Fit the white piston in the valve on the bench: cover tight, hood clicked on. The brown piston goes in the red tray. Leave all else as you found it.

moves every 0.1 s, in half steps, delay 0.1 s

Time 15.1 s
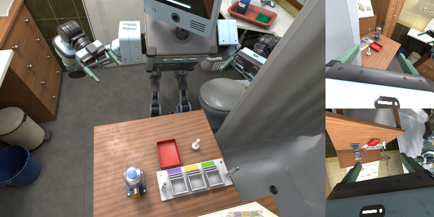C556 R450630382571548447560499580110e386673433 L571616367428525435434501575110e647670412

hold
R500496500 L500496500
R500486502e500488500 L500486502e507482509
R500474502e502476502 L500472502e512466516
R500462502e501464504 L500460502e511454518
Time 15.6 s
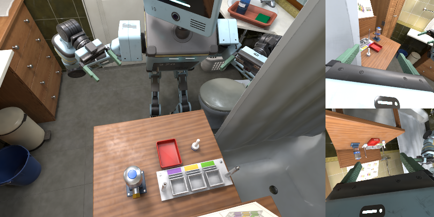C556 R450628382571547447560499580110e386672433 L571613367428525435433502575110e648668412

R500454500e497454504 L500454502e508448515
R500444500498500500500e495444503 L500444500498500500500e507440509
R500446500e495446503 L500448500e505444507
R500454500e498452502 L500454500e503452507
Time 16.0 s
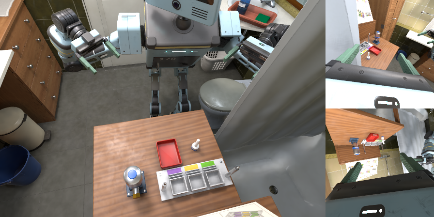C556 R450617382571547447560500580110e385662434 L571602368428524435434502575110e650656415

R500458500e498456502 L500458500e503456507
R500462500e500460502 L500462500e501460506
R500462500e500460502 L500460500e501458506
R500462500e500460502 L500460500e503458509
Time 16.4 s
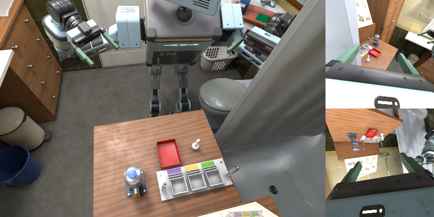C556 R450608382571547447560500580110e385652435 L571593368428524435434502575110e650646416

R500462500e500460502 L500462500e503460509
R500460500e500460502 L500462500e501458508
R500458500e500458502 L500460500e501456508
R500458500e500458502 L500458500e502456511
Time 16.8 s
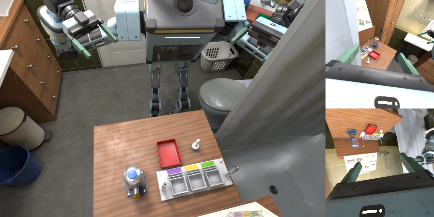C556 R450599382571547447560500580110e384643435 L571585368428524435434502575110e651637418

R500458500e499456504 L500458500e502454511
R500460500e499458504 L500460498e502456511
R500468498e501466504 L500470498e502462514
R500480498502500500500e508478503 L500482498502500500500e503472519
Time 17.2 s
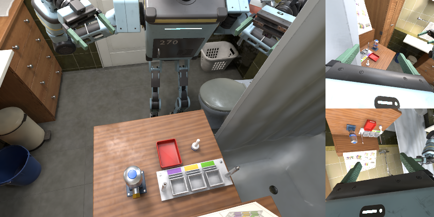C556 R450590382571547447560500580110e384634436 L571576368428524435434502575110e651627420

R500494498 L502494498e502484514
Le503496507
L500502498
hold
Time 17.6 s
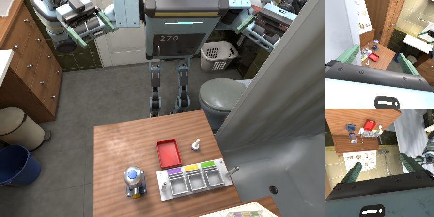C556 R450589382571548448560499580110e385632436 L571575367428525435434501575110e652624423

hold
R500498500
B500498501
B501495503
B503491506
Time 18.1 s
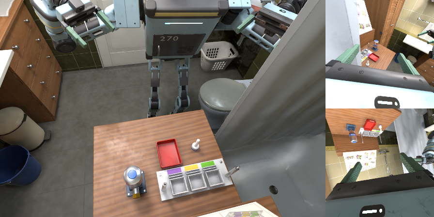C556 R450589382571548448560499580110e385632436 L571575367428525435433502575110e651624423

B504488508
B504484510
B505480512
B506477515
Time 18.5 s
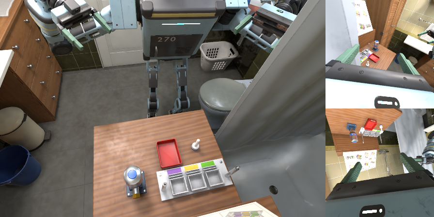C556 R448589378572548449558499581110e381631431 L569575366429525434432501573110e648624424

B507474516
B508471518
B509469520
B510467521
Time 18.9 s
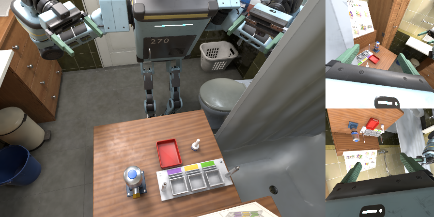C556 R442589370574548453554499584110e373631420 L564575364433525430428502570110e640624425

B510465522
B510464523
B511462524
B511462524
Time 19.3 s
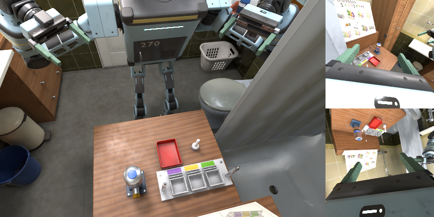C556 R435589359577548458549499587110e363631404 L557575361437525426424502565110e629624427

B511461525
B511461525
B511462525
B511463524
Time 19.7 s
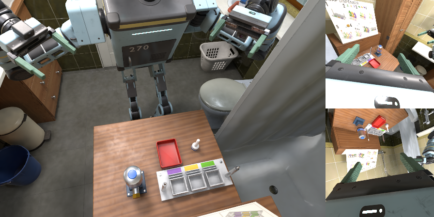C556 R428589346580548463542499591110e353631386 L550575357443525422419502559110e617624428

B511464523
B510465522
B509467521
B509468520
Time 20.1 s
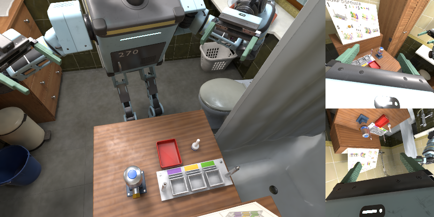C556 R423589333582548469536499593110e345631368 L543575353449525418415502553110e605624429

B508471519
B507474516
B506477514
B506480513
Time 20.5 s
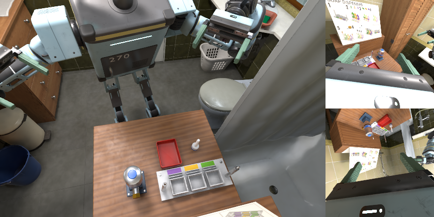C556 R419589322584548474530499595110e339631350 L537575349454525415412502548110e594624428

B505484511
B503487508
B502491506
B501494504
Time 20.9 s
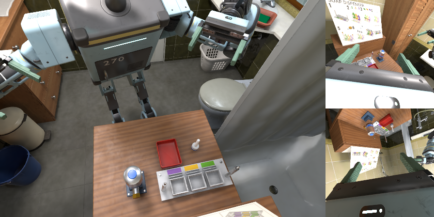C556 R417589316585548477527499596110e337631344 L535575347456525414411502546110e590624428

hold
hold
hold
R503512494502496500500 L493508493502498500500
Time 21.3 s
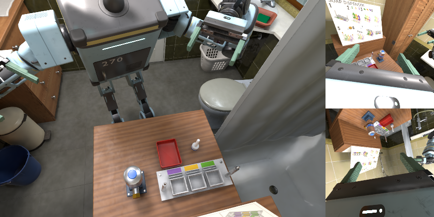C556 R417589316585547477526499596110e336631342 L534575347457525413411502545110e589624428

R506530485506492503491 L483518481504498499496
R514558474509484507500 L469536465507496497500
R519576467510480514488 L459550453509494497497
R521584469509478522500 L448562445511492498500
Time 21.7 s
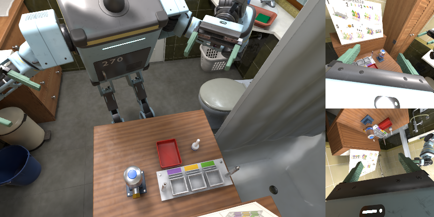C556 R418595313585550484520496598101e337634343 L531578343459527413410501543106e588624425

R522580473504478529495 L445564441512490498496
R521568481501480533500 L445564441512490498500
R518558487499484534495 L446564443513490496497
R514544490497490532500e495430481 L454556448511492496500
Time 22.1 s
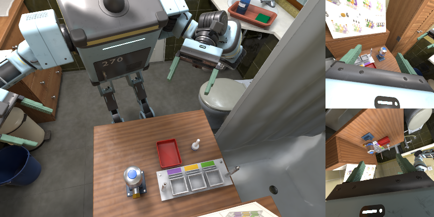C556 R424614306572569501504494600084e334622341 L518594329466537414407499536096e580628409

R509534493496494528500e519470471 L459550455509494497500
R509530495496494528496e539506458 L459550455509492497497
R512532498495494532500e555518448 L453556450511492498500
R512532498496494536497 L448562443511490498496
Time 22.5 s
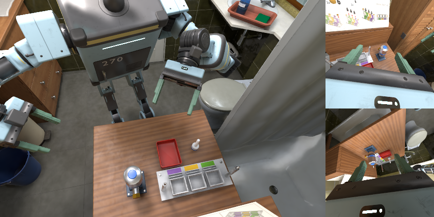C556 R425621305558582503500497600080e338619335 L510604320471543414405499532093e574630401

R510526500496494538500e559502449 L445564439511490498500
R508524499494496540497e552486455 L445566441513490496497
R506522501494498540500e547476461 L445564441511490496500
R506520503496498538497e544472464 L447562441511490498497
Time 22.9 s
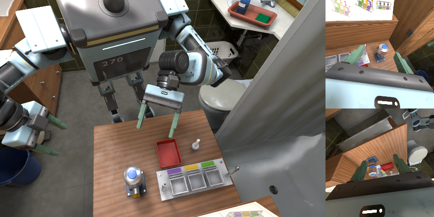C556 R427627305533595502497499600074e350620324 L498618307478551417403499525086e562633390

R507520505498498536500e546474467 L446566443511490498500
R507516505497500532500e543474472 L452560448509492497500
R506510503496500524500e527474482 L464554458507494497500
R504506503498500514500e514478490 L480546473504496499500
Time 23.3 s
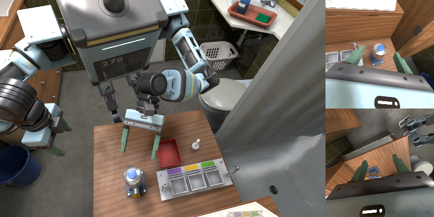C556 R429631305506600501496500600071e359614317 L487631295485558420402500518083e548635381

L492532487
L499520494
hold
hold
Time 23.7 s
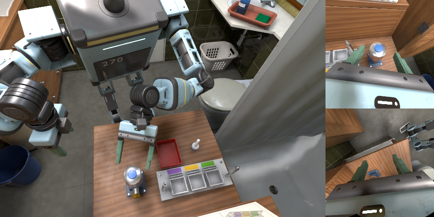C556 R429632306500600500496500600071e361611316 L484639291487559420401500516083e544637380

L500500500
hold
R500500500500514500500e496488501 L500502498
R500500500500554502500e483462505 L499510492
R500500500500592502500e478442509 L501522484
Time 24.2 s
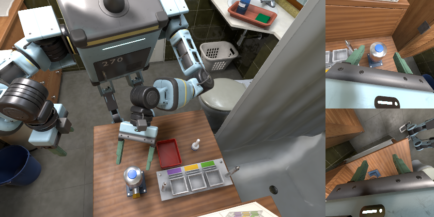C556 R429632306500600500500500600071e361611316 L484639290487559420401500516083e544637380

R500500500500610500500e482448509 L500538474
R500500500500614498500 L499552465
R500500500500614500500 L496552463
R500500500500612500500 L493548467
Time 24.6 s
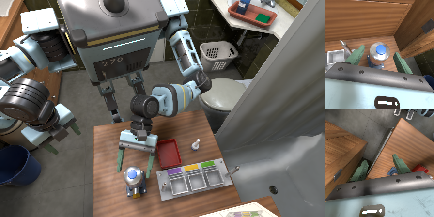C556 R429632306500600500568500573071e358601318 L484647285487559420401500516083e542640380

R500500500500612500500e498494502 L496536475
R500500500500598500500 L498522486
R500500500500556500500 L499510494
R500502500500518500500
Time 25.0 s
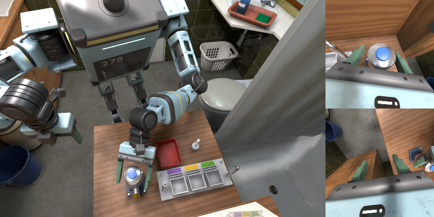C556 R429632306500600500600500502071e357600318 L483654279487559420401500516083e538641380

R500500500
L502500500500500500460
L502500500500500500460
L500500500500500500460
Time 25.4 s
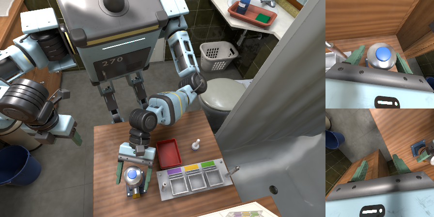C556 R429632306500600500600500494071e357601318 L483655279487559420401500516082e538642380

L500500500500500500460
L502500500500500500490
L502500500500500500490
L502500500500500500490
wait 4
L502486500
R500500500500506500500 L502470500
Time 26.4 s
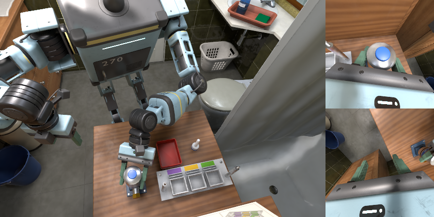C556 R429632306500600500600500494071e357601318 L483655279487559420401500516057e538642380

R500500502500534500500 L502450500
R500500500500562500500 L500438500
R500500500500576500500e498490502 L498432502
R500500500500578500500 L495436505
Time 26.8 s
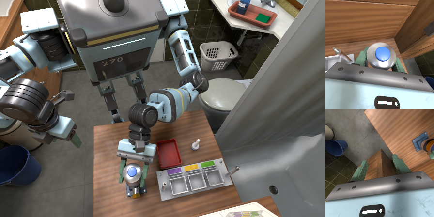C556 R429632306500600500596500471071e357600318 L483646279487559420401500516057e539637378

R500498500500580500500 L483456516500504500500
R502498498500576500500 L471480528500512500500
R511502496500550500500 L454512545500518500500
R526504492500524500500 L444534558500524500500
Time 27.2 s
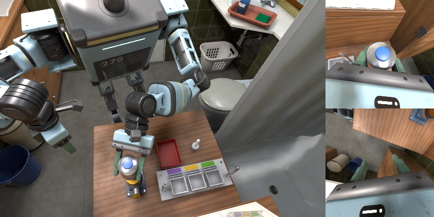C556 R430632306500600500561500420071e358599318 L479637284483559421402500522057e540635377

R549506483500516500500 L437546567500526500500
R571508475500518500500 L436550571500528500500
R586510471500522502500 L434552571500528500500e507534521
R592510468500524500500 L435552569502528502500
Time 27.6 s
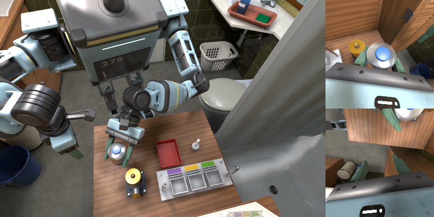C556 R439633302500600500551500414071e366599313 L467645296470559425407501538057e541641381

R594510468500526500500 L439554567502526502500
R594512468500526500500 L444558560500524500500
R594512466498526500500e591492488 L464564539500516500500
R594512466498524500500 L483570518
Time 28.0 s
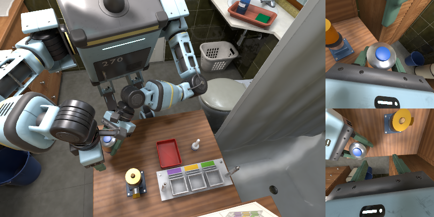C556 R461636294499600501531501405071e391599307 L453659312455559433417500556057e540651387

R592510468498524500500 L495564505
R588514469500522498500 L500556502
R567518476500516498500 L500536500
R541526486498512500500 L500522500
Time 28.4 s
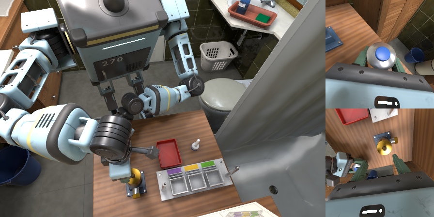C556 R478638287500600501516501401071e406598307 L452671313454559434418500557057e540655390

R517526493 L500510502
R505520497500502498500
R500510500
hold
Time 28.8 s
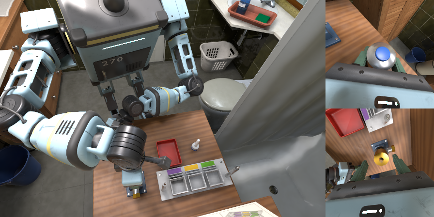C556 R484643285500600500510500401071e412600307 L452674313454559434418500557057e540657391

R500500500
hold
L500502500500500500525
R494510497500502500500
R490522496500504500500
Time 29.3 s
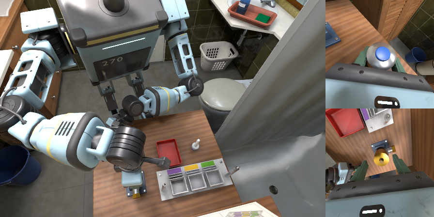C556 R484643285500600500510500401071e411600307 L452674313454559434418500557062e540657391

R490540496500508500500
R492550499500508500500
R494544499500508500500
R498532500500506500500
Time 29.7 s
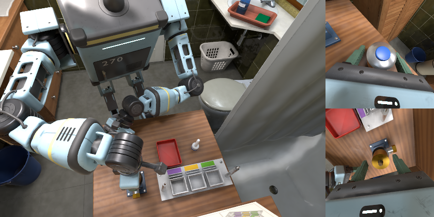C556 R482651285500600500506500400071e409604307 L452674313454559434418500557082e540657391

R500516500
hold
hold
R500500500500500500460
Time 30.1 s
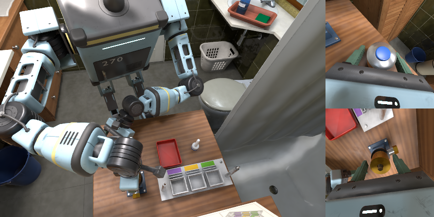C556 R482655285500600500503500400071e409606307 L452674313454559434418500557082e540657391

R500500500500500500460
R500500500500500500460
R500500500500500500460
R500500502500500500490
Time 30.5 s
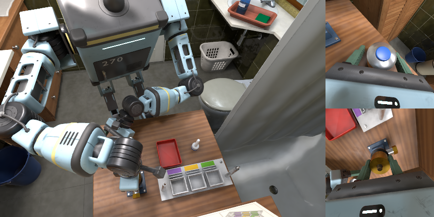C556 R482655284500600500503500400048e409606307 L452674313454559434418500557082e540657391

R500500502500500500490
R500500502500500500490
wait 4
R500498502500454500500 L500488500
R500498502500408500500 L500476500
R500498502500386500500 L500460500
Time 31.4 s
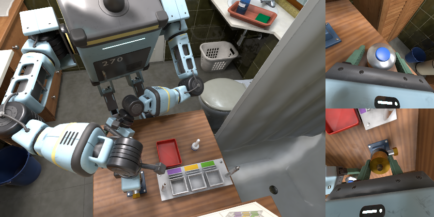C556 R482655284500600500524500403048e409606307 L452672313454559434418500557082e540657391

R500496502500384498500 L500450500e505474479
R500496502500386498500 L500442500
R502496500500388498500 L500444500
R502496500500388498500 L500456500
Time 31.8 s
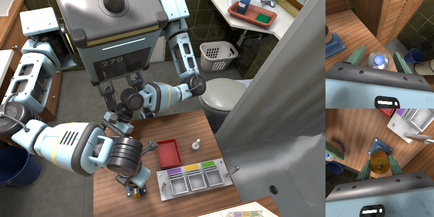C556 R481655284500600500589500454048e409606307 L452661313454559434418500557082e540652387

R502494500500388498500 L500470500
R502494500500388498500e498490500 L500486500
R502494500500386498500
R502494500500388498500
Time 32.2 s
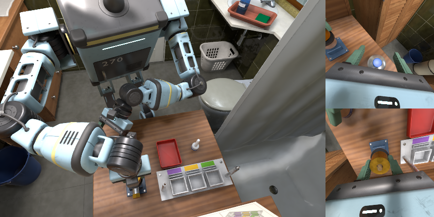C556 R481655284499600500590501544048e409605307 L452656313454559434418500557082e540649385

R504494501500388498500
R504494501502386498500
R504494501502388498500
R504494503502386498500
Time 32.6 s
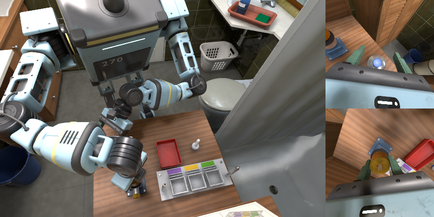C556 R481655284499600499538501593048e409605307 L452656313454559434418500557082e540649385

R504494503502388498500
R506494503502388498500
R506494503502386498500
R506494503502386498500
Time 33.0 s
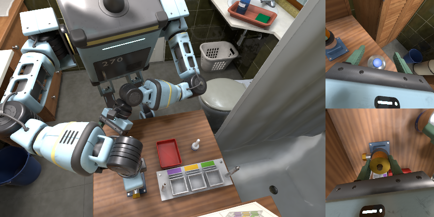C556 R481655284499600499458501591048e409605307 L452656313454559434418500557082e540649385

R503494505502386498500
R503494505502388498500
R503494505502388498500e500490500
R503494505502386500500 L500498502
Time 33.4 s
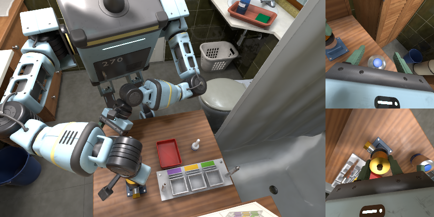C556 R481655284500600499405500530048e408606307 L452656313454559434418500557082e540649385

R503494505502386500500
R503494505502386500500
R501494504502386500500
R501494504502388500500
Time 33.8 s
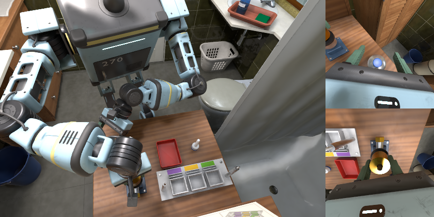C556 R481655284500600499420500440048e408605307 L452656313454559434418500557082e540649385

R501494504502396500500
R501494504502432500500
hold
R501494504502496500500
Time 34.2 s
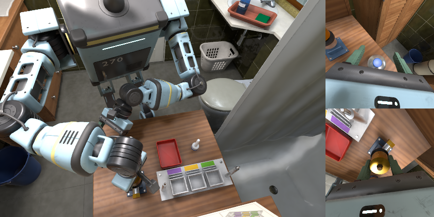C556 R482655284500600499459499409048e409605307 L452656313454559434418500557082e540649385

hold
R501494504502500500513
hold
hold
R498500500
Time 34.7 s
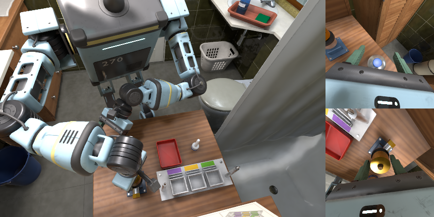C556 R482654285500600500459500409061e409605307 L452656313454559434418500557082e540649385

R498502498500508500500
R498502498500546500500
R500500500500588500500
R500500500500610500500
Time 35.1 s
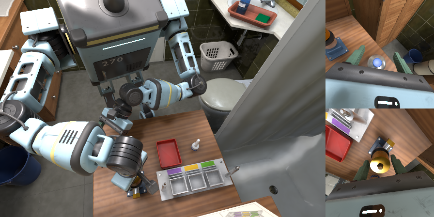C556 R482654284500600500447500415061e409605307 L452656313454559434418500557082e540649385

R500500500500614500500
R500502500500612500500e498496500
R500500500500612502500
R500500500500612502500
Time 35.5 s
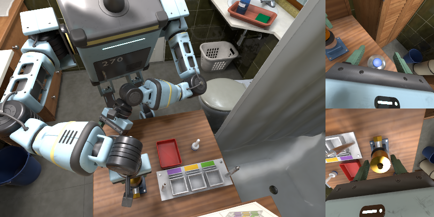C556 R482654284500600500400500491061e409604307 L452656313454559434418500557082e540649385

R500500500500612500500
R500502500500612500500
R500500500500612500500
R500500500500614500500
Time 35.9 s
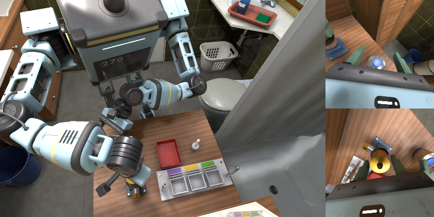C556 R482654284500600500426500567061e409605307 L452656313454559434418500557082e540649385

R500500500500612500500
R500502500500612500500
R500500500500612500500e500494500
R500500500500614500500
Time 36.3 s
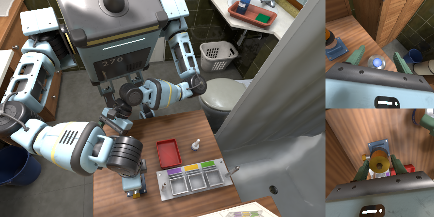C556 R482654284500600500489500599061e409606307 L452656313454559434418500557082e540649385

R500500500500612500500
R500502500502612502500
R500500500500612502500
R500500500500612500500
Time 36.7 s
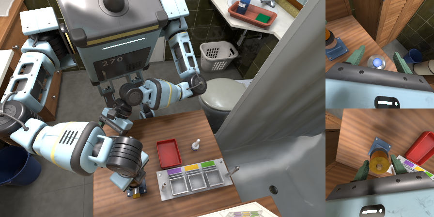C556 R482655284500600500567500574061e409605307 L452656313454559434418500557082e540649385

R500500500500614500500
R500500500500614500500
R500502500500612502500
R500502500500612502500e500496500
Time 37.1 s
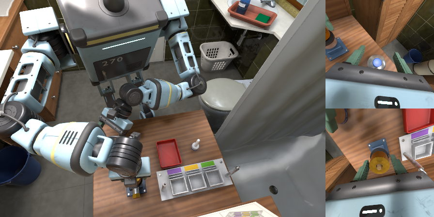C556 R482655284500600500600500501061e409606307 L452656313454559434418500557082e540649385

R500500500500612500500
R500500500500612500500
R500500500500612500500
R500502500502612500500
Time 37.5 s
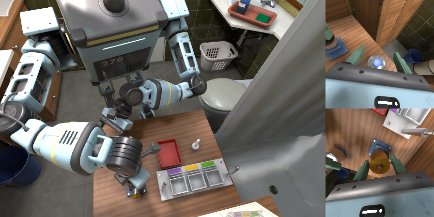C556 R482655284500600500568500426061e408606307 L452656313454559434418500557082e540649385

R500500500502606500500
R500500500500566502500
R500500500500524502500
hold
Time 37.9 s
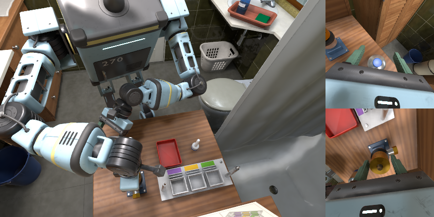C556 R482655284500600500505500400061e409607307 L452656313454559434418500557082e540649385

R500500500500500500460
R500500500500498500460
R500500500500498500460
R500500500500500500490
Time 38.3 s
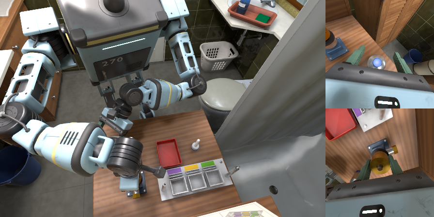C556 R482655284500600500503500400047e409607307 L452656313454559434418500557082e540649385

R500500500500492500490
R500500500500454498490
R500498500500412498500
R500498500500392498500
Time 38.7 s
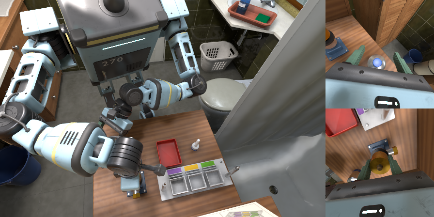C556 R482655284500600500517500401047e409607307 L452656313454559434418500557082e540649385

R500498500500388498500
R500496500500388498500e498490500
R500496500500388498500
R500496498500388498500
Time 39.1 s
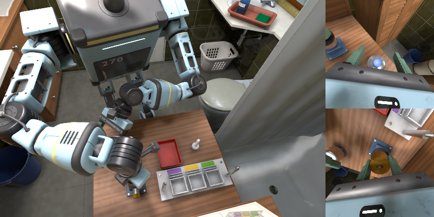C556 R481655284500600500583500445047e409606307 L452656313454559434418500557082e540649385

R500496498500388498500
R502494498502386498500
R502494498502386498500
R502494498500388498500
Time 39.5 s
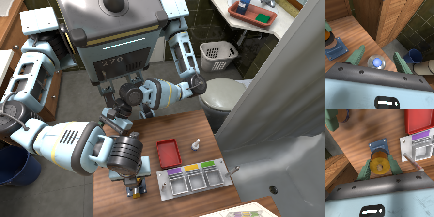C556 R481655284499600500597501524047e409605307 L452656313454559434418500557082e540649385

R502494498500388498500
R502494498500388498500
R504494499502388498500
R504494501502386498500
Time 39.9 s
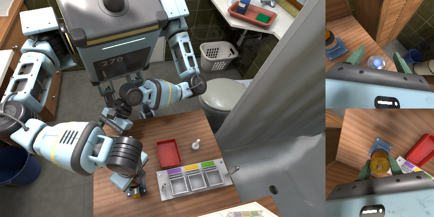C556 R481655284499600499538501592047e409605307 L452656313454559434418500557082e540649385

R504494501502386498500
R504494501502388498500
R504494501502388498500
R504494503502388498500
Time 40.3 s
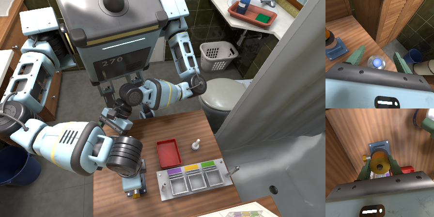C556 R481655284499600499457501590047e408605307 L452656313454559434418500557082e540649385

R504494503502388498500
R504494503504386499500e502490500
R504494503504386499500
R504494503502388500500
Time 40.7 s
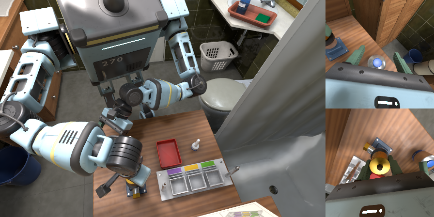C556 R481655284500600499404500529047e408604307 L452656313454559434418500557082e540649385

R502494502502386500500
R502494502502386500500
R502494502502388500500
R502494502502388500500
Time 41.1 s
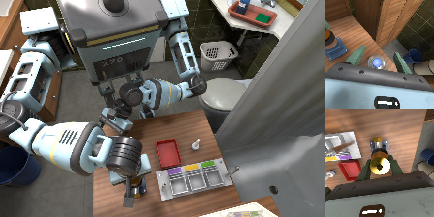C556 R481655284500600499409500458047e408605307 L452656313454559434418500557082e540649385

R500494502502394500500
R500494502502434500500
R500494502502476500500
hold
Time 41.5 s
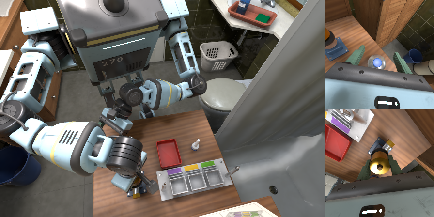C556 R482654284500600499458499409047e408605307 L452656313454559434418500557082e540649385

hold
R500494502502500500514
hold
hold
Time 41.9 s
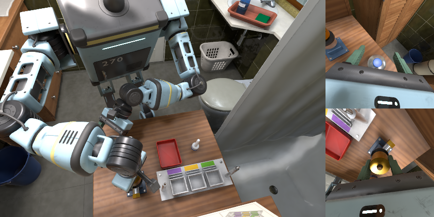C556 R482654284500600499459499409050e408605307 L452656313454559434418500557082e540649385

hold
R500504500500508500500
R500502500500546500500
R500502500500588502500
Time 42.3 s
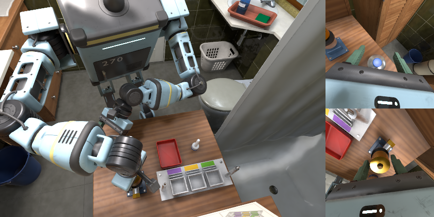C556 R482654284500600500454500411061e408605307 L452656313454559434418500557082e540649385

R498500500500608502500
R500500500500612500500
R500500500500614500500e498496500
R500502500500612500500
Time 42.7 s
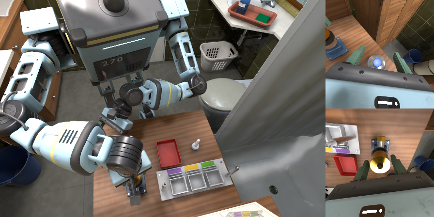C556 R482654284500600500408500461061e409605307 L452656313454559434418500557082e540649385

R500500500500612500500
R500500500500612500500
R500500500500612500500
R500500500500612500500
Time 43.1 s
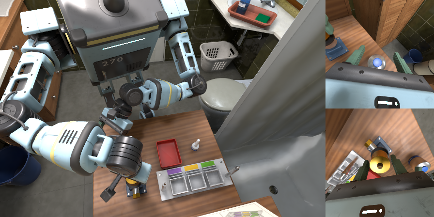C556 R482654284500600500409500542061e409605307 L452656313454559434418500557082e540649385

R500500500500612500500
R500500500500614500500e500496500
R500500500502612500500
R500500500500612500500
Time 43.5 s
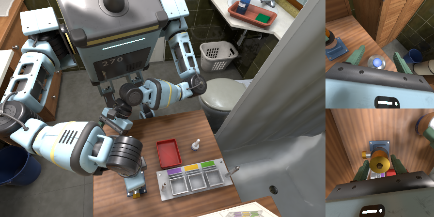C556 R482654284500600500480500598061e408605307 L452656313454559434418500557082e540648385

R500502500500612502500
R500500500500612502500
R500500500500612500500
R500502500500612500500
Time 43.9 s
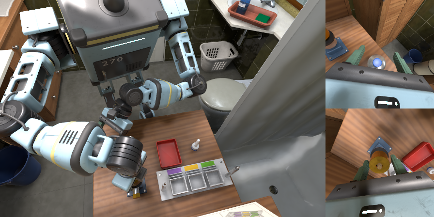C556 R482654284500600500550500587061e409605307 L452656313454559434418500557082e540649385

R500502500500614500500e498496500
R500500500500614502500
R500498500500612502500
R500500500500612500500
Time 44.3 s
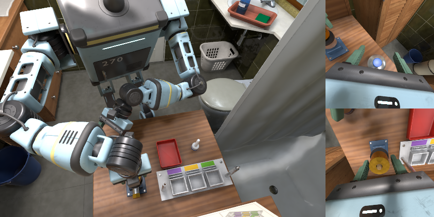C556 R482654284500600500599500511061e409605307 L452656313454559434418500557082e540649385

R500502500500614500500
R500500500500612500500
R500500500500614500500
R500500500500612500500
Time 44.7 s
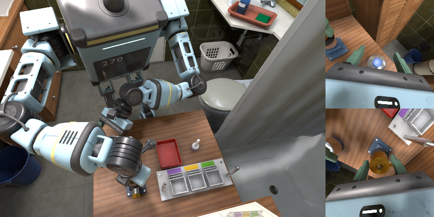C556 R482654284500600500582500442061e409606307 L452656313454559434418500557082e540649385

R500502500502612500500e500496500
R500500500502606500500
R500500500500566502500
R500500500500524502500
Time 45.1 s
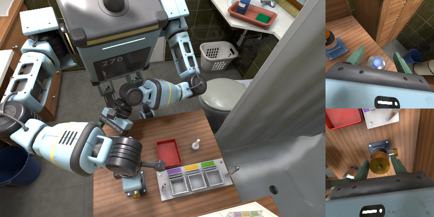C556 R482654284501600500514500401061e408606307 L452656313454559434418500557082e540648385

R500500500500504500500
R500500500500500500460
R500500500500500500460
R500500500500500500460
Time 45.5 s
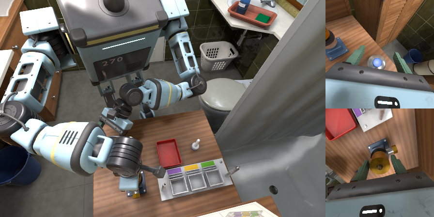C556 R482655284500600500503500400057e409606307 L452656313454559434418500557082e540649385

R500500500500500500490
R500500500500492500490
R500500500500452498490
R500498500500412498500
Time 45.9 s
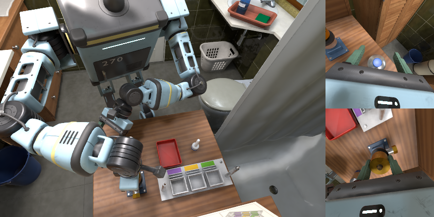C556 R482655284500600500505500400048e409606307 L452656313454559434418500557082e540649385

R500498500500392498500
R500498500500388500500
R500496500500388498500
R500496500500388498500
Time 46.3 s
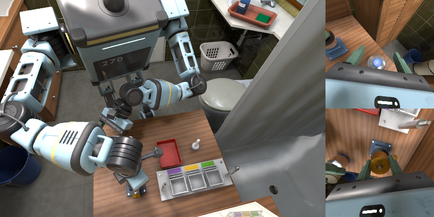C556 R482655284500600500570500429048e409606307 L452656313454559434418500557082e540649385

R500496498500386500500
R500494498500386498500
R502494498500386498500
R502494498500388498500
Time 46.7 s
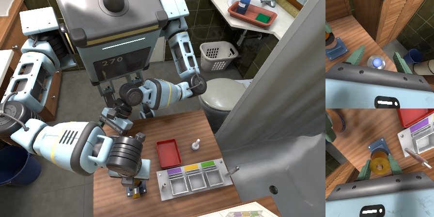C556 R481654284500600500600500504048e409606307 L452656313454559434418500557082e540649385

R502494498500388498500
R502494498500386498500
R502494498500386498500
R504494499500386498500
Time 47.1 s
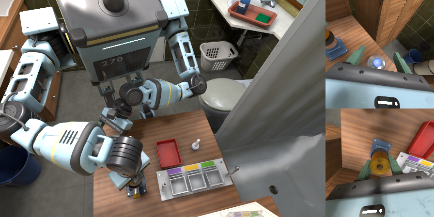C556 R481654284499600500556501583048e409606307 L452656313454559434418500557082e540649385

R504494501502388498500
R504494501502388498500
R504494501502388498500e500490500
R504494501502388498500
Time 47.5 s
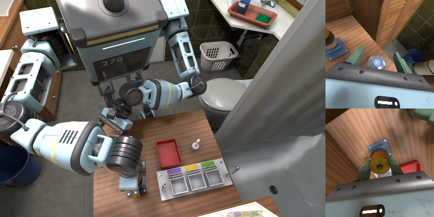C556 R481654284499600499476501597048e409605307 L452656313454559434418500557082e540649385

R504494503502388498500
R504494503502388498500
R504494503502386498500
R504494503502386500500
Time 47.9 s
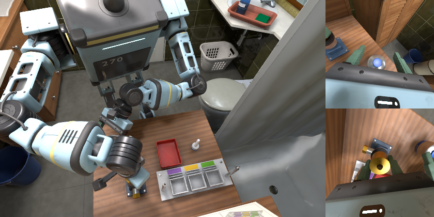C556 R481654284500600499418501558048e408605307 L452656313454559434418500557082e540649385

R504494503502386500500
R502494502502388500500
R502494502502386500500
R502494502502386500500
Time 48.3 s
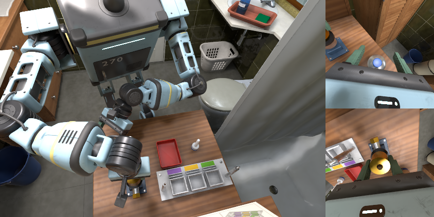C556 R481654284500600499402500478048e408605307 L452656313454559434418500557082e540649385

R502494502502386500500
R502494502500396500500
R500494502500434500500
R500494502500476500500
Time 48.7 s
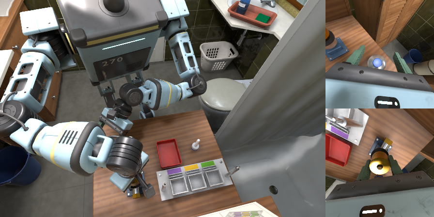C556 R482654284500600500449500414048e409605307 L452656313454559434418500557082e540649385

hold
hold
R500494502500500500513
hold
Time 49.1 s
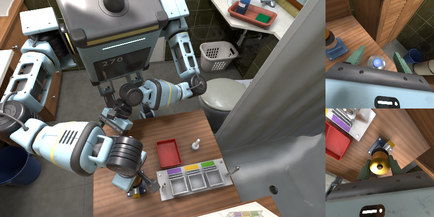C556 R482654284500600500459500409050e409605307 L452656313454559434418500557082e540649385

hold
hold
R500504498502522500500
R500502500502560500500
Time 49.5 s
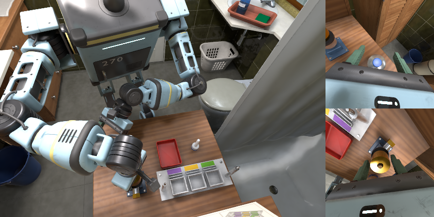C556 R482653284500600500457500410061e409605307 L452656313454559434418500557082e540649385

R500502500500586500500e498496500
R500502500500596502500
R498500500500598502500
R500500500500598500500
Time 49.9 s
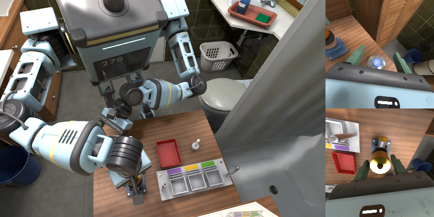C556 R482654284500600500412500452061e409604307 L452656313454559434418500557082e540649385

R500502500500598500500
R500502500500596500500
R500502500500596500500
R500500500500598500500
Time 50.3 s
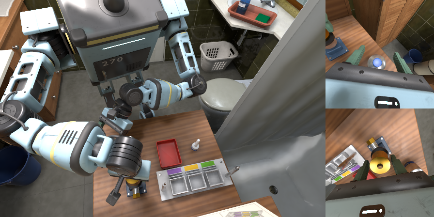C556 R482654284500600500402500522061e409605307 L452656313454559434418500557082e540649385

R500500500500598502500
R500500500500596502500
R500502500500576500500e498494500
R500502500500538500500
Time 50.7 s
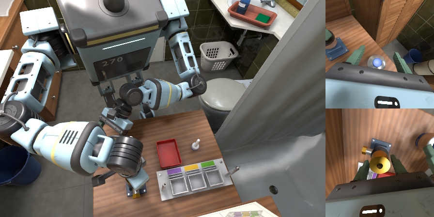C556 R482654284500600500440500580061e409605307 L452656313454559434418500557082e540649385

R500500500500510500500
hold
R500500500500500500460
R500500500500498500460
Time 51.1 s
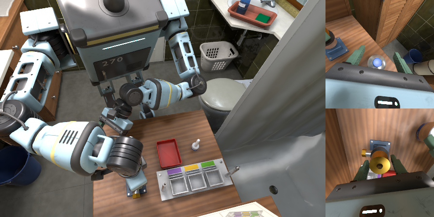C556 R482654284500600500448500585061e409605307 L452656313454559434418500557082e540649385

R500500500500498500460
R500500500500500500460
R500500500500500500490
R500500500500500500490
R500498500500478500490
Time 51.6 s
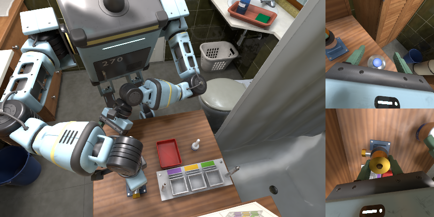C556 R482654284500600500447500585048e409605307 L452656313454559434418500557082e540649385

R500498500500440500500
R500498500500412500500
R500496498500404498500
R500496498500402498500
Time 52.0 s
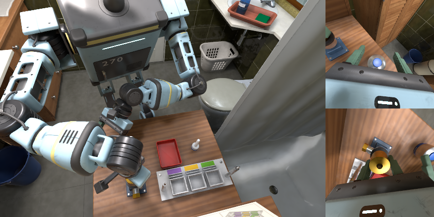C556 R481654284500600500415500552048e409605307 L452656313454559434418500557082e540649385

R500496498500402498500
R502494498500404498500
R502494498500404498500
R502494498500404498500
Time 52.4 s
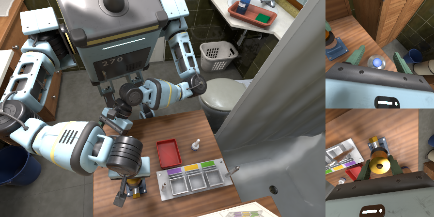C556 R481654285499600500401499483048e409605307 L452656313454559434418500557082e540649385

R502494498500402498500
R502494498500402498500
R502496498500402498500
R502498500500424498500
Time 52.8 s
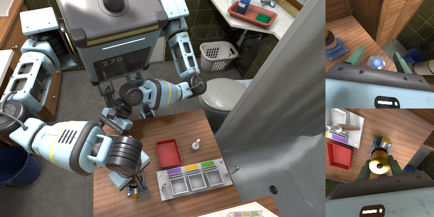C556 R481653284500600500437500422048e409605307 L452656313454559434418500557082e540649385

R502500500500462500500
hold
hold
R502482500
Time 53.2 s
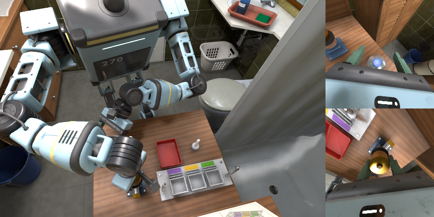C556 R481653284499600500459500409048e409605307 L452656313454559434418500557082e540649385

R502464500
R502444500
R496434501 L500498500
R483432505 L502488498
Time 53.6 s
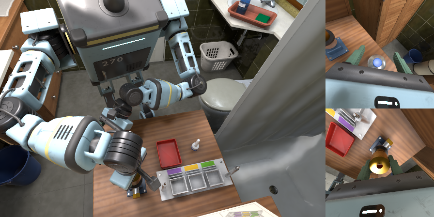C556 R482643285500600500459500409048e409600307 L452656313454559434418500557082e540649385

R464442512 L507476493500498500494
R435466524500500500500e430484497 L524466477500490500500
R412486535e403492499 L543462458502482500489
R396498540 L562466443502474498500
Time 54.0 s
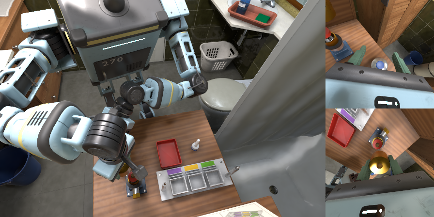C556 R469635290500600500459500409048e396596307 L457649308459559431414500551066e541645383

R394500542 L571468434502472498492
R394502542 L573470433502470498500
R394502542 L575472433500470498493
R396502540 L571472436500472498500
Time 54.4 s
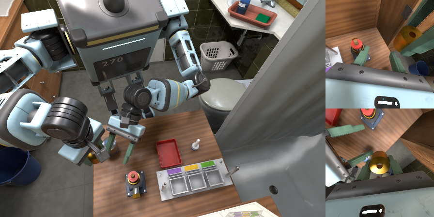C556 R449635298500600500459500409048e378597309 L470643295473561425406500534052e541641381

R405502538 L568478440502474500496e502468486
R429502529 L549492457500480500500
R454502519 L530508474500486500500
R478500509 L514518490
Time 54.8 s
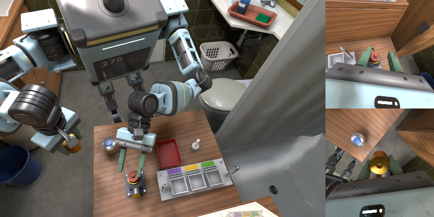C556 R431636306500600500459500409048e358599318 L483641284486561422401500517047e541635378

L505518497
L500512500
hold
hold
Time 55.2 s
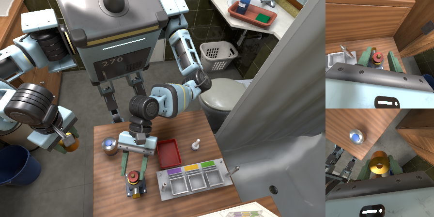C556 R430636306500600500459500409048e357599318 L484643284487561422401500516047e541636378

hold
L500500500
L500508500
R500500500 L500520500
L500528500
L498532500
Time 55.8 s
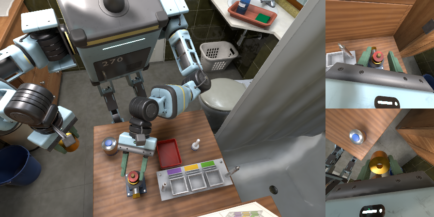C556 R430636306500600500459500409048e357599318 L483646284487561422401500516047e541637379

L498526500
hold
hold
L502500502500500500481
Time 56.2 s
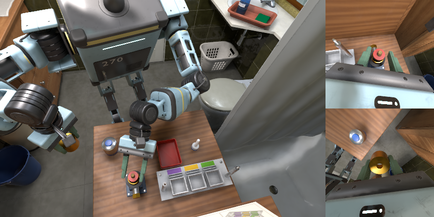C556 R430636306500600500459500409048e357599318 L483650283487561422401500516047e541640380

hold
L500500500
L500500500500500500494
hold
L500500500
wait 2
L500484500
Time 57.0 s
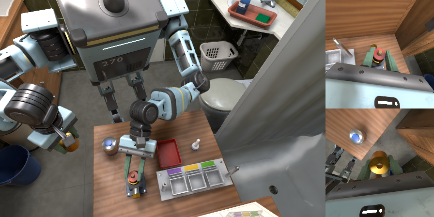C556 R430636306500600500459500409048e357599318 L483650284487561422401500516032e541640380

L500466500
L500444502
L499436508
L494464523500506500500
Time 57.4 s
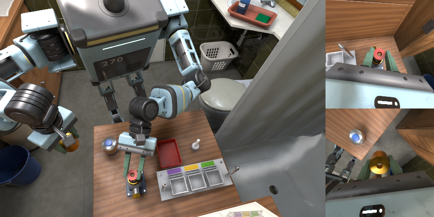C556 R430636306500600501459500409048e357599318 L483643284487561422401500516032e541636378

L489506543500512500500
L487550559500518500500
L483572570500522500500
L482584574500522500500
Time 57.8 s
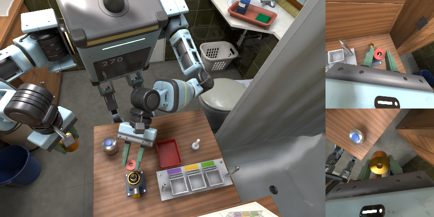C556 R430636306500600501459501409048e357599318 L481643292481561423403500524032e545639381

L482586576500522500500
L483586570500520500500
L487584559502518500500
L492576537e514530541
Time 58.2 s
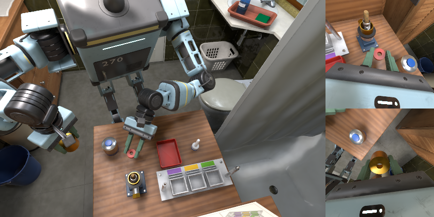C556 R430636306500600501459501409048e357599318 L478661308469561427408500539032e552651394

L496564515500504500500
L498544502
L500528500
L502512500
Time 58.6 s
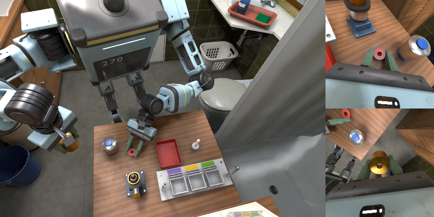C556 R430636306500600501459501409048e357599318 L477675312466561429410500544032e553657401

hold
hold
L502504500502500500516
hold
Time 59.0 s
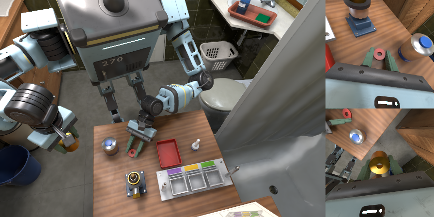C556 R430636306500600500459500409048e357599318 L477676312466561428410500544032e553657401

hold
hold
L505502497
L505492497
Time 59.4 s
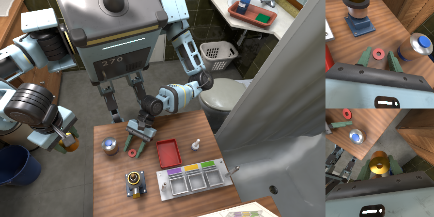C556 R430636306500600500459500409048e357599318 L476676313465561429410500544047e553657401

L505476495
L504450488500496500500
L505432479500494500495
L509424455500488500500e489458452
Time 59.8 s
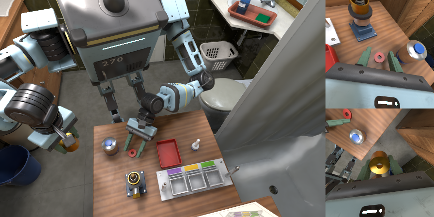C556 R430636306500600500459500409048e357599318 L477669311467561428409500542048e553655399

L515426433500482500493
L516430424500478498500
L516432424500478500496
L515436428500480500500
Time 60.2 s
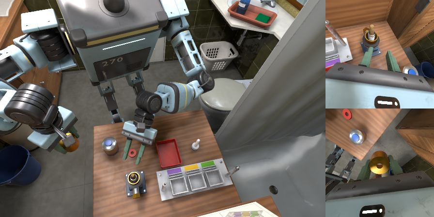C556 R430636306500600500459500409048e357599318 L480653297477561425405500530034e549646388

L517448434500480500500
L514476448500484500500
L508506463500490500500
L505522481
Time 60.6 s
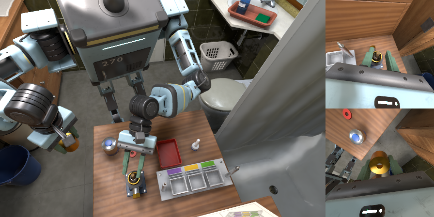C556 R430636306500600500459500409048e357599318 L483645283486562423401500517034e540638379

L501526492498498500497
L500518500
hold
hold
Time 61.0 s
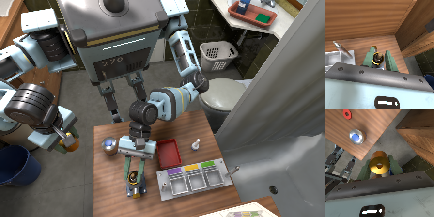C556 R430636306500600500459500409048e357599318 L483649283487561422401500516031e540639379

L502502500500500500476
hold
L500500500
hold
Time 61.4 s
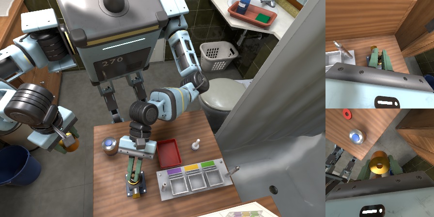C556 R430636306500600500459500409048e357599318 L483649283487561422401500516011e540640379

hold
L500500500500500500495
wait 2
L500488500
L500472500
L500448500
L500432502
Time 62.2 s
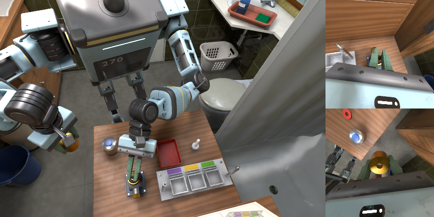C556 R430636306500600501459500409048e357599318 L483645282487561422401500516011e540638379

L505428505
L514440512
L530470525500494500500
L546502540500490500500
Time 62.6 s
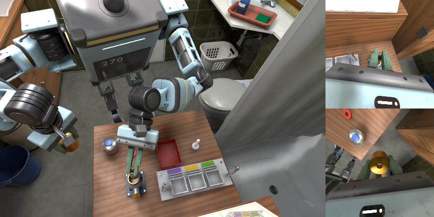C556 R430636306500600500459501409048e357599318 L485632284487561422401500516011e541631376

L558524554500488500500
L567536561502488500500
L571540564502488500500
L569540564500488500500
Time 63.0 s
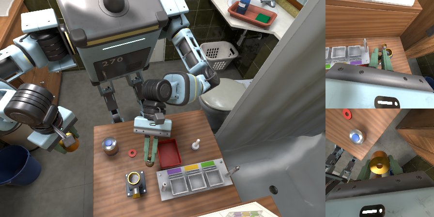C556 R430636306500600501459501409048e357599318 L498637296494561421400500507011e551637384

L569540564500488500500e557528564
L566540559500488500500e553524565
L549540546500490500500
L532538529500494500500
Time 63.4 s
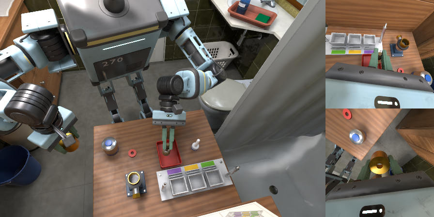C556 R430636306500600500459501409048e357600318 L513646309501561421400500498011e563643398

L514532514
L506522503
L500512500
hold
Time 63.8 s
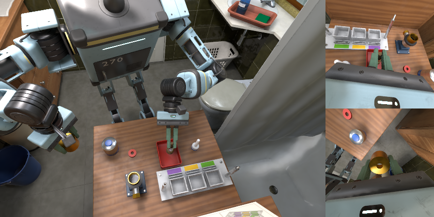C556 R430636306500600500459500409048e357599318 L516652312503561421400500497011e566647404

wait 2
L500512500
L500524500
L502536500
L502538500
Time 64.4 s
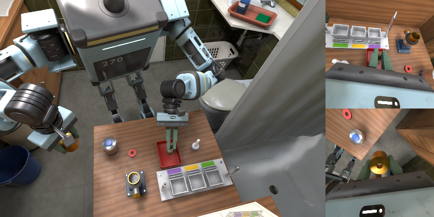C556 R430636306500600500459500409048e357600318 L516654312503561421400500497011e566649405

L500532500
L500520502
L500510502
hold
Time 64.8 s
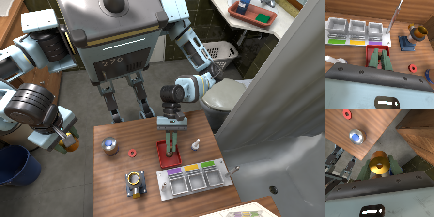C556 R430636306500600501459500409048e357600318 L516661312503561421400500497011e565652408

L500504500
hold
L500504500502498500521
hold
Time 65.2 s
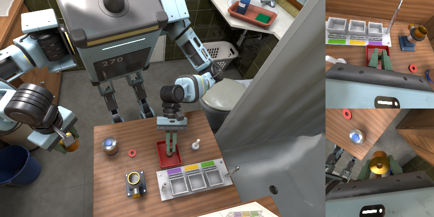C556 R430636306500600500459500409048e357599318 L516661312503561421400500496011e565652408

hold
hold
L500500502
L501492508
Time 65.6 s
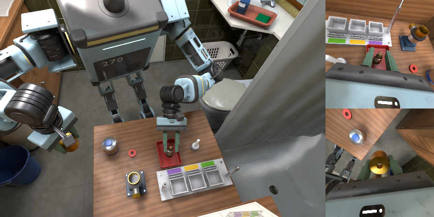C556 R430636306500600501459500409048e357600318 L516661312503561421400500496032e565652408

L506484515
L521472523500496500500
L540464527502490500500
L565464522502486500500e533474521
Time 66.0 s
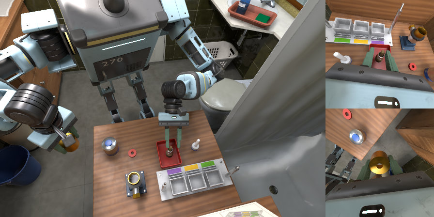C556 R430636306500600501459501409048e357600318 L519657316505561421400500494032e567651409

L585470513502482500503e536472528
L594476509502480500500e534474530
L586480507502482500500
L564494506500486498500
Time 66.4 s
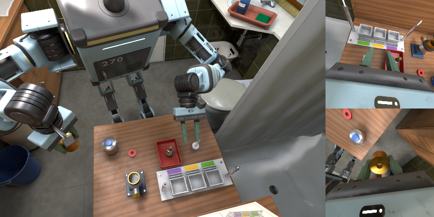C556 R430636306500600500459501409048e357599318 L537651318515563424402499481035e574646414

L542510505500490498500
L520520503
L506516501
L500510500
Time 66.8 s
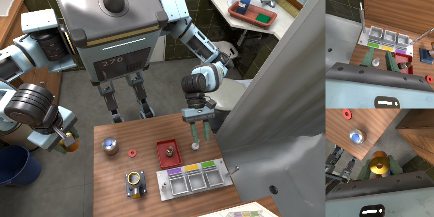C556 R430636306500600501459500409048e357599318 L545653319520563425403500475035e577645419

hold
hold
hold
L498510500
L498520500
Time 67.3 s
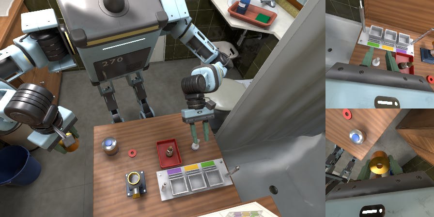C556 R430636306500600500459500409048e357599318 L545653319520563425403500475035e577645419

L500534500
L500542502
L500538502
L500524502
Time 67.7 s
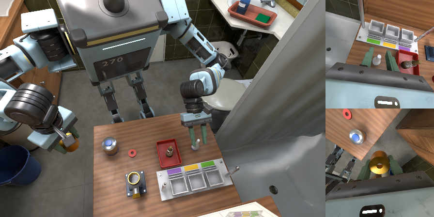C556 R430636306500600500459500409048e357599318 L544661319520563425403500475035e576648421

L500512500
L500504500
hold
L500500500500500500473
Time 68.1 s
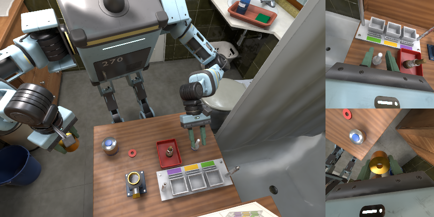C556 R430636306500600500459500409048e357599318 L544663319520563425403500475035e575650422

hold
hold
hold
hold
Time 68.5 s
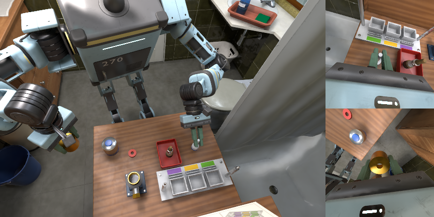C556 R430636306500600500459500409048e357599318 L544663319520563425403500475011e575650422

hold
hold
L500500500500500500490
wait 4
L500486500
L499470496
L489454480500502500500
L476446462500506500500
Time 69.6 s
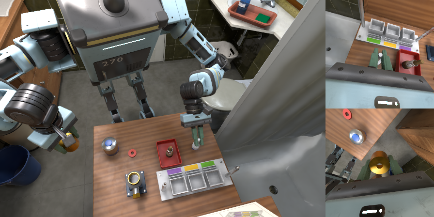C556 R430636306500600500459500409048e357599318 L544659319520563425403500475011e575648419

L459456437500512500500e480474432
L446468421500516500500
L432474420500518500500
L420472429500518500500
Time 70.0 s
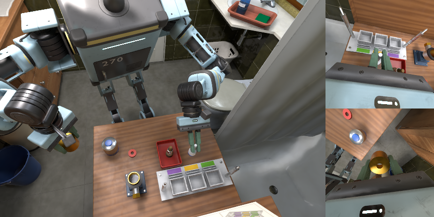C556 R430636306500600500459500409048e357599318 L536651307514563424402500482011e571644407

L412470442498518500500
L404468454498518502500
L401470462500518500500
L400470464500516500500
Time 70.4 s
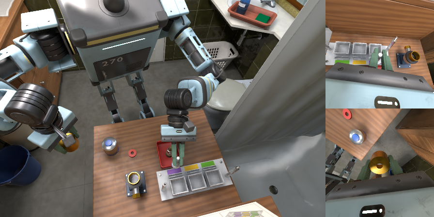C556 R430636306500600500459500409048e357599318 L517645294503563422400500496011e560640392

L400468464500516500500
L400468464500518500500
L406474467498516500500
L420484471498514502500
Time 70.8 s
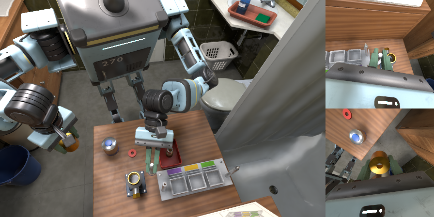C556 R430636306500600500459500409048e357599318 L493638285492563423401500510011e544633378

L446506481500510502500
L473524492
L492530497
L498520500
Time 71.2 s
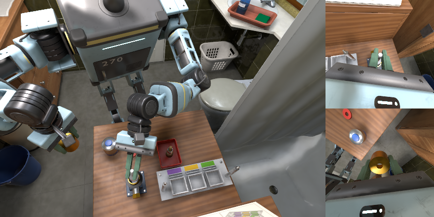C556 R430636306500600500459500409048e357599318 L483640282488563423401500516011e539634376

L502512500
hold
hold
hold
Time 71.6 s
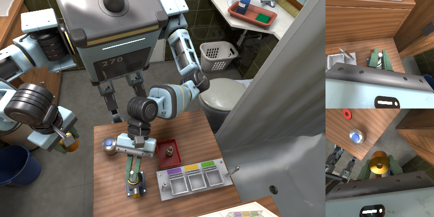C556 R430636306500600500459500409048e357599318 L483642281488563423401500516011e539635377

L500510502
L500522502
L500534500
L500536500
L500530500
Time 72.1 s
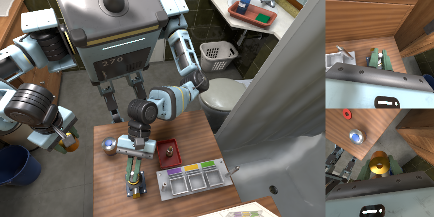C556 R430636306500600500459500409048e357599318 L483648282488563423401499516011e539638378

L500520500
L500510500
hold
hold
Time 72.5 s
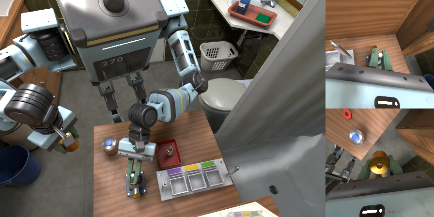C556 R430636306500600500459500409048e357599318 L483651282488563423401500516011e539640379

L500502500500500500523
hold
hold
hold
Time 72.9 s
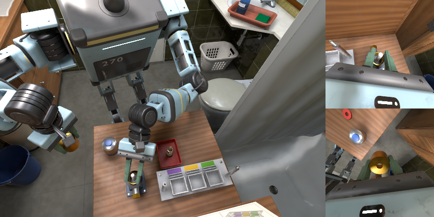C556 R430636306500600500459500409048e357599318 L483651282488563423401500516033e539640379

hold
hold
L503498509
L507498521
L524498540500498500503
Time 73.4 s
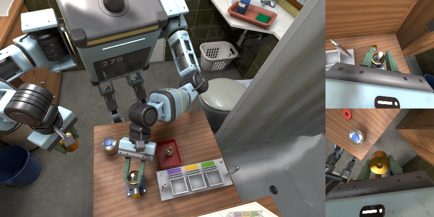C556 R430636306500600501459501409048e357599318 L484651283488563423401500516034e539640379

L548494558500492500500e555512535
L570492570500488500500
L582492574500486500500
L585492574500484500500
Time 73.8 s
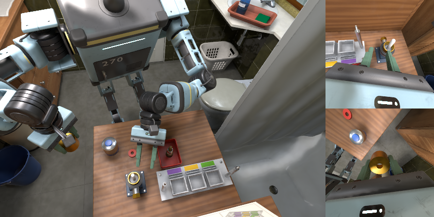C556 R430636306500600501459501409048e357599318 L495650295492562422400500509037e550643386

L588490573498484500500
L579496565498486500503
L563506552500488500500
L539516533502492500500
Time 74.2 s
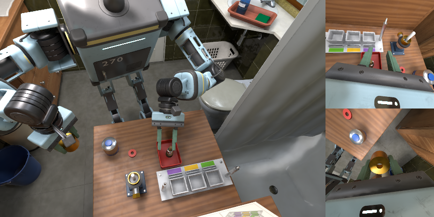C556 R430636306500600500459501409048e357599318 L514649311502561421400500498040e565646402

L518522515
L504518503500498500500
hold
hold
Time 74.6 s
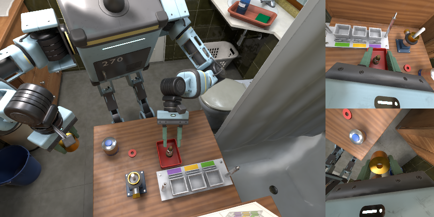C556 R430636306500600501459500409048e357599318 L516652313503562421400500496040e566648405

hold
L500512500
L498526500
L498542500e500512514
L498548500e499514516
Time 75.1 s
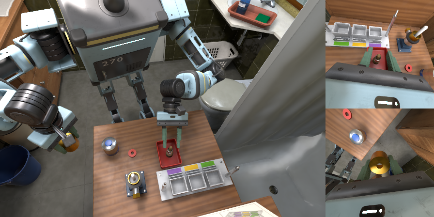C556 R430636306500600500459500409048e357599318 L516655313503562421400500496040e566649406

L500544500
L500532500
L498514500
L500506500
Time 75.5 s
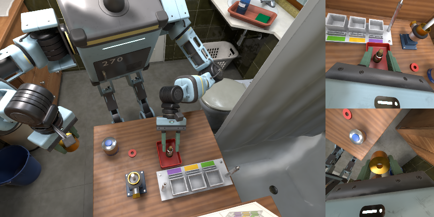C556 R430636306500600501459501409048e357599318 L516664313503562421400500496040e565652409

L500500500
L500500500500500500477
hold
hold
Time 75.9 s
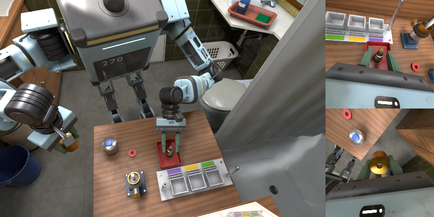C556 R430636306500600500459500409048e357599318 L516665313503562421400500496027e565653409

hold
hold
L500500500500500500494
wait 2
L500486500
L500470500
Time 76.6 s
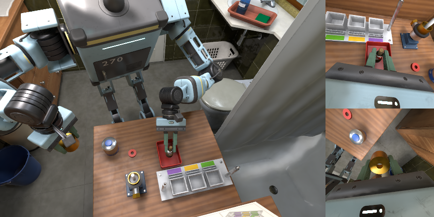C556 R430636306500600500459500409048e357599318 L516664313503562421400500495020e565653409

L500446500
L500430500
L502418500
L500416498
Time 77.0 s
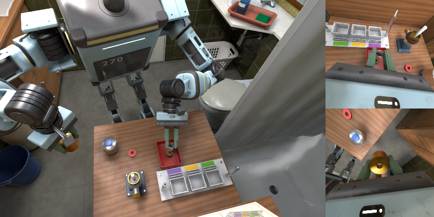C556 R430636306500600500459500409048e357599318 L516650313503562421400500495020e566646404

L488424488500502500500
L473434476500506500500
L454454456500508500500e472464445
L436472441500512498500
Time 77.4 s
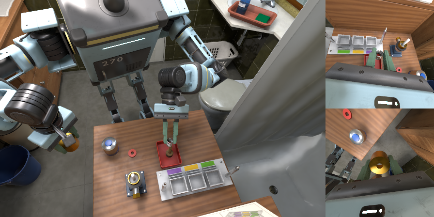C556 R430636306500600500459500409048e357599318 L512636309501562421400500498020e564640397

L426484432500514498500
L422486429498514500500
L422488431498514502500
L425488434498514502500
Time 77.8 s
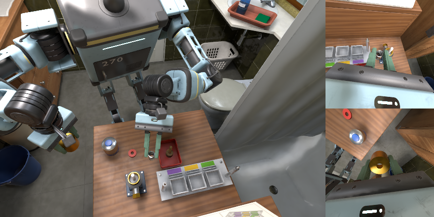C556 R430636306500600500459500409048e357599318 L496633295494562422400500508020e553634384

L438500444500512500500
L454516458500508500500
L475532478
L493540493498502500500
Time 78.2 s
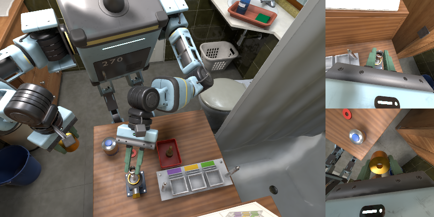C556 R430636306500600500459500409048e357599318 L484634284488562422401500515020e541631376

L502534500
L502524502
L500510500
hold
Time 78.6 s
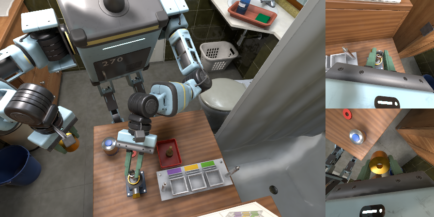C556 R430636306500600500459500409048e357599318 L484640284488561422401501516020e541635378

hold
hold
L500510502
L500520502
L500532500
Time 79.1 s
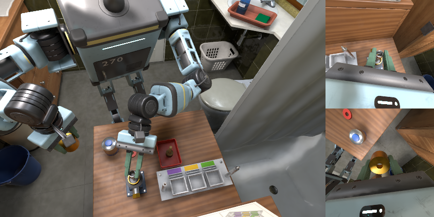C556 R430636306500600500459500409048e357599318 L483642284488561422401500516020e541635378

L500538500
L500542500
L500538500
L500528500
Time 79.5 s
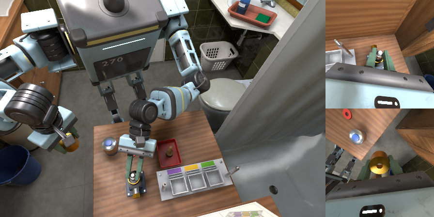C556 R430636306500600501459500409048e357599318 L483650284488562422401500516020e541639380

L500518500
L500508500
hold
hold
L500502500502500500520
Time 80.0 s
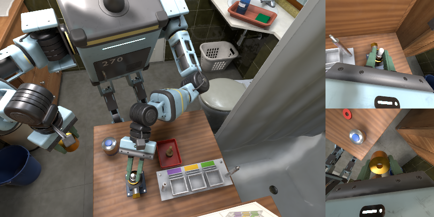C556 R430636306500600500459500409048e357599318 L483653284488561422401500516020e541641381

hold
hold
L500500500
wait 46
L500494502
L499484506
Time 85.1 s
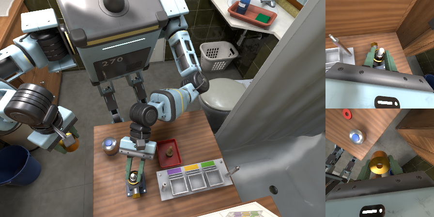C556 R430636306500600500459500409048e357599318 L483653284488562422401500516027e540641380

L497482520498504502515
L490486541498512502500
R499496504498500500500 L485510567500518500505
L482534578500522500500
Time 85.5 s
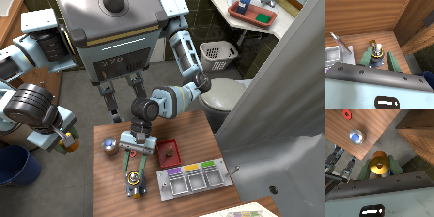C556 R430636306500600500459500409048e357599318 L482651289483561423402500522045e543642382

R500500498 L479546584500524500500
L479546584500524500500
L483546572500520500503e534526544
L488544553500516500500
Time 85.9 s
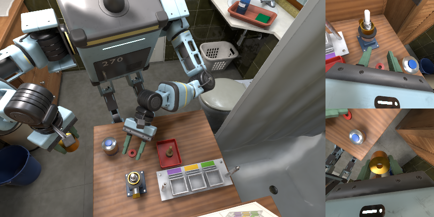C556 R430636306500600500459500409048e357599318 L478661307470561427407500538048e551649392

L493538529502510500500
L496528510
L498516502
L500506500
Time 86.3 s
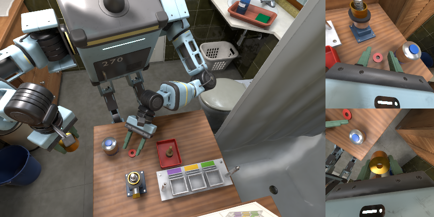C556 R430636306500600500459500409048e357599318 L477668312466562429410500543048e554653397

hold
hold
hold
L500514500
L500530500
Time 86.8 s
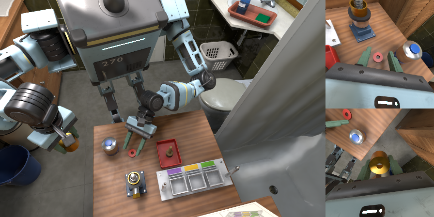C556 R430636306500600500459500409048e357599318 L477669312466562429410500543048e554654398

L500536500
L500532500
L500520500
L500508500
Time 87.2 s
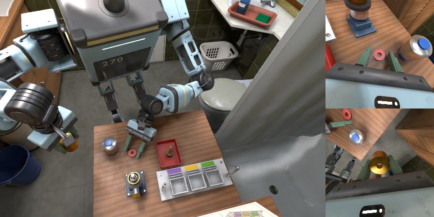C556 R430636306500600500459500409048e357599318 L477676312466562429410500543048e553656400

hold
L500500500500500500480
hold
hold
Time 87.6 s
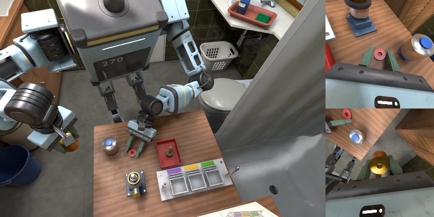C556 R430636306500600500459500409048e357599318 L477676312466562429410500543032e553657400

hold
hold
L500500500500500502495
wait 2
L500486500
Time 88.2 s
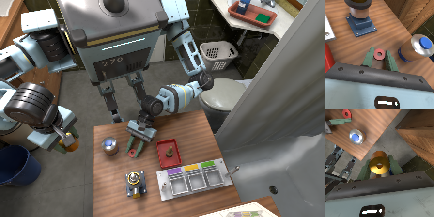C556 R430636306500600500459500409048e357599318 L477676312466561429410499543032e553657400

L500468498
L502442490
L505424479500496498500e500460464
L509418453500486498500e488452449
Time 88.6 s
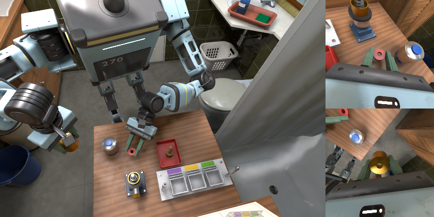C556 R430636306500600500459500409048e357599318 L477667311466561429410499543032e554654398

L515420431500478500500
L519424420500476500500
L521424418498476500500
L520430422498478500500
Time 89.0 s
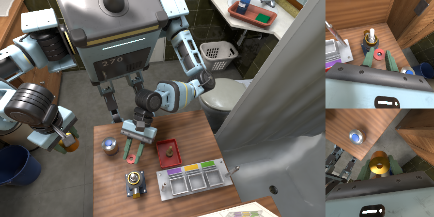C556 R430636306500600500459500409048e357599318 L480650296477562425404500529032e549644387

L517444432500480500500
L511478453500486500500
L506512475
L503526492498498500500
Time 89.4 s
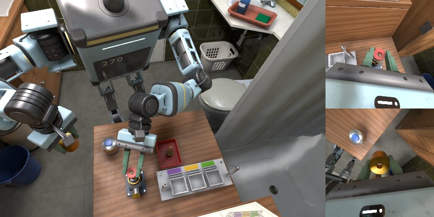C556 R430636306500600500459500409048e357599318 L483642284487562422401500517032e541636378

L500522500
hold
L500504500
hold
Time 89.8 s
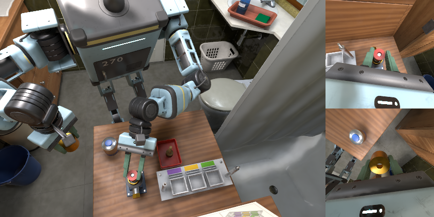C556 R430636306500600500459500409048e357599318 L483645283487561422401500516032e541637379

hold
L500512500
L500522500
L500524500
L500516500
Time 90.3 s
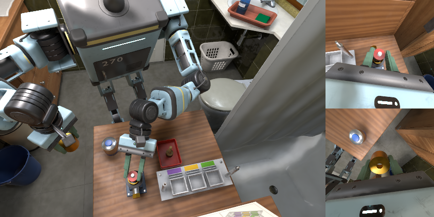C556 R430636306500600500459500409048e357599318 L483648283487561422401500516032e541639379

L502510500
hold
hold
L500504500502498498516
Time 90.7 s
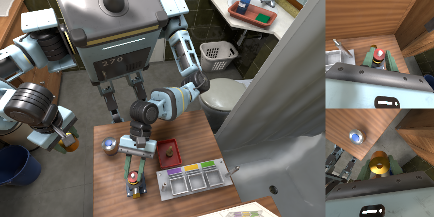C556 R430636306500600500459500409048e357599318 L483650283487561422401500517032e541640380

hold
L500502500500500500500
hold
L499498504
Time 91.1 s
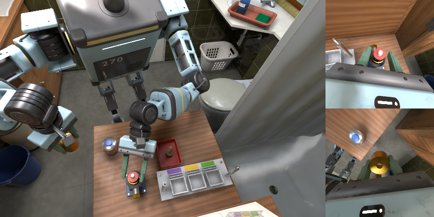C556 R430636306500600500459500409048e357599318 L483650283487561422401500516048e541640380

L499498516
L493500529500502500509
L470502548500514500500
L441500564498526500519
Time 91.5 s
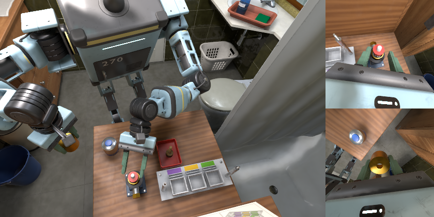C556 R430636306500600500459500409048e357599318 L482650288486561422402500518055e542641381

L420500570498534502500e509510509
R502500500 L410502571498536502510
R513498494 L406502568498536500500
R528498488 L409502567500534502504
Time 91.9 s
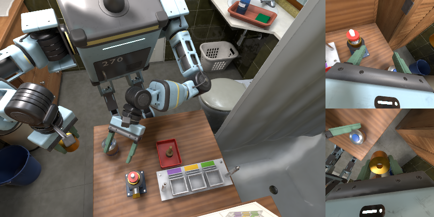C556 R431636306500600500459500409048e357599318 L465650303467560427409500541078e544644383

R554496478e550486476 L431510552500526502500
R578494470e576486467 L456520534500520502500
R593492464e590492466 L479522517
R599494463e596492471 L495520505500504500500
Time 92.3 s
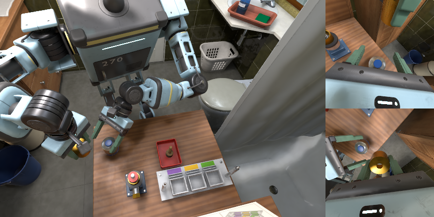C556 R443635300500600500459500409048e367598313 L452653313454559434418500557082e541647384

R599494461 L500514500
R599492461
R599494461
R597496463
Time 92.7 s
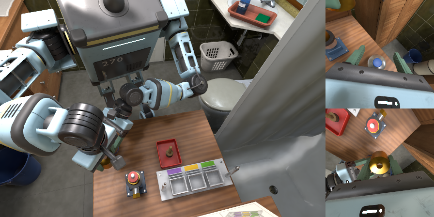C556 R464634291500600500459500409048e389596307 L452656313454559434418500557082e541648385

R582508468
R563526475
R537550484
R515566492
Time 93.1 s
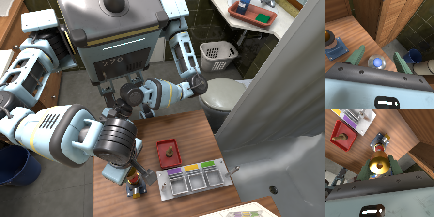C556 R481639285500600500459500409048e409597307 L452656313454559434418500557082e541648385

R502568498
R500556500
R500536502
R500520502
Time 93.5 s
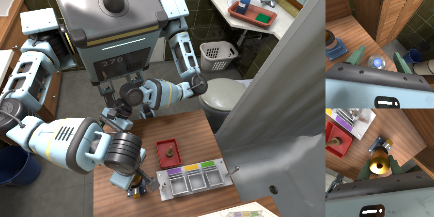C556 R481651284500600500459500409048e409603307 L452656313454559434418500557082e541648385

R500510500
R500508500
R500504500
hold
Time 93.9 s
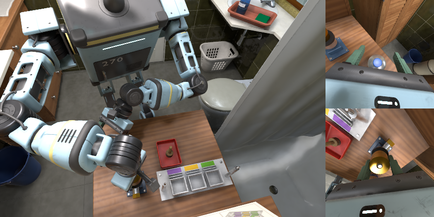C556 R481653284500600499459499409048e408604307 L452656313454559434418500557082e541648385

hold
R500504502
R502510502502508500500
R502508502502546500500
R504504503500586500500
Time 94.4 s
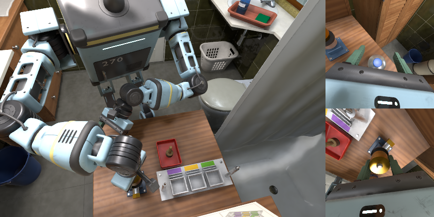C556 R481654284500600500453500412048e408605307 L452655313454559434418500557082e541648385

R504504503500608500500e502496500
R506504503500612500500
R506504503500614500500 L500500500
R506504503500614500500
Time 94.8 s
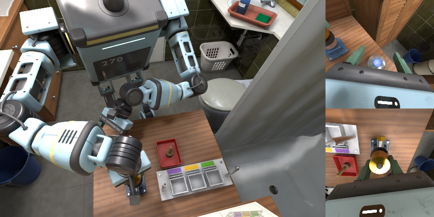C556 R481654284500600500405500470048e408605307 L452656313454559434418500557082e541648385

R506504501500612500500
R506504501502612500500
R506504501502614500500
R506504501502612500500
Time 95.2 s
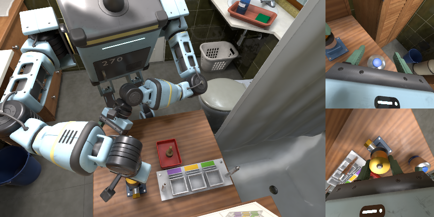C556 R481654284500600500409500541048e409605307 L452656313454559434418500557082e541648385

R506504499502614500500
R506504499502614500500e508496499
R506504499502614500500
R506504499502614500500
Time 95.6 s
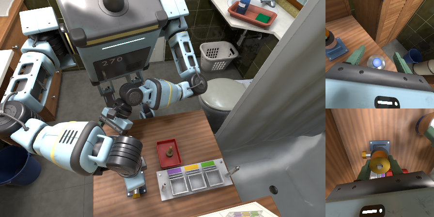C556 R482654284500600499469501595048e409605307 L451655313454559434418500557082e541648385

R504504499502612500500
R504504499502612500500
R504504499502614500500
R504504499502614500500
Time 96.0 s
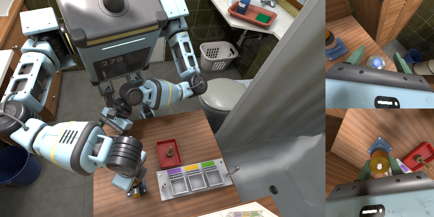C556 R482654284500600499549501587048e409605307 L452655313454559434418500557082e541648385

R502504498502614500500
R502504498502614500500
R502504498502614500500
R502504498502614500500e500498500
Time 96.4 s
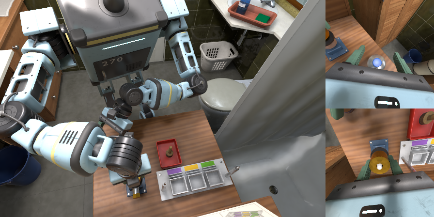C556 R481654284500600499597500522048e409606307 L452655313454559434418500557082e541648385

R502504500502614500500
R502504500502614500500
R502504500502612500500
R502504500502612500500
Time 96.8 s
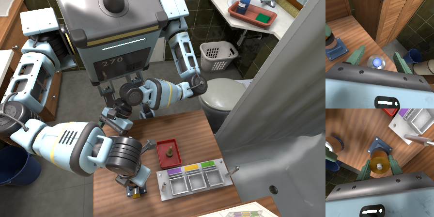C556 R481654284500600499582500442048e408606307 L452655313454559434418500557082e541648385

R502504502502614500500
R502504502502606500513
R502504502502568500500
hold
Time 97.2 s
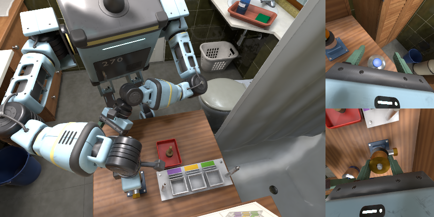C556 R481655284500600500515500401055e408607307 L452655313454559434418500557082e541648385

R500500500500504500500
R500500500500492500500
R500500500500454500500
R500500500500412500500
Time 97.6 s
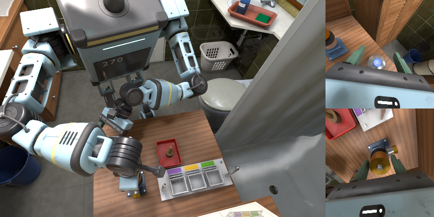C556 R481655284500600500506500400061e408607307 L452655313454559434418500557082e541648385

R500500500500392500500
R500500500500388500500
R500500500500386498500
R500500500500388498500e498492500
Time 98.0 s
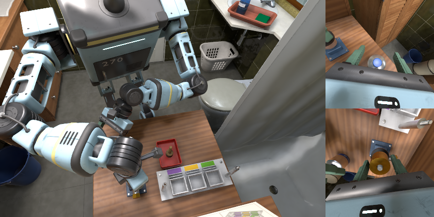C556 R481655284500600500570500429061e409607307 L452655313454559434418500557082e541648385

R500500500500388500500
R500498498500388500500
R500500500500388498500
R500500500500388498500
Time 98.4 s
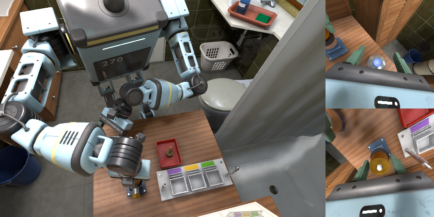C556 R481655284500600500599500514061e409606307 L452656313454559434418500557082e541648385

R500500500500388498500
R502500500500386500500
R500500500500386500500
R500498500500388498500
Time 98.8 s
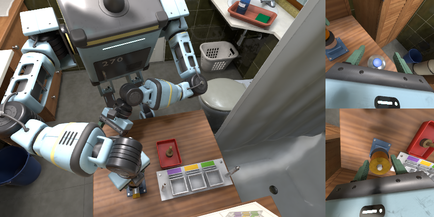C556 R482655284500600500556500583061e409606307 L452656313454559434418500557082e541648385

R500498500500388498500
R500500500500386498500
R500500500500388500500
R500500500500388500500
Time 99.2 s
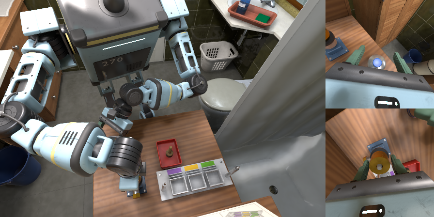C556 R481655284500600500486500599061e409606307 L452655313454559434418500557082e541648385

R500500500500388498500
R500500500500388498500e498492500
R500500500500386498500
R500498500500386500500
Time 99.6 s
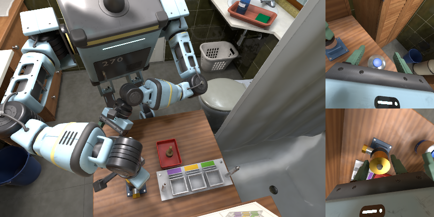C556 R481655284500600500418500557061e408605307 L452655313454559434418500557082e541648385

R500500500500388500500
R500500500500388498500
R500500500500388498500
R500500500500388500500
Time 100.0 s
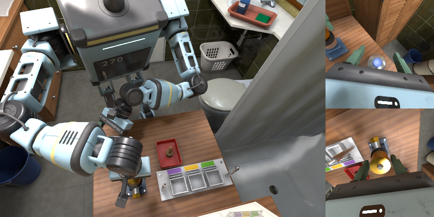C556 R482655284500600500403500477061e409605307 L452656313454559434418500557082e541648385

R502500500498386500500
R500500500500396500500
R500500500500434500500
hold
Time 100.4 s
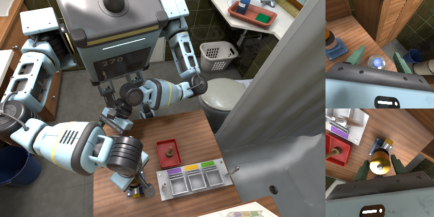C556 R482655284500600500449500414061e409605307 L452656313454559434418500557082e541648385

hold
R500500500500500500460
R500500500500500500460
R500500500500500500460
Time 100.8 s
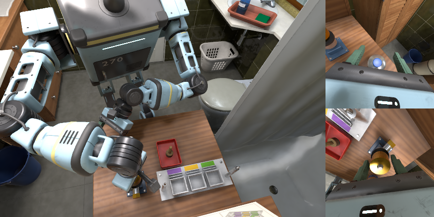C556 R482655284500600500459500409057e409605307 L452656313454559434418500557082e541648385

R500500502500500500490
R500500500500500500490
R500500500500500500490
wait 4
R500500502500546500500
R500500502500592500500
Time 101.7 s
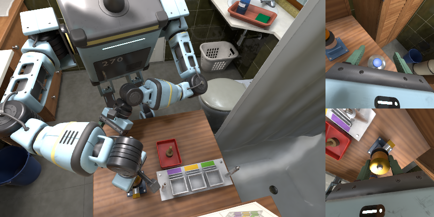C556 R482655284500600500459500409049e409605307 L452656313454559434418500557082e541648385

R500500502500612500500e498496500
R500500502500614500500
R500500502500614500500
R502500502500614500500
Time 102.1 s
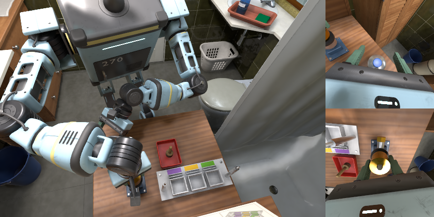C556 R481655284500600500408500460049e408605307 L452656313454559434418500557082e541648385

R502500502500614500500
R502500502502612500500
R502500502502612500500
R502500502502612502500
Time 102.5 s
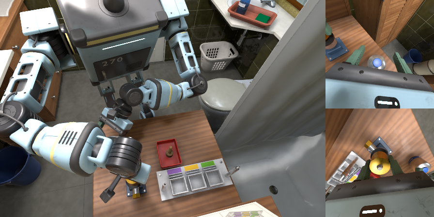C556 R481655284500600500414500550049e408606307 L452656313454559434418500557082e541648385

R502500502502614502500e502494500
R502500502502614502500
R502500502502614502500
R504500501502614500500
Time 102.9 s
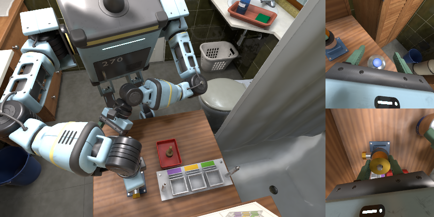C556 R481655284500600499469501595049e408605307 L452656313454559434418500557082e541648385

R504500501502612500500
R504500501502612500500
R504500501502612500500
R504500501502614500500
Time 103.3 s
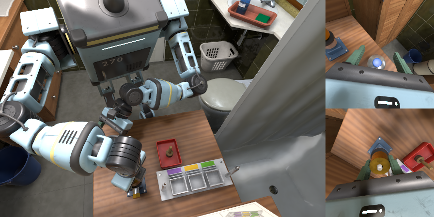C556 R481655284500600499550501587049e408606307 L452655313454559434418500557082e541648385

R502500500502614500500
R502500498502614500500
R502500498502614500500e502496500
R502500498502614500500
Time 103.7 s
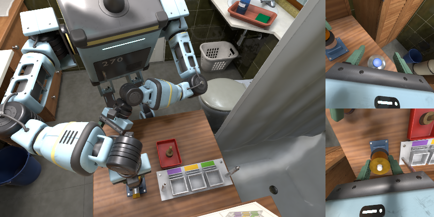C556 R481655284500600499599500511049e408606307 L452655313454559434418500557082e541648385

R502500498502614500500
R502500498502612500500
R502500498502614500500
R500500498500614500500
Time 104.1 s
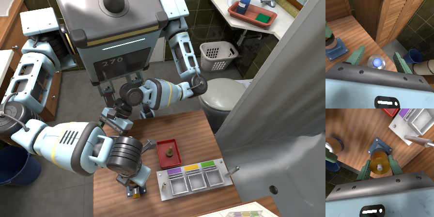C556 R481655284500600500582500442049e409606307 L452655313454559434418500557082e541648385

R500500498502614500500
R500500500502606500512
R500500500502568500500
R500500500
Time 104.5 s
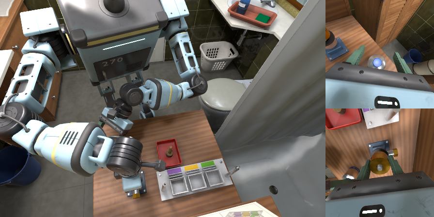C556 R482655284500600500514500401057e409607307 L452655313454559434418500557082e541648385

hold
R500500500500492500500
R500500500500454500500
R500500500500412500500
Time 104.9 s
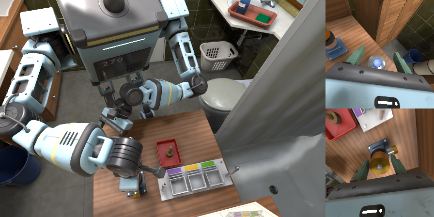C556 R482655284500600500504500400061e409607307 L452655313454559434418500557082e541648385

R500500500500392500500
R500500500500388498500
R500500500500388498500e498492500
R498500500498388500500
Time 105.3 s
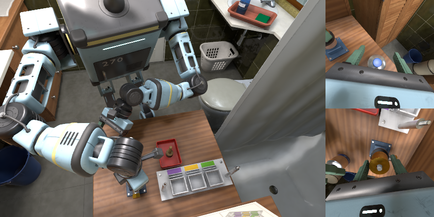C556 R482655284500600500570500428061e409607307 L452656313454559434418500557082e541648385

R500500500498388500500
R500500500500386498500
R500500500500388498500
R500500500500388500500
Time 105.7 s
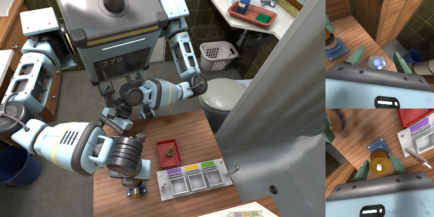C556 R482655284500600500600500503061e409606307 L452656313454559434418500557082e541648385

R500500500500388500500
R502500500500386500500
R500500500500388498500
R500500500500388498500
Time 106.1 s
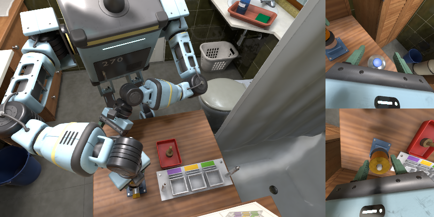C556 R482655284500600500556500583061e409606307 L452656313454559434418500557082e541648385

R500500500500388498500
R500500500500386500500
R500500500500386500500
R500500500500386500500e500492500
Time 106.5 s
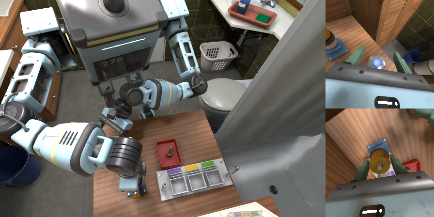C556 R482655284500600500488500599061e409606307 L452656313454559434418500557082e541648385

R500500500500386498500
R500498500500388498500
R500500500500388500500
R500500500500388500500
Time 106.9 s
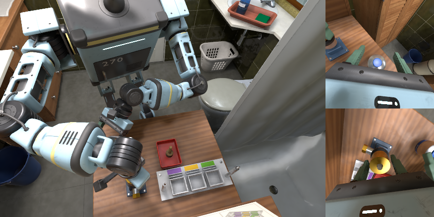C556 R482655284500600500412500548061e409605307 L452656313454559434418500557082e541648385

R500500500500388500500
R500500500500388498500
R500500500500386498500
R500500500500386500500
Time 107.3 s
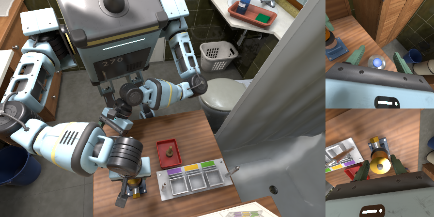C556 R482655284500600500402500478061e409605307 L452655313454559434418500557082e541648385

R500500500500388500500
R500500500500396500500
R500500500500434500500
hold
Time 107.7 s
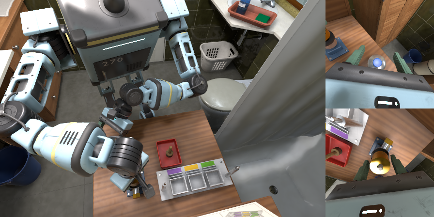C556 R482655284500600500449500414061e409606307 L452655313454559434418500557082e541648385

R500500500500496500500
R500500500500500500460
R500500500500500500460
R500500500500500500460
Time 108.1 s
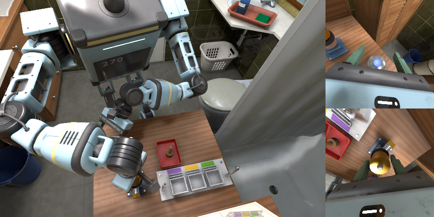C556 R482655284500600500459500409052e409606307 L452656313454559434418500557082e541648385

R500500500500500500490
R500500500500500500490
R500500500500500500490
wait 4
R500500500500546500500e500494500
R500500500500594500500
R500500500500612500500
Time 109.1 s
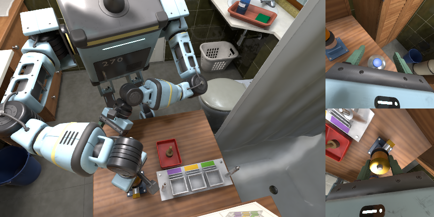C556 R482655284500600500448500415048e409605307 L452655313454559434418500557082e541648385

R500500502500612500500
R500500502500612500500
R502500502500614502500
R502500502500612502500
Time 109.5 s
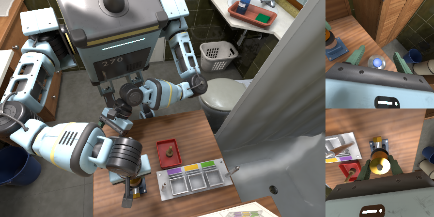C556 R481655284500600500402500481048e408605307 L452656313454559434418500557082e541648385

R502500502500612502500
R502500502502614502500e502494500
R502500502502614502500
R502500502502612502500
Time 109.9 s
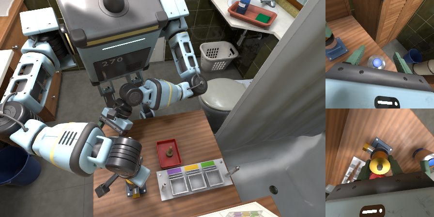C556 R481655284501600500420501560048e408606307 L452656313454559434418500557082e541648385

R502500502502612502500
R502500500502612502500
R502500500502612502500
R504500501502612502500
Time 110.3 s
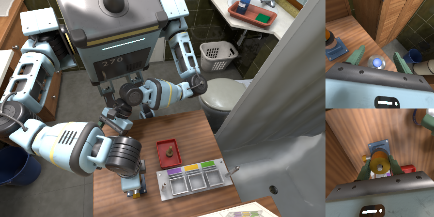C556 R481655284500600499501501600048e408606307 L452655313454559434418500557082e541648385

R504500501502614500500
R504500501502614500500
R502500500502612500500
R502500500502612500500
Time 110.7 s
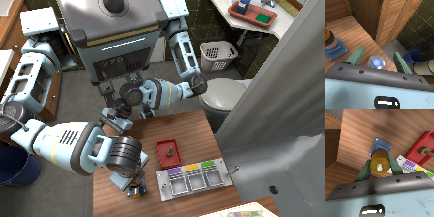C556 R481655284500600499567501574048e408606307 L452655313454559434418500557082e541648385

R502500498502614500500e502496500
R502500498502614500500
R502500498502612500500
R502500498502612500500
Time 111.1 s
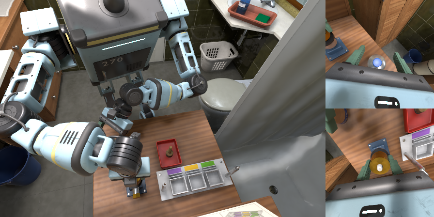C556 R481655284500600499600500500048e408606307 L452656313454559434418500557082e541648385

R502500498500612500500
R502500498500614500500
R500500498500614500500
R500500500500614500500
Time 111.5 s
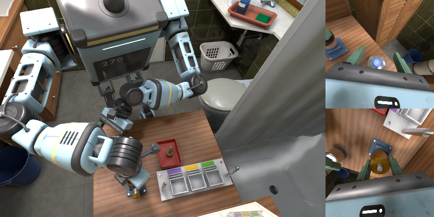C556 R482655284500600500559500419048e409607307 L452655313454559434418500557082e541648385

R500500500500606500513
R500500500502566500500
hold
R500500500500504500500
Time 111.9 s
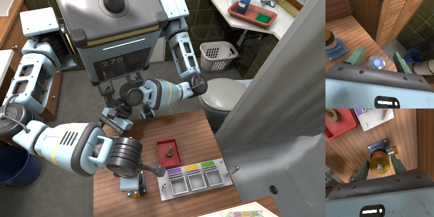C556 R482655284500600500502500400061e409608307 L452655313454559434418500557082e541648385

R500500500500492500500
R500500500500454500500e500492500
R500500500500412500500
R500500500498392500500
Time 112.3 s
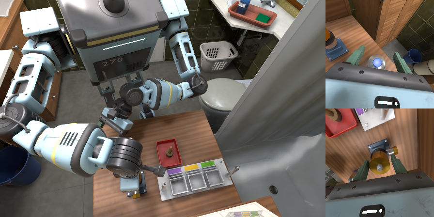C556 R482655284500600500516500401061e409607307 L452655313454559434418500557082e541648385

R500500500500390498500
R500500500500388498500
R500500500500388500500
R500500500498388500500
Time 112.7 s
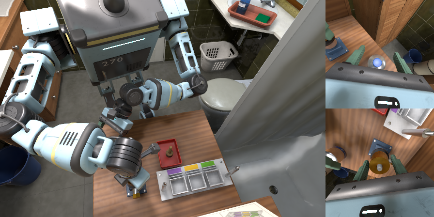C556 R482655284500600500582500443061e409607307 L452656313454559434418500557082e541648385

R500500500500390498500
R500500500500390498500
R500500500500388500500
R500500500500388500500
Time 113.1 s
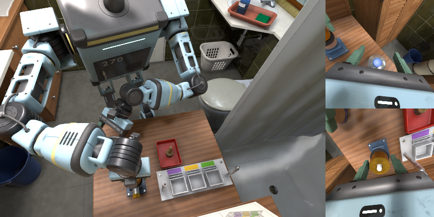C556 R482655284500600500598500522061e409607307 L452656313454559434418500557082e541648385

R500500500500396500500
R500500500500434498500
hold
hold
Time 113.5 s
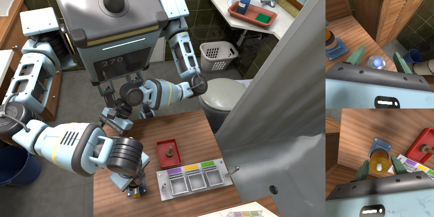C556 R482655284500600500561500579061e409607307 L452656313454559434418500557082e541648385

R500500500500500500460
R500500500500500500460
R500500500500500500460
R502500500500500500460
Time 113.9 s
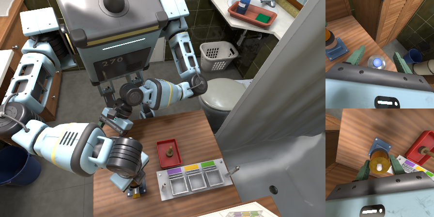C556 R481655284500600500560500580049e408607307 L452656313454559434418500557082e541648385

R502500500500500500490
R502500500500500500490
R502500500500500500490
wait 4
R502500500500544500500e500492500 L502510500
R502500500500588500500 L500524500
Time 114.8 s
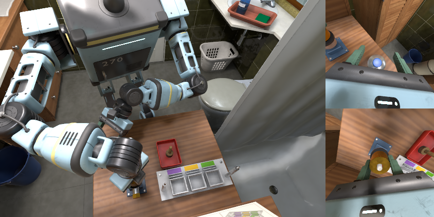C556 R481655284500600500563500578049e409607307 L452656313454559434418500557082e541648385

R502500500500606502500 L500540500
R502500500500606502500 L500548500
R502500500500606502500 L502554502
R502500500500606502500 L500552502
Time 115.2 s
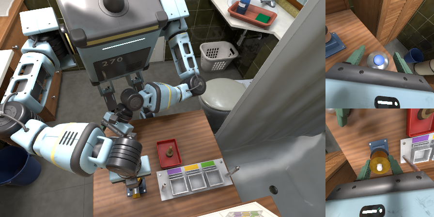C556 R481655284500600500599500513049e408606307 L452664313454559434418500557082e541652387

R502500500500608502500 L500542500
R502500500502608502500 L500530500e501508508
R502500500502608502500 L502516500
R502500500502606502500
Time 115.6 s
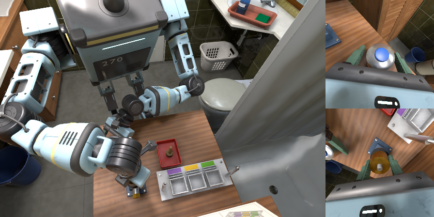C556 R481655284500600500579499439049e408607307 L452673313454559434418500557082e540656390

R502500500502606502500 L500500500
R502500500502602502500
R502500500502568500500
R500500500502530500500
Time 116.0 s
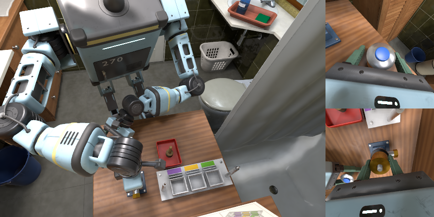C556 R482656284500600499520499402047e409607307 L452673313454559434418500557082e540656391

L500500500500500500460
L500500500500500500460
L500500500500500500460
L500500500500500500460
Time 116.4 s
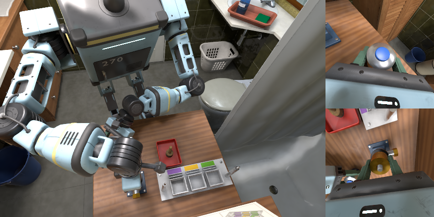C556 R482656284500600500517499401047e409608307 L452673313454559434418500557057e540656391

L500500500500500500490
L500500500500500500490
L500500500500500500490
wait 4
R498500500502508500521
hold
hold
hold
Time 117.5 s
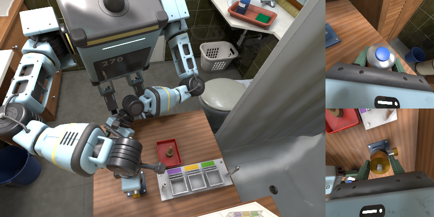C556 R481656284500600500515500401061e408608307 L452673313454559434418500557057e540656391

hold
R502500500500500500500
R500492500
R500480500
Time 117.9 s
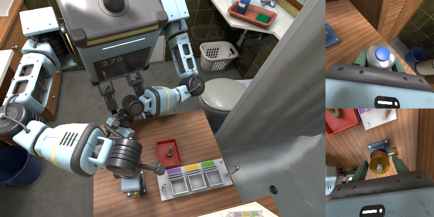C556 R482656284500600500514500401068e409608307 L452673313454559434418500557057e540656391

R498460502
R492440501e494464499
R484438501494496499500
R478452501482492497500
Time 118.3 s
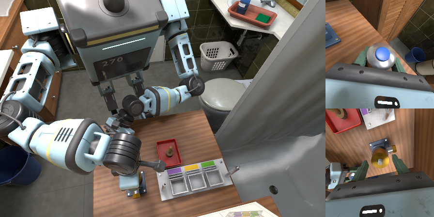C556 R481647284500600500514500401068e408603307 L452673313454559434418500557057e540656391

R470466499475488494500
R460472500471486491500
R455476501469486491500
R455476503469486493500
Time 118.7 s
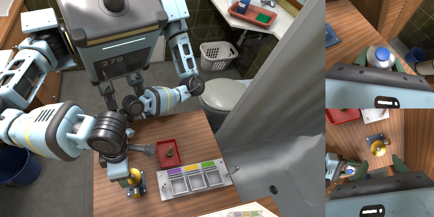C556 R473638285506598481522480405068e394598307 L452673313454559434418500557057e540656391

R455474505469486493500
R453474503469484491500
R453474503471484491500 L500492500
R453474503471486493500 L500480498
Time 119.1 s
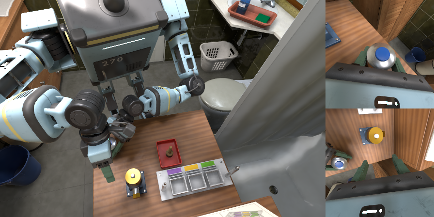C556 R465633286513591462530459414068e382598308 L452673313454559434418500557057e540656391

R455474505469486493500 L510460487500496500500
R455474505469486493500 L525442472500490500500
R457474505471486491500 L539432458500484500500
R459474504473486494500 L551434445500478500500
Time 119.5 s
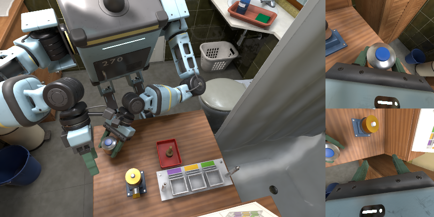C556 R453627287524578442536437431068e363598315 L455663309457559432415500553057e541650387

R467480503477488494500 L559436436500474500500e504458472
R479486503485492496500e460498522 L561436435500474500500
R489492502492496499500 L561434435500476498500
R496496501 L561434437500476498500
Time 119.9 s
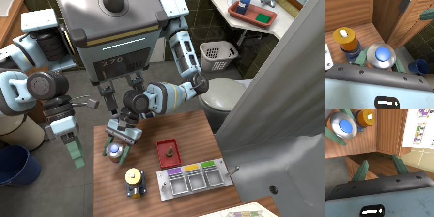C556 R447623288531567433539427444068e354598320 L467649296470559425407500537057e541641381

L558438438498476500500
L556444442498476500500
L546462451500480500500
L532496467500486500500
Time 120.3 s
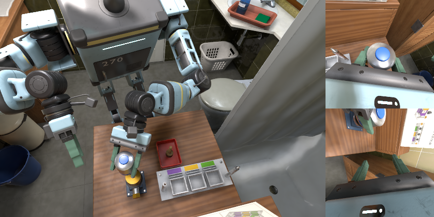C556 R447623288531567433539426445068e354598320 L478638284482559421403500523057e540634377

L517526482
L507542493
L502540498500498500500
L500530500
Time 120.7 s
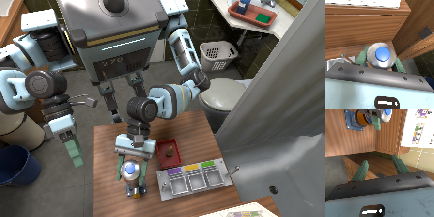C556 R447623288531567433539426445068e354598320 L483642279487559420401500516057e539636377

L498518502
hold
hold
hold
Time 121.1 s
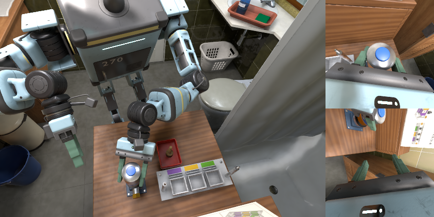C556 R447623288531567433539426445068e354598320 L483645279487559420401500516057e539637377

L500514500
L500530500
L502542500
L500542500
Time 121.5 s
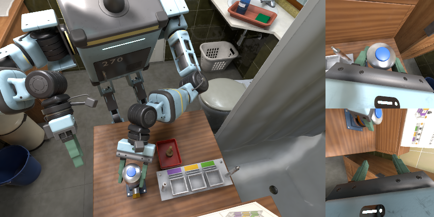C556 R447623288531567433539426445068e354598320 L483649279487559420401500516057e539638378

L500538498
L499530496
L499528494
L499536492
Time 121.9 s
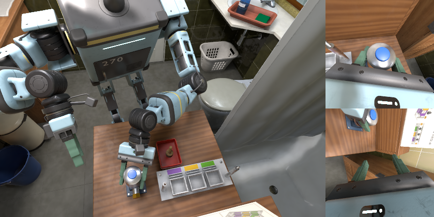C556 R447623288531567433539426445068e354598320 L483654279487558420401500516057e538642380

hold
L500536490
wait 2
L499530492
L501522494
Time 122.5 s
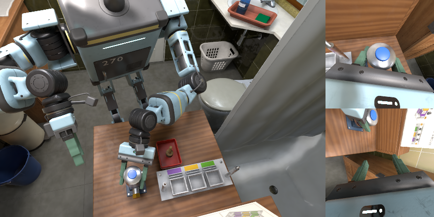C556 R447623289531567433539426445068e354598320 L483655279487558419401500516057e538642380

L500514498
L500506500
L500500500
L500498500
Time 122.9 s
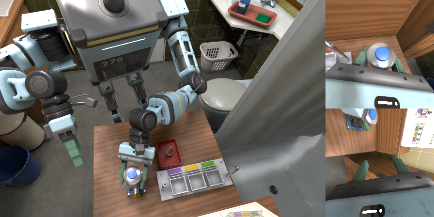C556 R447623288531567433539426445068e354598320 L483655279487558419401500516057e538642380

hold
hold
L500496500502500500525
hold
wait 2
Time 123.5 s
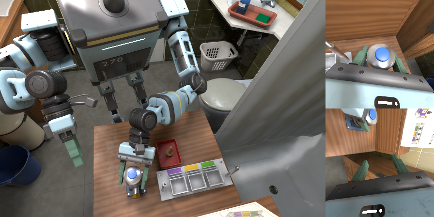C556 R447623288531567433539426445068e354598320 L483654279487558420401500516071e538642380

hold
L500502500
L501498504
L502492512
L504478525
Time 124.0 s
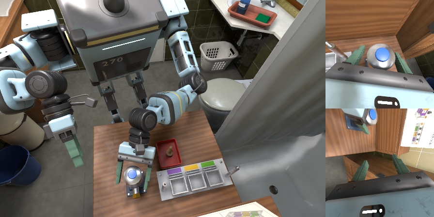C556 R447623288531567433539426445068e354598320 L483654280487559420401500516082e539642380

L506464541
L508450554
L510444562e539482510
L510442562e535480510
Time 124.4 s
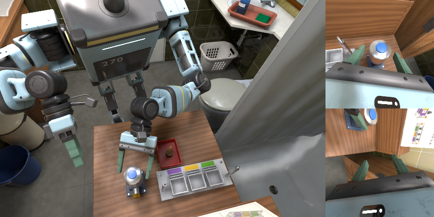C556 R447623288531567433539426445068e354598320 L484645289487559420401500516082e546640382

L509446560
L507458548
L505472531
L504486515
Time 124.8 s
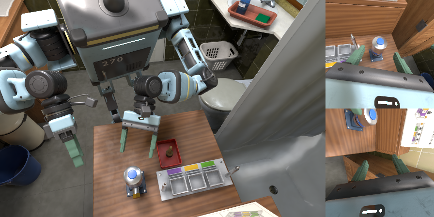C556 R447623288531567433539426445068e354598320 L486635300487559420401500516082e550638383

L501494506
hold
hold
hold
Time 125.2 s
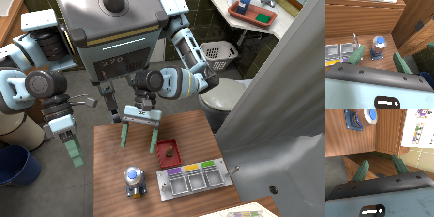C556 R447623288531567433539426445068e354598320 L487633302487559420401500516082e551637384

hold
hold
hold
hold
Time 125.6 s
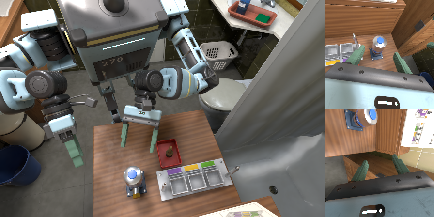C556 R447623288531567433539426445068e354598320 L486633302487559420401500516082e551637384

hold
hold
hold
hold
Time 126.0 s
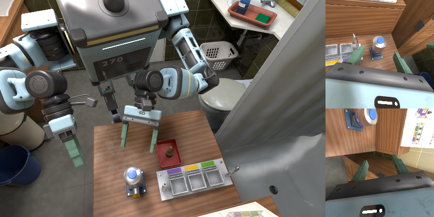C556 R447623288531567433539426445068e354598320 L486633302487559420401500516082e551637384

done
